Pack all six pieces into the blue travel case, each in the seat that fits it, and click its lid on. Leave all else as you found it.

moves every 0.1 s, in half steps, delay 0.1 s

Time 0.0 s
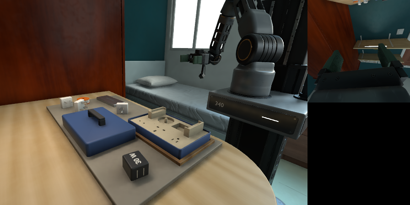C518 R543507471413507452549503413094e591431452

hold
B505500500
B518500500
B533500500
B540500501
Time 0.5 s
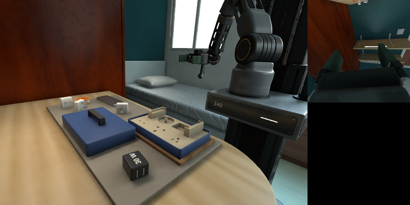C518 R537507466413507451549503413094e586431448

B536500501
B523500501
hold
hold
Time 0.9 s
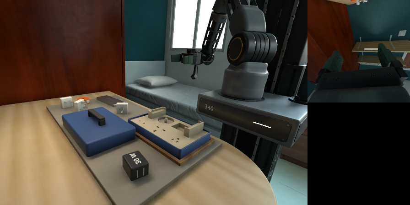C518 R529507459413507451549503413094e577431441

hold
hold
R486502493510500501468
R471506486522500499500
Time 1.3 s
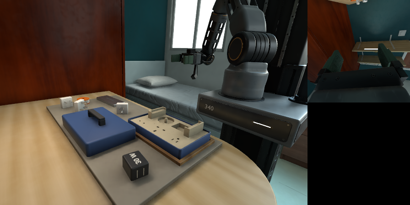C518 R529507459413507451549504413094e578431441

R446512471540496498500
R422518459556494497500
R405522450568490498500
R397524446574486496500
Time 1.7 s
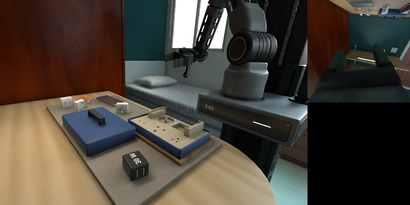C518 R515510452415524454552532421068e572427435

R395524446578480495500
R397522448576476495500
R395522446575472492500
R393524445575468490500
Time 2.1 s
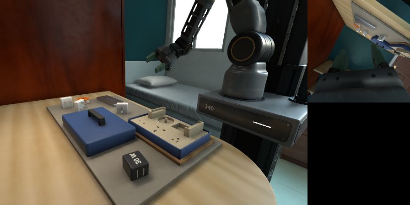C518 R493515441423551462563565458062e564423422

R395522448573464490500
R395520448569460488500
R395520448567458484500
R397520450563456484500
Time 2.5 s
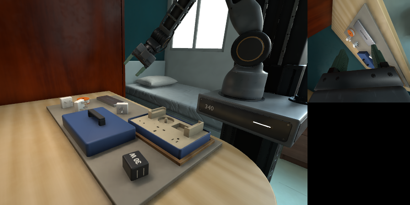C518 R467520427439576477573565521062e552424411

R401518452557456483500
R408516456549456483500
R410516457545456481500
R407518454547452477500
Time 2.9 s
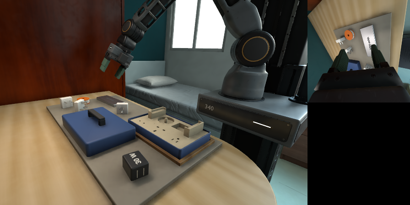C518 R450524418453588490567543561062e541429408

R405518452546450475500
R410518457542450472500
R428522466532460476500
R457524479519476487500
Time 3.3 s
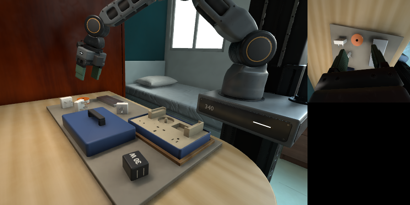C518 R430528408473596506544507590062e523444401

R481518491508490494500
R494508498502496498500
hold
hold
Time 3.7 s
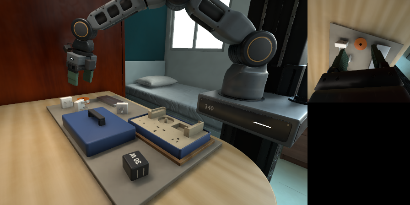C518 R426531406477597510537499593062e516452398

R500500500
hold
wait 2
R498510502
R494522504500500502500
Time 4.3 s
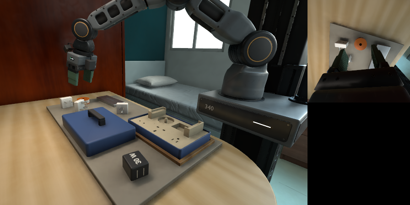C518 R426531406476597510537500593062e516452399

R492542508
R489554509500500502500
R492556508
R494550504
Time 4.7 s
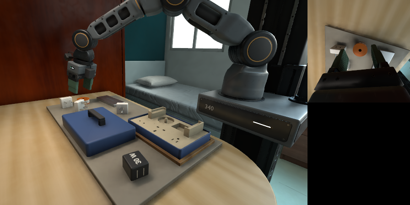C518 R424542408475596510537500593062e513459400

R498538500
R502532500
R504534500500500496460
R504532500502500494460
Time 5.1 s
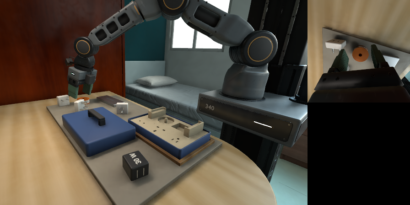C518 R423545408471595508537503593062e512460400

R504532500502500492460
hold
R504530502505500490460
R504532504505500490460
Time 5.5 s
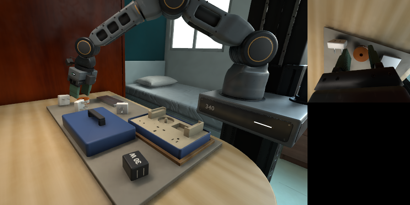C518 R423545408471595507536504593043e512460400

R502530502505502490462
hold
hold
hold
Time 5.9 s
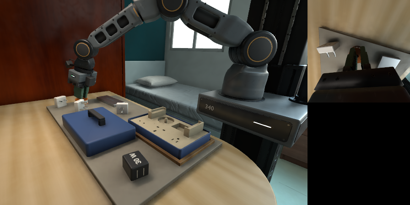C518 R423547409474596509537501593008e512461400

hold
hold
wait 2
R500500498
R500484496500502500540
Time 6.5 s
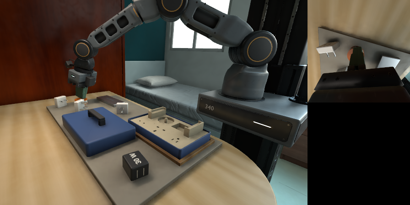C518 R424547408475596510537500593000e512461400

R498472494500518500540
R496466494500532500540
R494474494500534500540
R496484494500530500540
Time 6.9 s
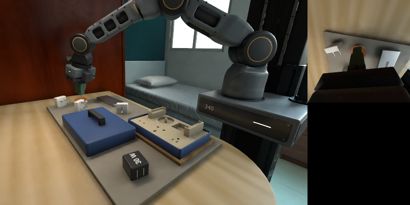C518 R423542407477596513551501586002e512460398

R498494496500516500540
R498500498500504500540
R500500500500500502537
hold
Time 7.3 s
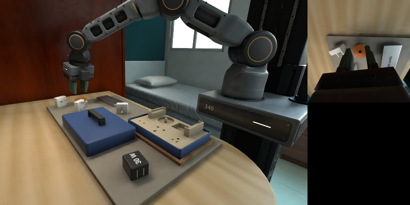C518 R423540406478596515560501580038e512461397

R500498500500500500500
hold
hold
hold
R500508500
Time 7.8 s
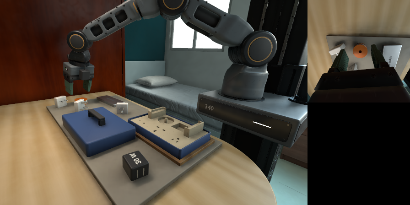C518 R423540407478596515560501580062e512460397

R500518500500500498500
R500530500
R500534500
R500530500
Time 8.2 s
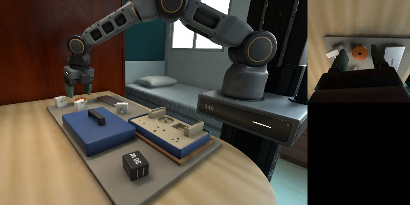C518 R423545407479597515560500580062e511463397

R502522500
hold
R500502500
hold
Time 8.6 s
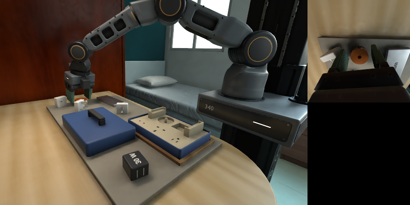C518 R423548407479597515560500580062e510465397

R500500500500500500460
R500500500500500500460
R500500500500500500460
hold
R500500500500500500460
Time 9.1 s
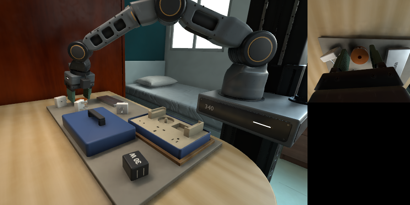C518 R423548407479597515560500580046e510465397

R500500500500500500460
R500500500500500500490
R500500500500500500490
R500500500500500500490
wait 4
R500488500
R504472498
R521452489500502500500
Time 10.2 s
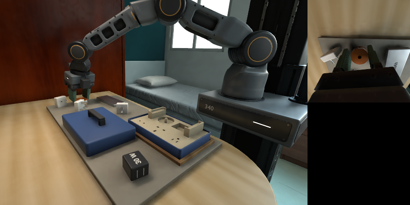C518 R423548407479597515560500580045e510464397

R541444476
R571456460500504500500
R593476448500508498500
R602488442500508498500
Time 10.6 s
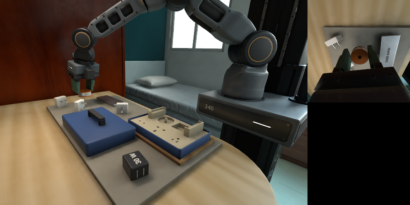C518 R434537400479596516562501579045e520447394

R604490442500506498500
R606490442500506498500
R604488442500508498500
R604490442500508498500
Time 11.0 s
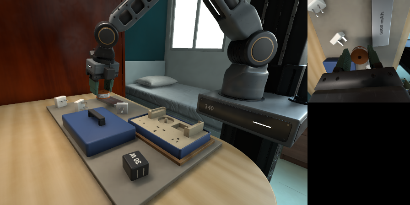C518 R457535388480596517566500575045e534433388

R606490440498508498500
R604490442498506498500
R604490442500506498500
R604490440500508500500
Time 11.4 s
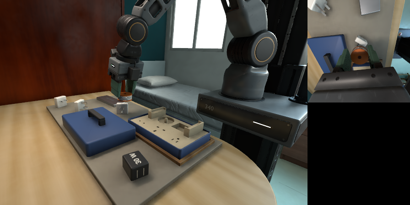C518 R479533376481597518569500572045e548425384

R604490442500508500500
R593494448500506498500
R581502453500506498500
R558518465
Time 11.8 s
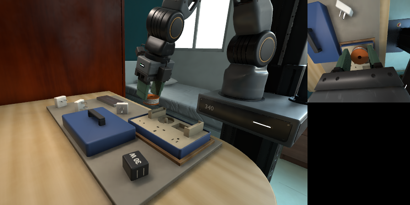C518 R500531364482597519573500569045e560421382

R537532480
R517536491
R504530496
R500518500
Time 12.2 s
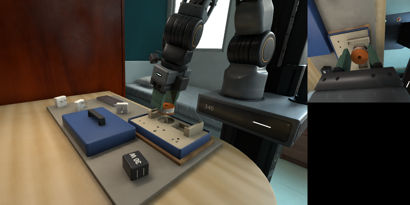C518 R507537360482597519574500568045e558422379

hold
hold
hold
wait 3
R500502500500502500500
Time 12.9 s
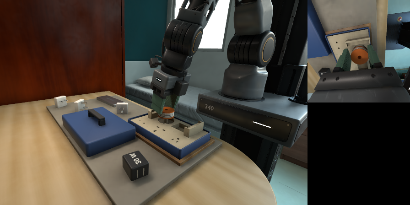C518 R507539360483597519574500568045e557422378

R500504498
R502506498
R502508500
R502510500
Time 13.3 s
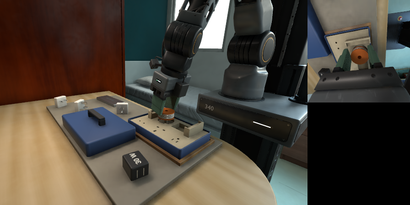C518 R507540360483597519574500567045e556423378

R502510500
R500510500
R500510500498500502500
R500510500
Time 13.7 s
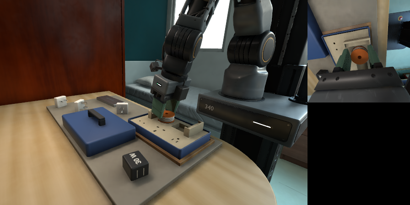C518 R507542360483597519574500567045e555424377

R500510500
R500508500
R500508500
R500508500
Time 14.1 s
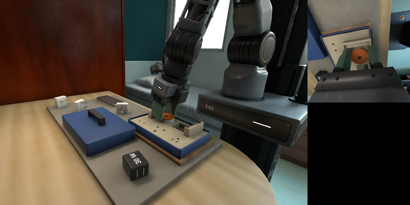C518 R507544360482597518574502567045e553424376

hold
hold
R500500500
hold
hold
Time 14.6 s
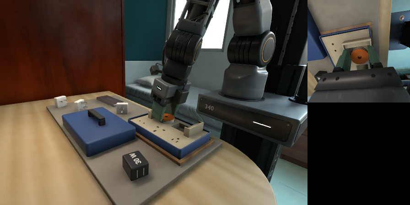C518 R507544360482597518574501567045e553425376

hold
hold
hold
R500500500500500500510
R500500500500500500508
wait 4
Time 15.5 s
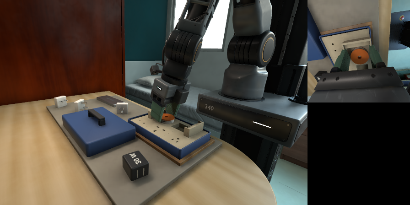C518 R508544360482597518574501567053e553425376

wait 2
R500488500
R498474496
R493458482498502498500
R486452461496506496497
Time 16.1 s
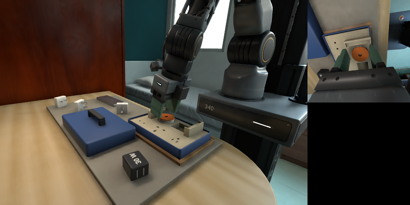C518 R507541359482597518574501567053e555423377

R476466430492508494500
R468488406489510491500
R462502394487512489500
R462504392485512489500
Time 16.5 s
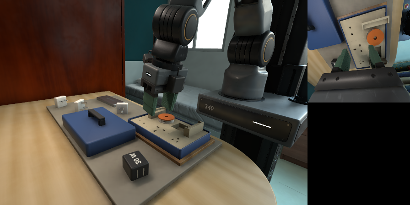C518 R502535343489598513579501561050e555424374

R464504392485512491500
R464504394487512491500
R467514408489512491500
R474522426489510491500
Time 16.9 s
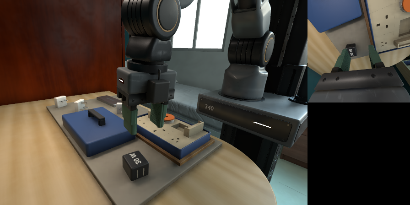C518 R494536317498600503585500553050e544435361

R485526457
R493526484
R498516498
R500506500
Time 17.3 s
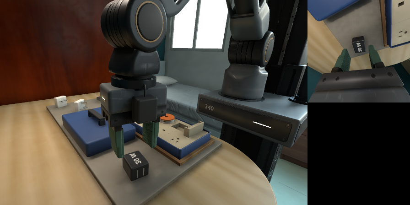C518 R492541312500600500586500552050e541440357

hold
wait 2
R500508500
R502516500
R502526500
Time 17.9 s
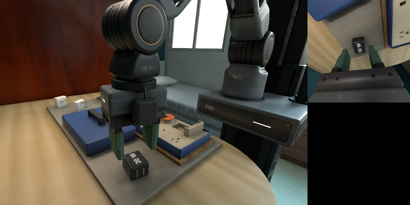C518 R492542311500600500586500551050e541440357

R502534500
R502530500
R500520500
R500510502
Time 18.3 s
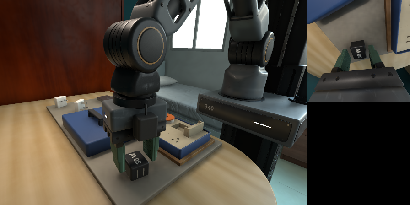C518 R492548311500600500586500551050e539443355

hold
R500500500
R500500500500500502460
R500500500500500502460
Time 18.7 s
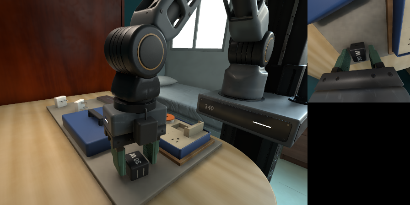C518 R492549312500600500586500551050e539444355

R500498500500500500460
hold
R500500500500500500460
R500500500500500500462
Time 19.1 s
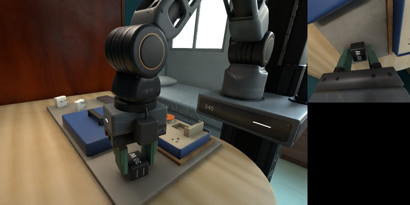C518 R492549312499600500586500551038e539444355

hold
hold
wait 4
R500488500
R502472502
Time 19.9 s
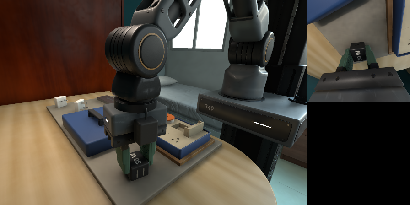C518 R492549312499600500586500551035e539444355

R513452517500496500500
R528442536500494500500
R548450561500490500500
R563468582500488498500
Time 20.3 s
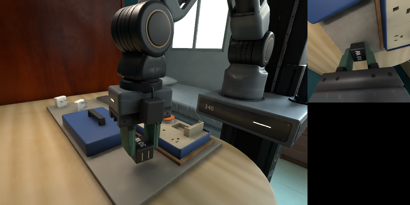C518 R495540315499600500585501553035e543437360

R571478590500486498500
R573482591500486500500
R567486584502486500500
R560492576502488498500
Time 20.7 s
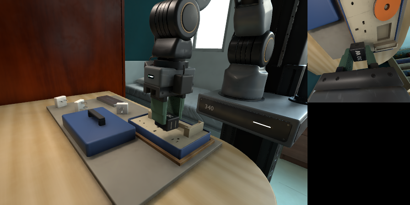C518 R511534336499600499578502562035e558423376

R543512555500492498500
R526530532
R511534515502498500500
R504530506
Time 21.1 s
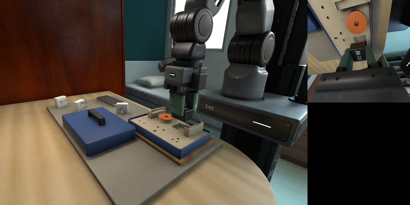C518 R519536346499600499575501566035e561421379

R502516500
hold
hold
hold
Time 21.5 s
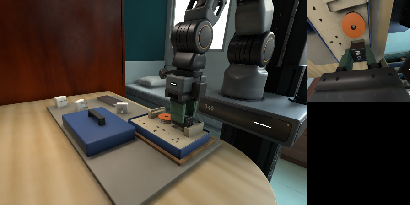C518 R519541346499600500575501567035e559422377

R498500500
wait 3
R500502500
R500504500498498500500
R500508500
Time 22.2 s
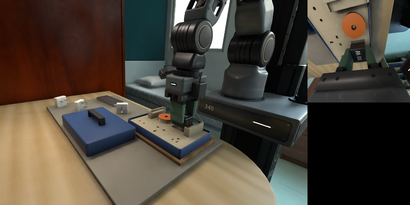C518 R519541346499600500574501567035e558422377

R502510502
R502510502
R500510500
R500510500
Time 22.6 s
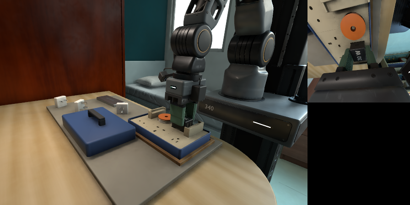C518 R519543347499600499574501567035e557423376

R500508500
R500508500
R500510500
R500510500
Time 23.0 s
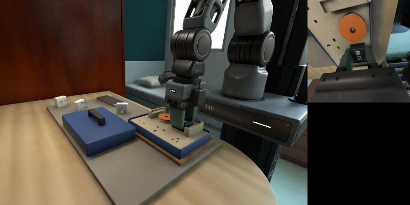C518 R519545347499600499574501567035e555424375

R500508500
R500506500
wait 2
R500504500500500500510
R500500500500500500506
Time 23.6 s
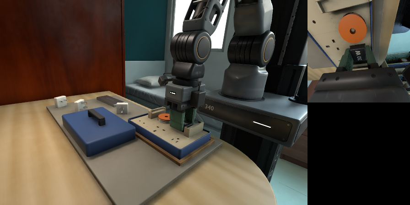C518 R519546346499600499574501567035e555424374

hold
hold
hold
hold
hold
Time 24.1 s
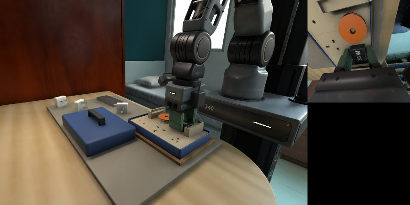C518 R519546347499600499574501567041e555424374

R500486500
R498472502498496500500
R487456509494480500500
R475450519488462499513
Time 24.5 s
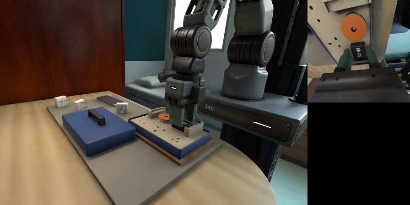C518 R519542347499600498572502569041e557423376

R464466528482446501500
R458490534480436503500
R454500535480430507500
R452500537477428511500
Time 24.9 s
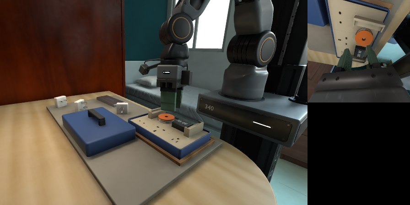C518 R511536353501599485538513592041e559421383

R452500539475426515500
R449500541475424519500
R451500541475426521500
R449500541474426525500
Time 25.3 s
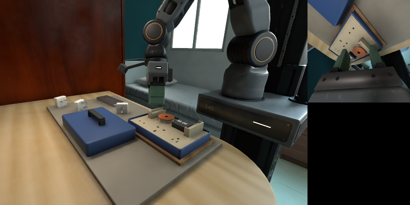C518 R499536363503594466476534591054e549424390

R450500539474428528500
R450500539474430532500
R449498541472430534500
R449498541472432536500
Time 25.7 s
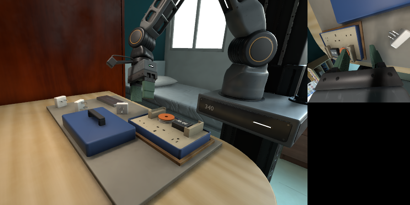C518 R489536370504587452432538563054e543427394

R450500539472436540500
R450500539471438544500
R452500539473442544500
R456502537475448543500
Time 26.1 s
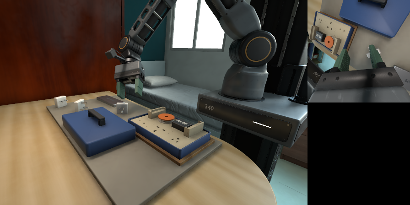C518 R478535379506577437403521516054e533434402

R468508526482462533500
R481516515489478519500
R494516506495492510500
hold
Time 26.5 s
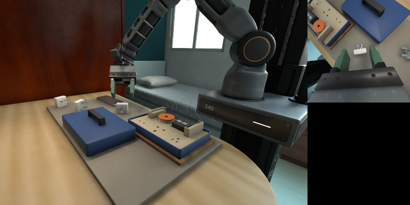C518 R472538384507570429401500490054e526442408

R500500500500500500500
hold
hold
hold
R500510500
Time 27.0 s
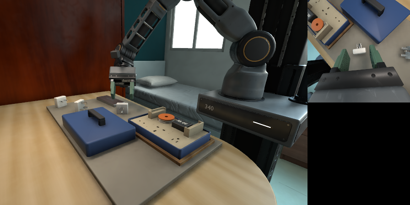C518 R472538384507570429401500490054e525442408

R500522502
R500536502502500502500
R500542502
R500536500
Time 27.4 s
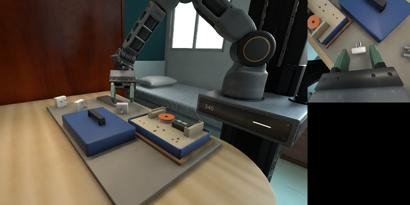C518 R472542385507571430401500490054e524444408

R500528500
R500514500
hold
hold
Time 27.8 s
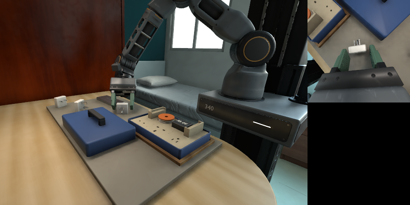C518 R472548385507571430401499490054e521448409

R500500500500500500460
R500500500500500500460
R500500500500500500460
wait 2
R500500500500500500460
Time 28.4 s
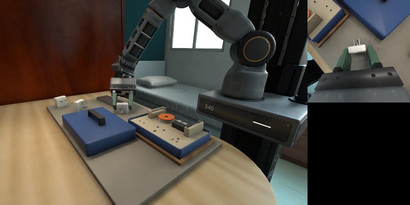C518 R472548385507571430401499490041e521448409

R500500500500500500490
R500500500500500500490
R500500500500500500490
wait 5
R500486500
R502468498502500498500
R509446489508502492500
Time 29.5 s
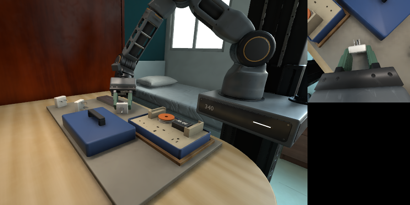C518 R472547385507571430401499490039e521447409

R520436473519506485500
R541452446538514472500
R559478423556522461500
R565492416565526458500
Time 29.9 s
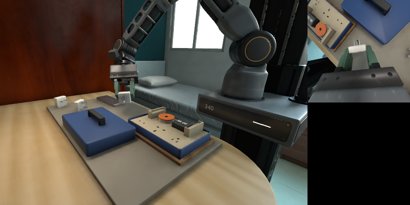C518 R479536376514583446401516500039e532434397

R565492416566526462500
R565492416570528466500
R565490414572530470500
R565490416574532474500
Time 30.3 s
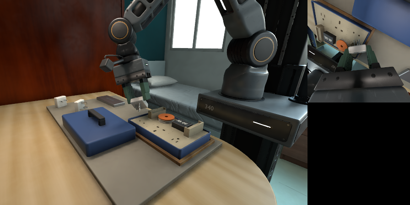C518 R491535360529594482410533528039e537431384

R565490416575530479500
R563488416575528483500
R561490420571526488500
R550500437559520492500
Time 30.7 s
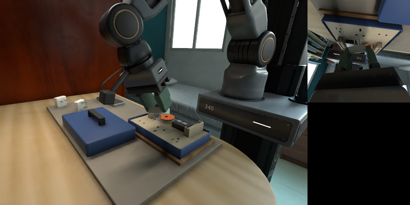C518 R505532341544586526425520562039e538437366

R537514454544514495500
R518524475524508497500
R507528490508504498500
R502518498
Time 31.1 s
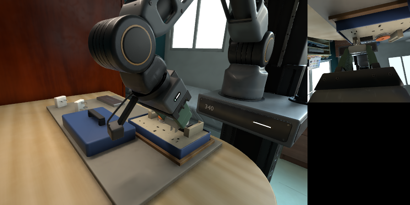C518 R514535331551571548432499574039e536448352

hold
hold
hold
hold
hold
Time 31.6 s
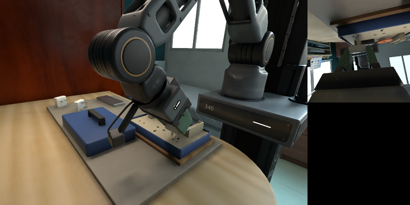C518 R514536331552571547433500574039e536448352

hold
R500502500
R502504500
R502506500
R502508500
R502510500
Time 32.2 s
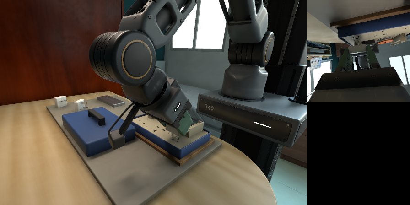C518 R514538331552571547433500574039e536449352

R500510500
R500510500
R500510500
R500510500
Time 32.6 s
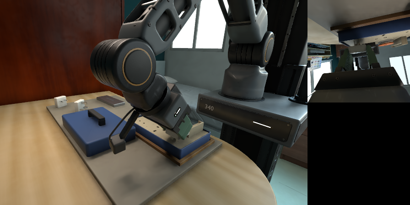C518 R514540331552571547433500574039e535450352

R500510500
R500510500
R500510500
R500510500
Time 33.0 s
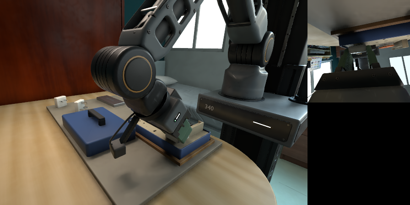C518 R514542331552571547433500574039e535451351

R500508500
R500506500
hold
R500500500
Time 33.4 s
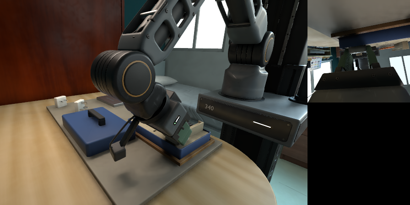C518 R514543331552571547433500574039e534452350

hold
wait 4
R500500500500500500510
R500500502500500500506
hold
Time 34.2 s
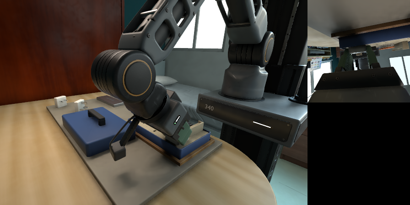C518 R514543331552571547433500574039e535452351

hold
R500500498
hold
hold
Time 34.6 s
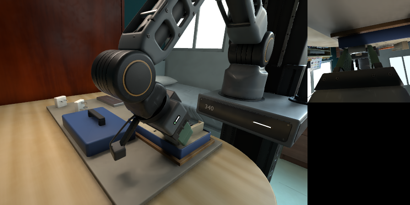C518 R514543331552571547433500574045e534452351

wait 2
R500486500
R496468504498498500509
R473454518486484499500
R448452535472468496500
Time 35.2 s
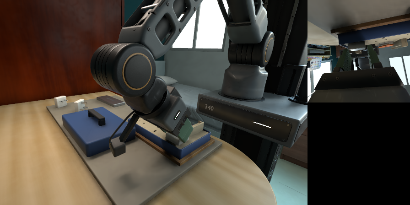C518 R514540331552572547432500574045e535450352

R423468553460450496500
R408490565454436497500
R398500570454428499500
R396500570456424501500
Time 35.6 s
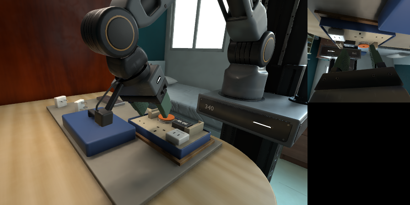C518 R496533343535585540409520537054e534442364

R396500568462422504500
R398500568467420508500
R396498570471418510500
R396498570475416513500
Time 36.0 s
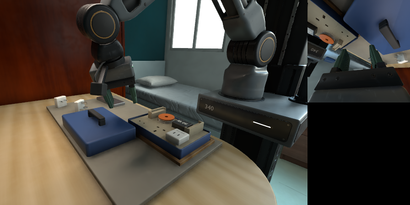C518 R473533358512595529405519474054e531439374

R396498568483418515500
R396498568487416517500
R396498570493414520500
R398500568497418522500
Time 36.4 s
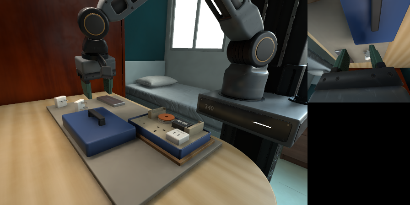C518 R451532373487598516438505422054e527440383

R408512559501428522500
R425528550505440520500
R454536529503464514500
R483534509
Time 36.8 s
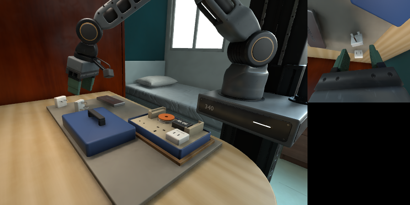C518 R433536385468594506482501402054e521446390

R496520500500498502500
hold
hold
hold
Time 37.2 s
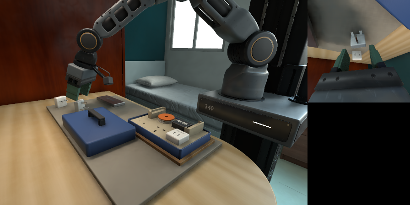C518 R432539385466594506485500401054e520448390

hold
R502510498
R502518498
R500530498
R500536498498498500500
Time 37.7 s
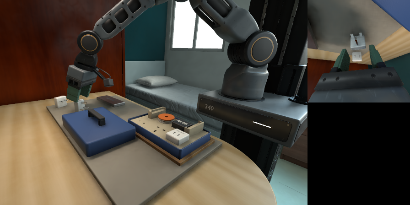C518 R432541385466594506485500401054e519448390

R500532498
R502522500
R500512500
hold
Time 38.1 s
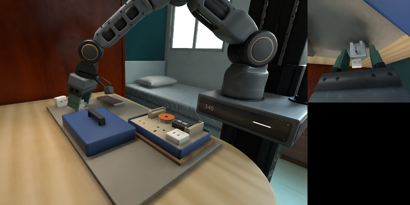C518 R432547385466594504486499401054e517451389

hold
R502498500500500500460
R500500500500500500460
R500500500500500500460
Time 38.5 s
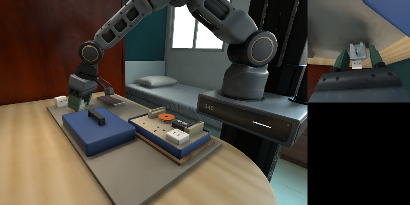C518 R432548385466594504485499401054e517452389

hold
hold
R500500500500500500460
R500500500500500500490
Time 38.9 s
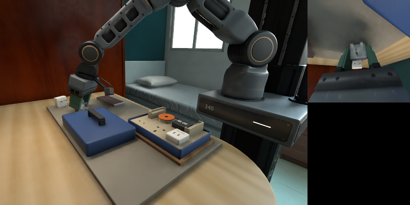C518 R432548385466594504485499401040e517452389

R500500500500500500490
R500500500500500500490
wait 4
R500486500
R502470500500504500500
R514454497498518498500
R530450494494534494500
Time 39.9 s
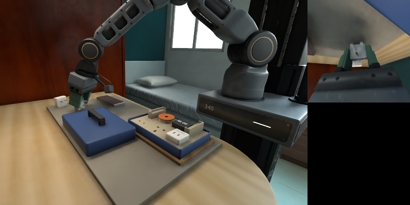C518 R432545385466594505484499401039e518450390

R549464491491554489500
R563486488489572485500
R569498486491580485500
R571498486495582488500
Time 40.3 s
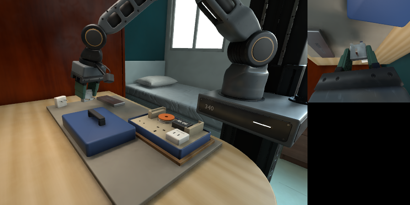C518 R442538383476596510449496414039e524443388

R573498486499582490500
R571498486501582490500
R573498486504584492500
R571498486508582492500
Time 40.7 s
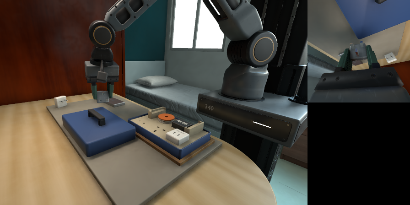C518 R459537380494598518405500467039e530438384

R571498486510580495500
R571498484514580497500
R567498486516576497500
R557502487516566499500
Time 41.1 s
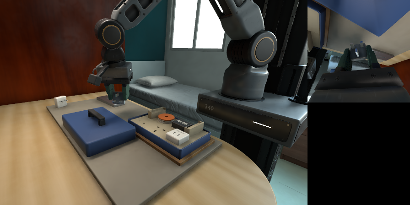C518 R473537377507597525402503520039e533436382

R541516492512546499500
R522532495506526498500
R508542498
R502542500
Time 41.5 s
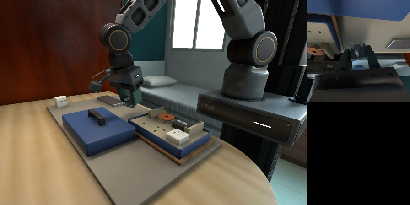C518 R482540375518594528415500553039e532436380

R502536500500500502500
R500528500500500502510
R500516500
R500506500
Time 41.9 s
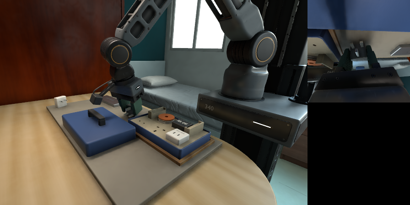C518 R482548375518594528416500554039e529440379

hold
hold
hold
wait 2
R500500500492500506500
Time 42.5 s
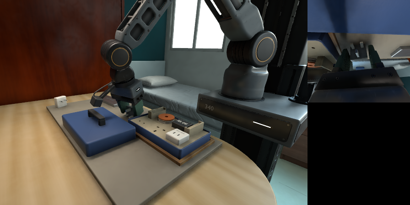C518 R482549375518594528416500554049e528440379

R500500502479500515500
R502502502458500526500
R502502498444500535500
R500500500450500533500
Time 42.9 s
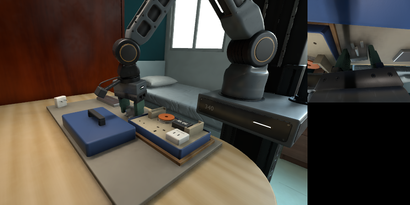C518 R483549375501600501416500554049e534434386

R500498502460500526500
R500500502467500520500
R502500502469500520500
R502500502469500520500
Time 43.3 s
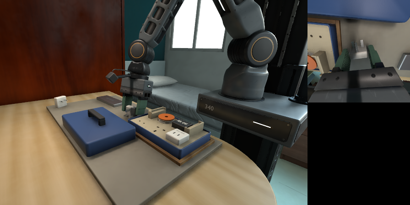C518 R483549376484595475416500554049e537431392

R502498500469500520500
R500498500467500520500
R500500500467500522500
R500498502467500522500
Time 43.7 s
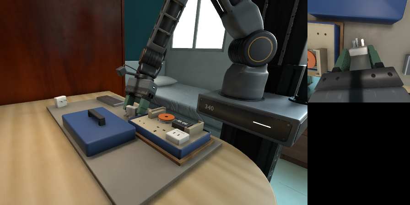C518 R483549376472585455416501554049e536431396

R498496502471500520500
R500498502477500515460
R500500500490500507460
R500500500498500504460
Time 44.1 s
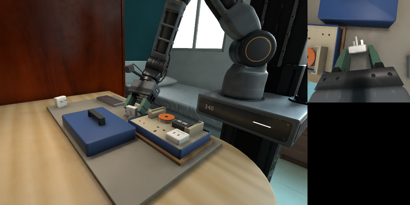C518 R483549376462571441416500554049e532434402

R500500500500500502460
R500500500500500500490
R500500500500500498490
R500500500500500500490
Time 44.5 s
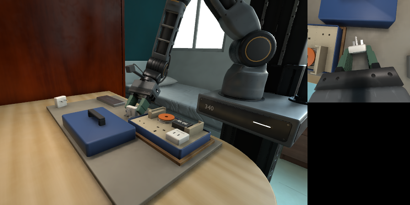C518 R483549376462571441416500554039e532435402

R500500500500500500500
hold
hold
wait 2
R500484500
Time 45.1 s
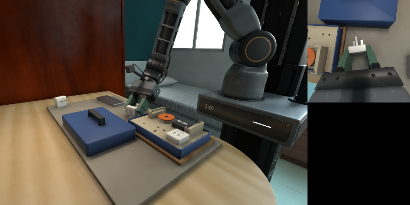C518 R483549376462571441416500554039e532435402

R502466498502500498500
R509444487511500489500
R516434475521502477500
R518454469528504472500
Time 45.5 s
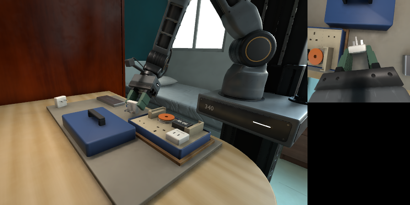C518 R484542375464574443416501554039e539429400

R518480467530504470500
R516492467532504470500
R518492465532504470500
R522492465534506468500
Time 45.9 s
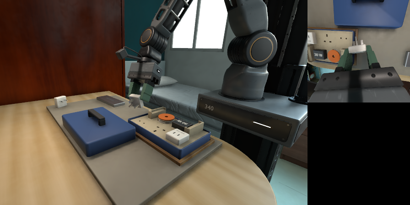C518 R488535368481590462418507557039e549424392

R522494465536506466500
R524492463540506464500
R529490458546508461500
R535484446559510453500
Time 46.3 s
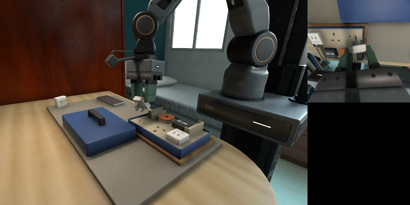C518 R493534360504599488423510562039e548425385

R538482440567510448500
R538480438569510448500
R531494448557508457500
R524516461540506470500
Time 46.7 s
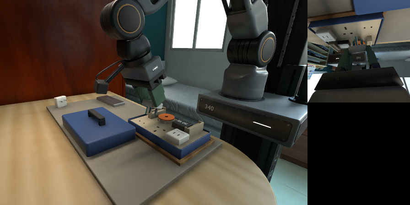C518 R501530348538587532430505572039e539436368

R515532477523504481500
R507536490511502491500
R502524498
R500510500
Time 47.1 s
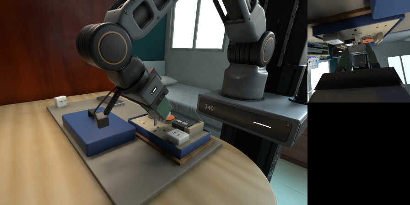C518 R504535342552571547433500574039e532448358

R500502500
hold
hold
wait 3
R500504502
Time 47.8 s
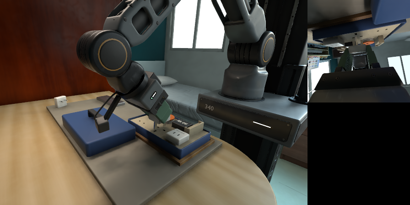C518 R504536342552571547433500574039e532448358

R498508502
R498510500
R500510500
R502510500
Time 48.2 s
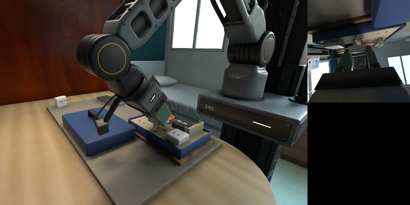C518 R504538342552571547433500574039e531449358

R500510500
R500510500
R500510500
R500510500
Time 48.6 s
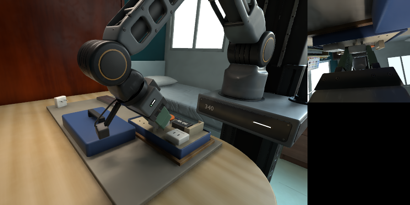C518 R504540342552571547433500574039e530450357

R500510500
R500512500
R500510500
R500508500
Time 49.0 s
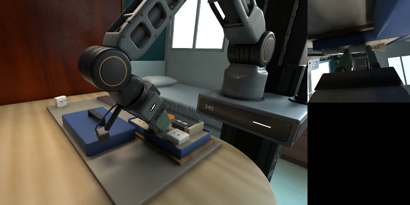C518 R504543342552571547433500574039e529452357

R500508500
hold
R500500500
hold
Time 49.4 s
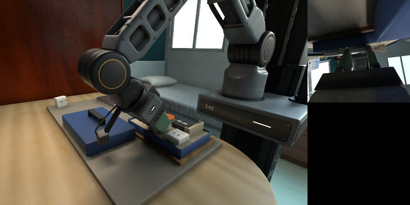C518 R504543342552571547433500574039e529453356

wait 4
R500500500500500500510
R500500500500500500506
hold
hold
hold
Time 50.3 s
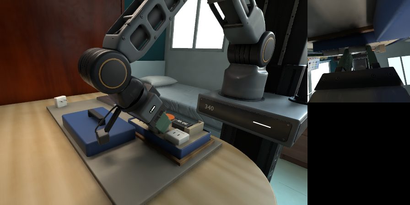C518 R504543342552571547433500574041e529452357

hold
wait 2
R500486500
R498470502
R492444506500500502500
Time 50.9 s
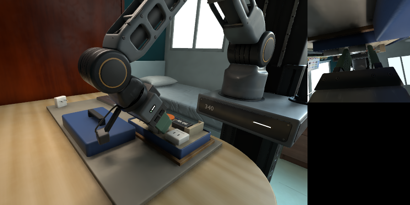C518 R504542342552571547433500574045e530452357

R481428511502504508509
R448446529503512524500
R413482549504520536500
R394502560503526542500
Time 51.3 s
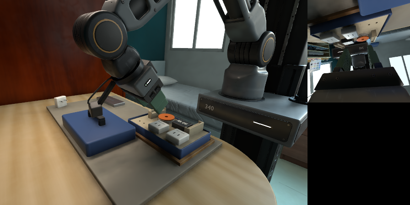C518 R496529347545577545438491578049e531444364

R392510562501528546500
R394512562501528546500
R392514562499528544500
R392514560495530544500
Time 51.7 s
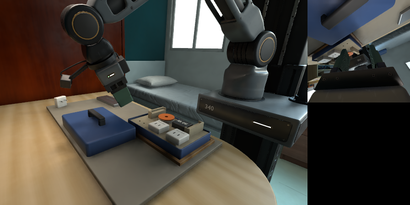C518 R476531358529587539459475588054e527445370

R392512560493530544500
R392510562493530544500
R390510561491532544500
R390512560487534541500
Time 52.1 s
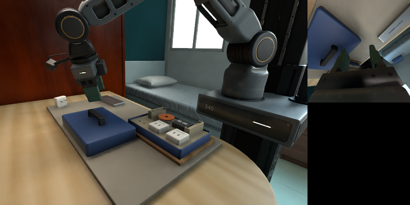C518 R453533371509595531488470595054e521449378

R392512560485532541500
R392510560484532539500
R390510560482532539500
R399512554482530535500
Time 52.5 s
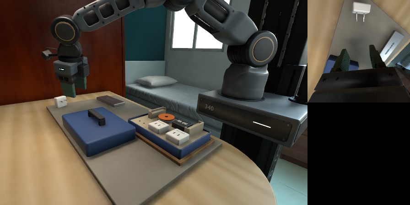C518 R426535386484597520523484596054e512461388

R415514547484526531500
R444518531489516521500
R471522514493508512500
R488514503
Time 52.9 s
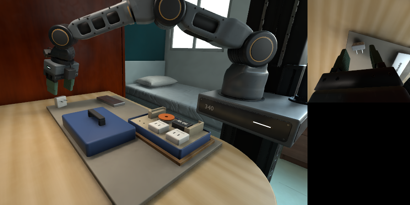C518 R412538394470594514539499592054e508470392

hold
hold
hold
hold
R500508500
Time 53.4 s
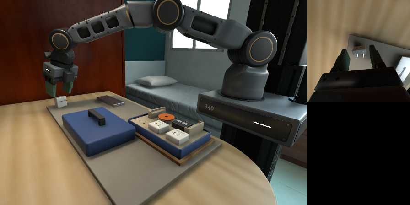C518 R410539394468594514540500591054e508472392

R500518498500500502500
R500530498
R500536498
R500532500
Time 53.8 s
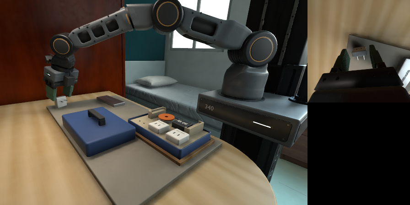C518 R410544394468594514540501591054e507473392

R500520500
R500510500
hold
hold
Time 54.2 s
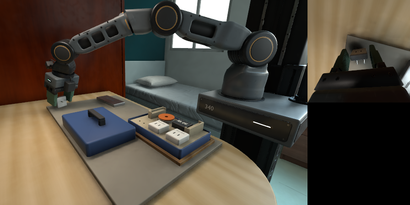C518 R410548394468594514540501591054e506476392

R500498500500500500460
R500498500500500500460
R500500500500500500460
hold
R500500500500500500460
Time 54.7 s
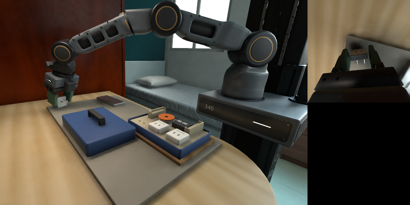C518 R410548394468594514540501591045e507476392

R500500500500500500460
hold
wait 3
R500486500
R504472498500504500500
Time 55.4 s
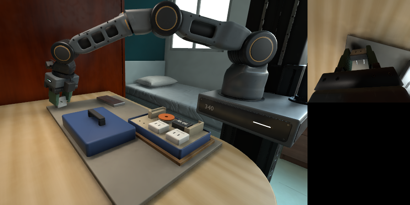C518 R410548394468594514540501591039e506476392

R521464489498526498500
R541466476494550494500
R556478465494568494500
R562494462496578494500
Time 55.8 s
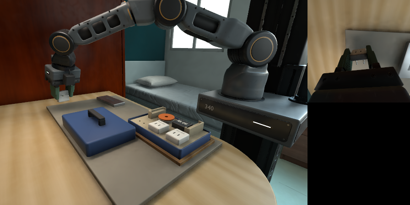C518 R418540390476595520568502573039e510467388

R566502462500582494500
R566502462502584496500
R564500462506580500500
R558504465508572500500
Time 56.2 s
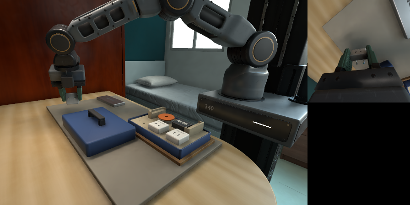C518 R432541382493595530598500522039e512463382

R542518474508550500500
R523530485506530500500
R510534495502514500500
R504530498500504500510
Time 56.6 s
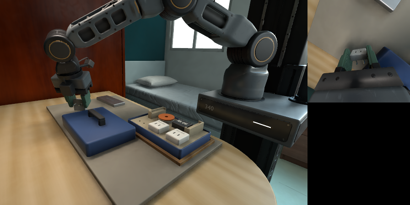C518 R438545378501594535600500496039e512464379

R502518500
hold
hold
hold
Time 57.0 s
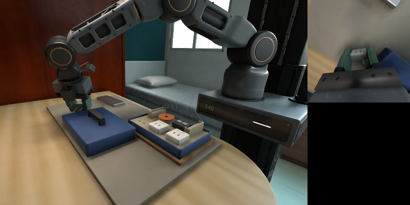C518 R438548378501594535600500495049e512466379

hold
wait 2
R500500500490500501500
R500502498478500503500
R500502498458500501500
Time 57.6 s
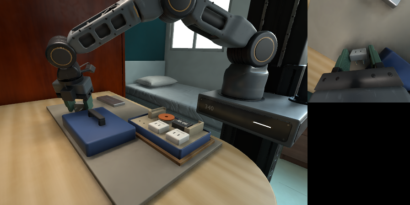C518 R438548378501595532600500495049e512465379

R500502498440500502500
R500500498430500504500
R500498496422500503500
R498498496420500503500
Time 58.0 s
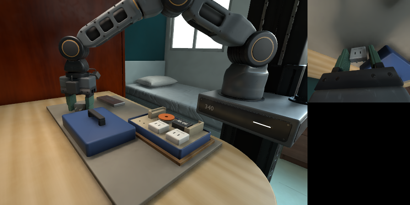C518 R438549377499599486600500495049e512460392

R498496498418500505500
R498494498420500505500
R500494500420502505500
R500494502424502505500
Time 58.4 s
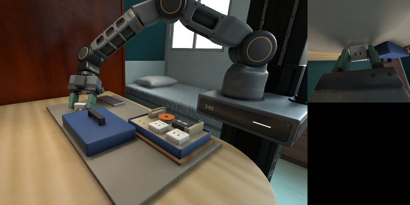C518 R438548377497574433600500495049e510467405

R500494504430500504500
R500494502448500503500
R500496502468500502460
R500498500484500501460
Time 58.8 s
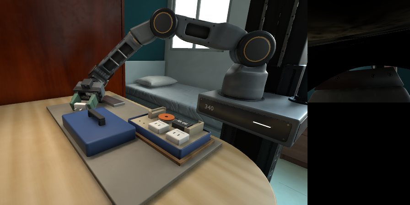C518 R438547377495541409600500495049e508477410

R500500500494500500460
hold
hold
R500500500500500500460
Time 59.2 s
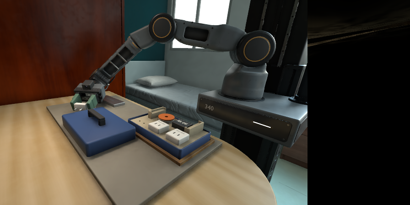C518 R438546377495535406600500495040e507480411

hold
hold
R502488500
R502472498
R510448495508500494500
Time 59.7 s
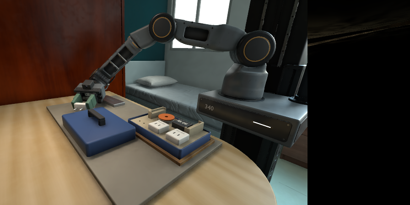C518 R438546377495535406600500495039e507479411

R525438485519502485500
R552452473540506474500
R577480461556510463500
R587494457567514458500
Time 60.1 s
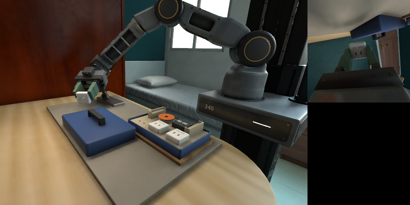C518 R444535374497549413599491491039e512461407

R587500459569516460500
R587500461568520464500
R589498461572524466500
R586494461572526470500
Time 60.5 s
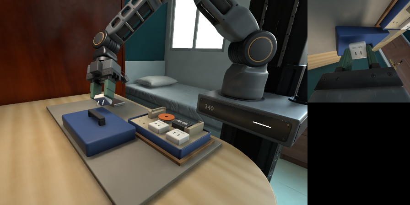C518 R462535365507584446591472469039e525441394

R585494461572526476500
R584494463571526480500
R582494463571526484500
R566504470561522490500
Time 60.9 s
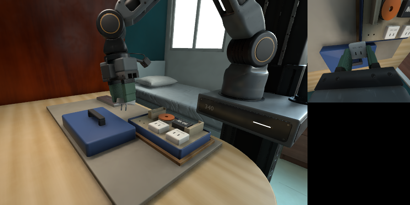C518 R481534357518598492577481439039e536433381

R549516479545518493500
R527526488524510495500
R510526495
R502516498502500498500
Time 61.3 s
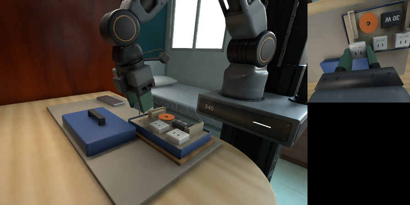C518 R492536353524594522568500426039e537435372

hold
hold
R500500500
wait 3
R500502500
R498504500500502500500
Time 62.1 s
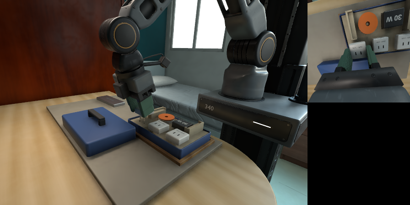C518 R493539352525594523568500426039e536436371

R498506502
R498508502
R500510500
R500510498
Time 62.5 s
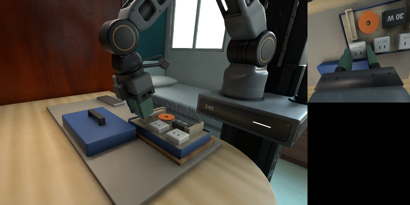C518 R492540353525594523567500426039e535437371

R500510500
R500510500
R500510500
R500510500
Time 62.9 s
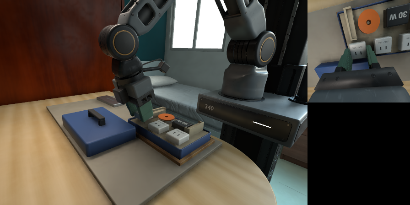C518 R492542352525594523567500426039e534438370

R500508500
R500510500
R500510500
R500508500
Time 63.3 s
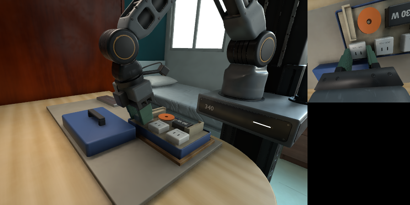C518 R492545352525594523567500426039e533440370

R500504500
hold
hold
R500502500500500500510
R500500500500500500506
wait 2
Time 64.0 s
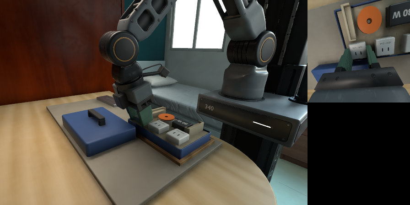C518 R492545352525594523567500426039e533440369

hold
hold
hold
hold
R500484500
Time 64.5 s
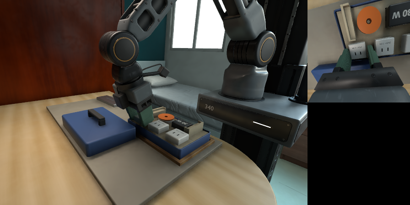C518 R492545352525594523567500426045e533440369

R498466502500498500500
R487446519496486500500
R473438542490470499525
R453458573482448501500
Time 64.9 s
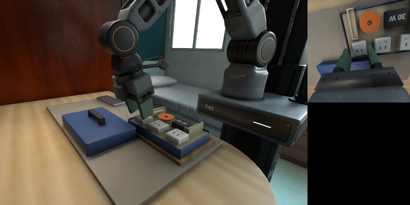C518 R490536355523595523572499431045e537434374

R438486598478428501500
R431504608480420501500
R431506608484418501500
R431506608486416503500
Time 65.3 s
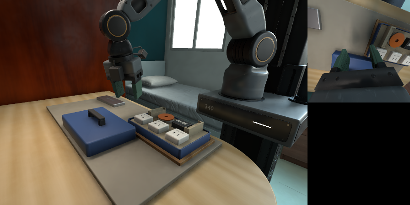C518 R477533376512598518597492477064e535433385

R431504610488416505500
R431504610490416507500
R431506608494418508500
R436512600498424508500
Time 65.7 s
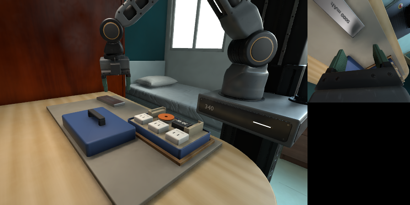C518 R462534400499599512592496539070e530436396

R443518587500432508500
R463526556500456506500
R485530523500482502500
R496522504
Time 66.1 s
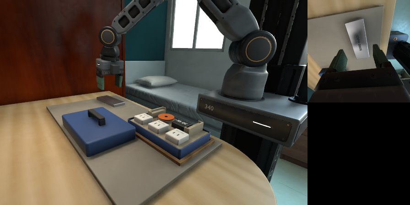C518 R452537415490599509570500572070e526440402

hold
hold
hold
hold
R502510496
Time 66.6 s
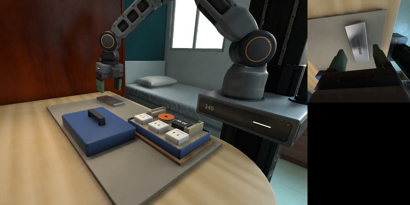C518 R452540415490599509568500573070e525442403

R502524494
R502538496
R500546498
R500542498
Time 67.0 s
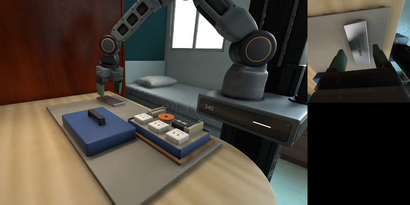C518 R452546414490599509568500573070e522445403

R500530498
R502514500
hold
hold
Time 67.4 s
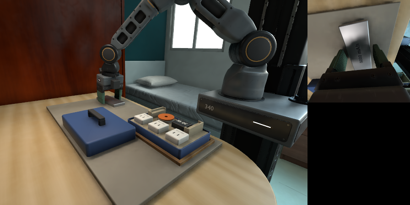C518 R452552414490599509568500573070e521447403

R500500500500500502460
R500500500500500500460
R500500500500500500460
hold
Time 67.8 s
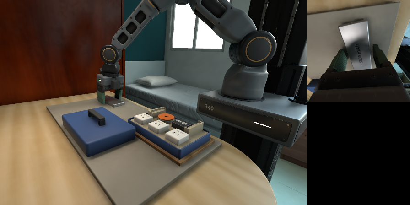C518 R452552414489599509569500573070e521447403

hold
R500500500500500500460
R500500500500500500460
R500500500500500500490
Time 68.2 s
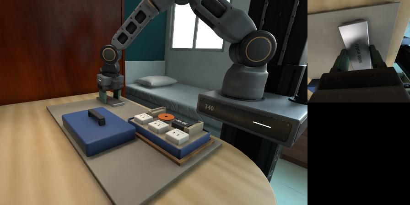C518 R452552414489599509568501573055e521447403

R500500500500500500490
R500500500500500500490
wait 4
R500488500
R502472498
R515450485
R534440466
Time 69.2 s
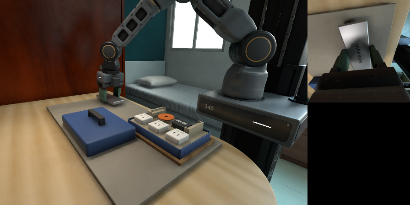C518 R453548414489599509568501573055e522445403

R558454441500502500500
R575474424500504500500
R581484417
R583484417500502498500
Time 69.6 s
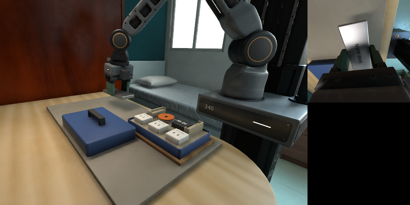C518 R466539400489599510570501572055e532434397

R583484417500504498500
R583486415
R583486415498502500500
R583486417498504500500
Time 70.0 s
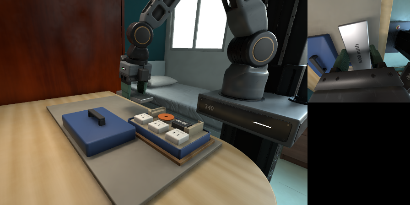C518 R484536382489599510571500570055e545426389

R583484417
R581486417500502498500
R581486419500504498500
R577490422
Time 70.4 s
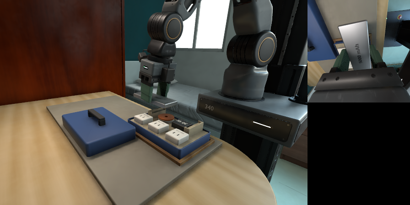C518 R502533365490599510573500569055e557421384

R562502438498502500500
R543514454
R524524475
R509526491
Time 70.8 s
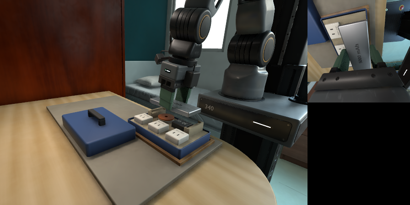C518 R514534353490599510574501568055e563420381

R500516498
hold
hold
hold
hold
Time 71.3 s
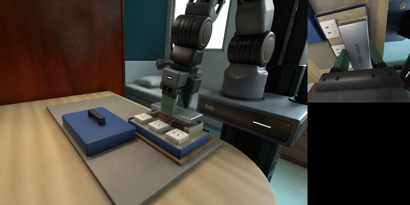C518 R515537352490599510574501568055e561421379

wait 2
R498502500
R498504500500502500500
R498506500
R498506500
R498508500
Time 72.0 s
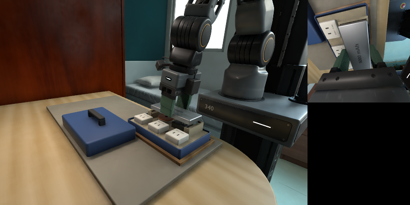C518 R514538352490599510574501567055e559422378

R500510500500500498500
R500508500
R500508500
R500508500
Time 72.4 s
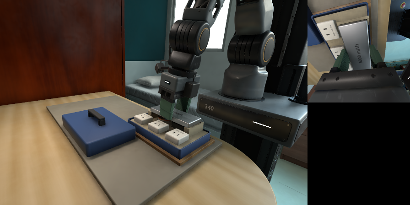C518 R514540352491599510574500567055e558422377

R500508500
hold
hold
R500504500500500500510
R500502500500500500506
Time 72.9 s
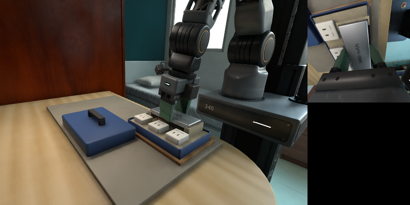C518 R514541352490599510574501567055e557423377

R500500498
hold
R500500500
hold
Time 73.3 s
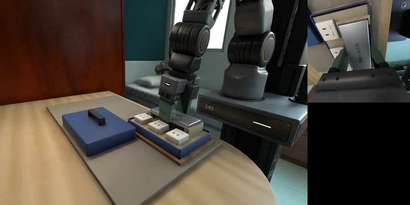C518 R514541352490599510574501567061e557423376

hold
hold
R500488500
R496474500
R480456499
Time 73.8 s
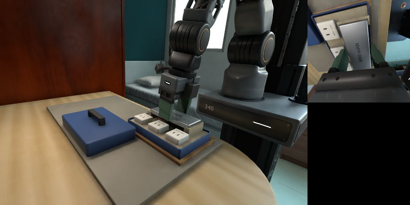C518 R514539352490599510574501567061e559422378

R456450497500500500469
R424466495
R398488494
R386502493
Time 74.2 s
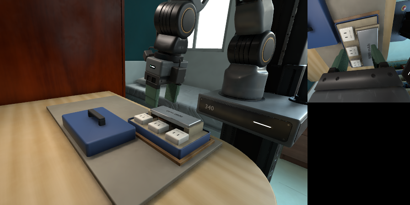C518 R502531351490599510574501567060e558422379

R384504493
R386502493
R386502493
R398506494
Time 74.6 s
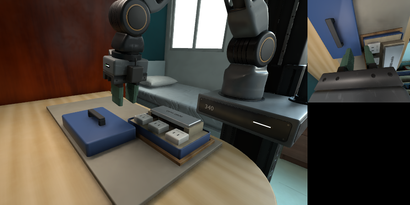C518 R474532349491599510574500567030e540432375

R414510495502500500500
R444514497
R472518498
R492512500
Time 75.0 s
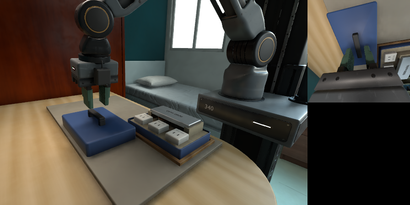C518 R461534349491599511574499567030e531440373

hold
hold
hold
hold
R500514498498500502500
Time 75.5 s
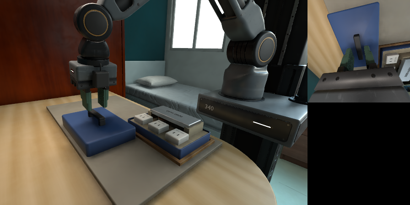C518 R461535349491599511574500567030e531440373

R500528498
R500536500
R500534500
R500520500
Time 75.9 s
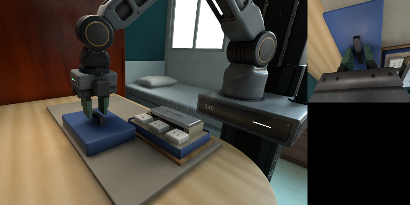C518 R461541348490599510574501567030e529442372

hold
hold
R500500500500500502470
hold
hold
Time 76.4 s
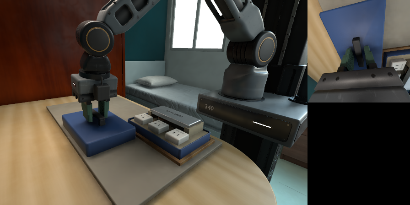C518 R461543348490599510574501567030e528443371

hold
hold
hold
hold
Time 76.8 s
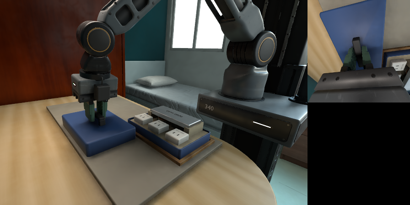C518 R461543348489599510574501567016e528443371

hold
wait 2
R500486500
R502468500
R508440498
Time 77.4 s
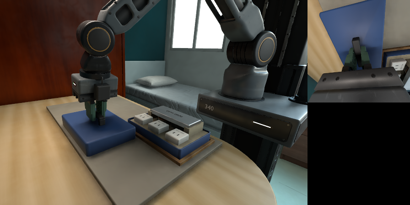C518 R461542348489599510574501567015e529443372

R522420497
R562432498
R600456498
R618474497
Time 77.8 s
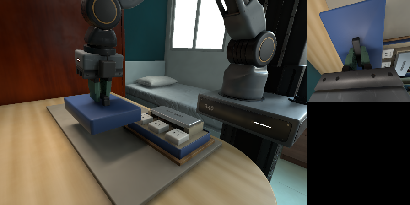C518 R467528348489599510574502567015e538434374

R622482497
R620484497
R614486497
R594498498
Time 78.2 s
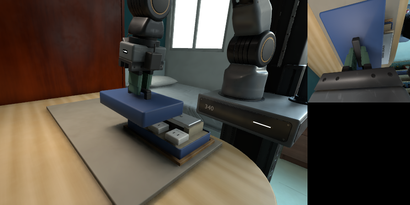C518 R493523348489599510574502567015e555423379

R566514498
R536524498
R516526499500502500500
R504518500
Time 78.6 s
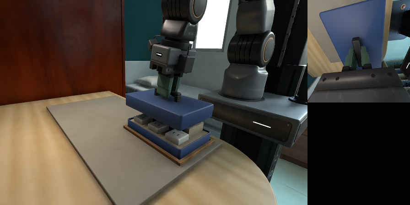C518 R509526347489599510574502567015e563420380

hold
hold
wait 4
R500502500
R500504502
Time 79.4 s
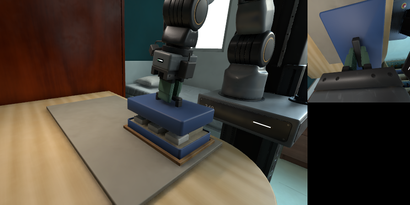C518 R509528347489599510575502566015e562420380

R502508502500498500500
R502510502
R502510502
R502510502
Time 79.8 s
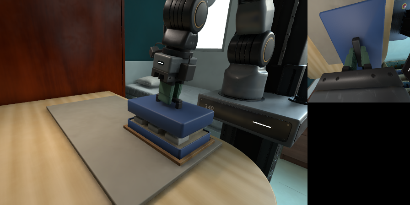C518 R509529348489599510574502567015e562421379

R500510502
R500510500
R500510498
R500510498
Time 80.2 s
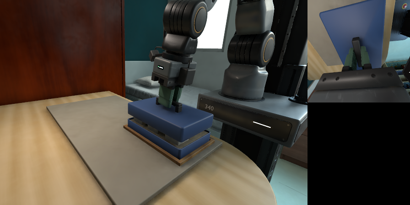C518 R509532348489599510574502567015e560421379

R498510500
R498510500
R500510500
R500510500
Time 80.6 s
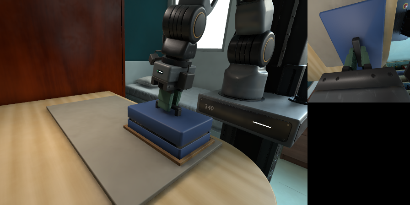C518 R509534348489599510574502567015e559422377

R500508500
R500500500
hold
hold
hold
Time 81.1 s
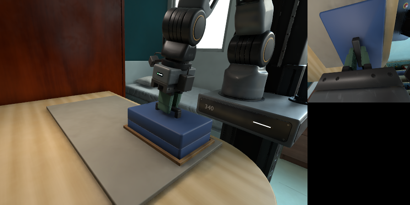C518 R509535348489599510574502567015e558422377

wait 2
R500504500
R500508500
R500514500
R500518500
R500522500
R500524500
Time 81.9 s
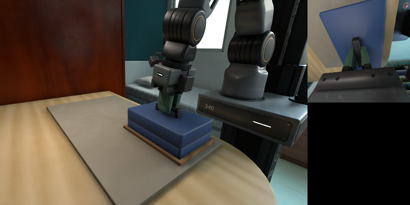C518 R509535348489599510574502567015e558422376

R500526500
R500524500502500498500
R500518500
R500510500
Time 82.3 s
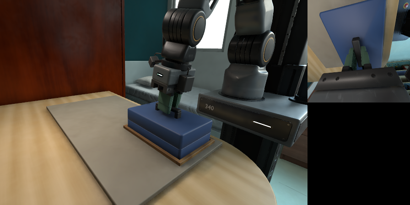C518 R509535348489599510574501567015e558422376

R500502500
R500496500
hold
hold
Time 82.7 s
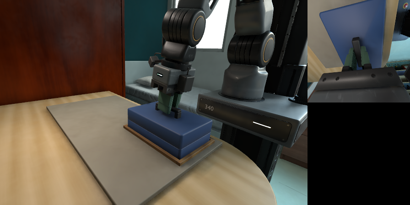C518 R509535348490599510574501567015e558422377

hold
hold
R500496500
hold
hold
R500498500
R500500500500500500519
R500500500
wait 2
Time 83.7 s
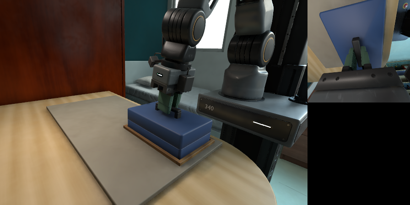C518 R509535348489599510574501567015e558422377

hold
hold
hold
hold
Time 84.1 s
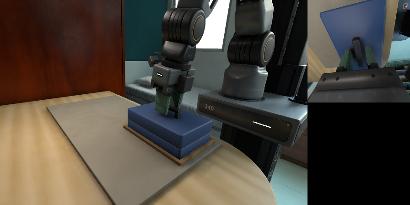C518 R509535348490599510574501567034e558422377

R500498500
R500486500
R502470500498500502500
R508446504492498506500
R517426511485498509536
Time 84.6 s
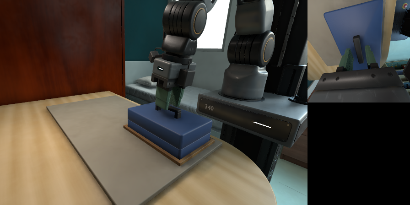C518 R510529348488599507574504568034e563420381

R531422520473496516500
R541432522464494524500
R537452520471494520500
R523470513481496513500
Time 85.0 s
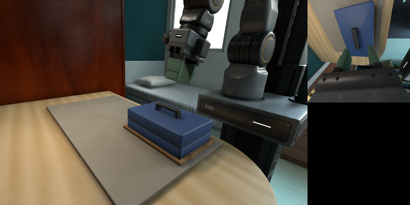C518 R516515352475596488569527567049e580416394

R508488504
R502496500498500500500
hold
hold
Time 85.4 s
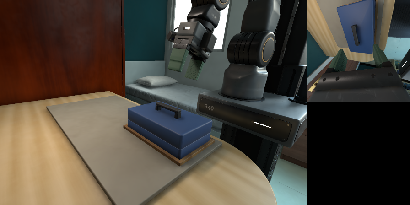C518 R518513353472594482568533566070e589416400

hold
hold
hold
hold
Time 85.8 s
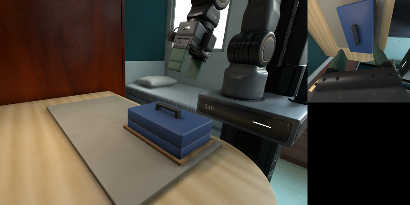C518 R518513353472594482568533566070e589416400

hold
hold
hold
hold
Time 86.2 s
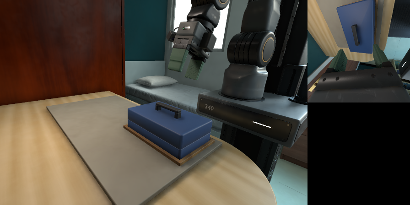C518 R518513353472594482568533566070e589416400

done
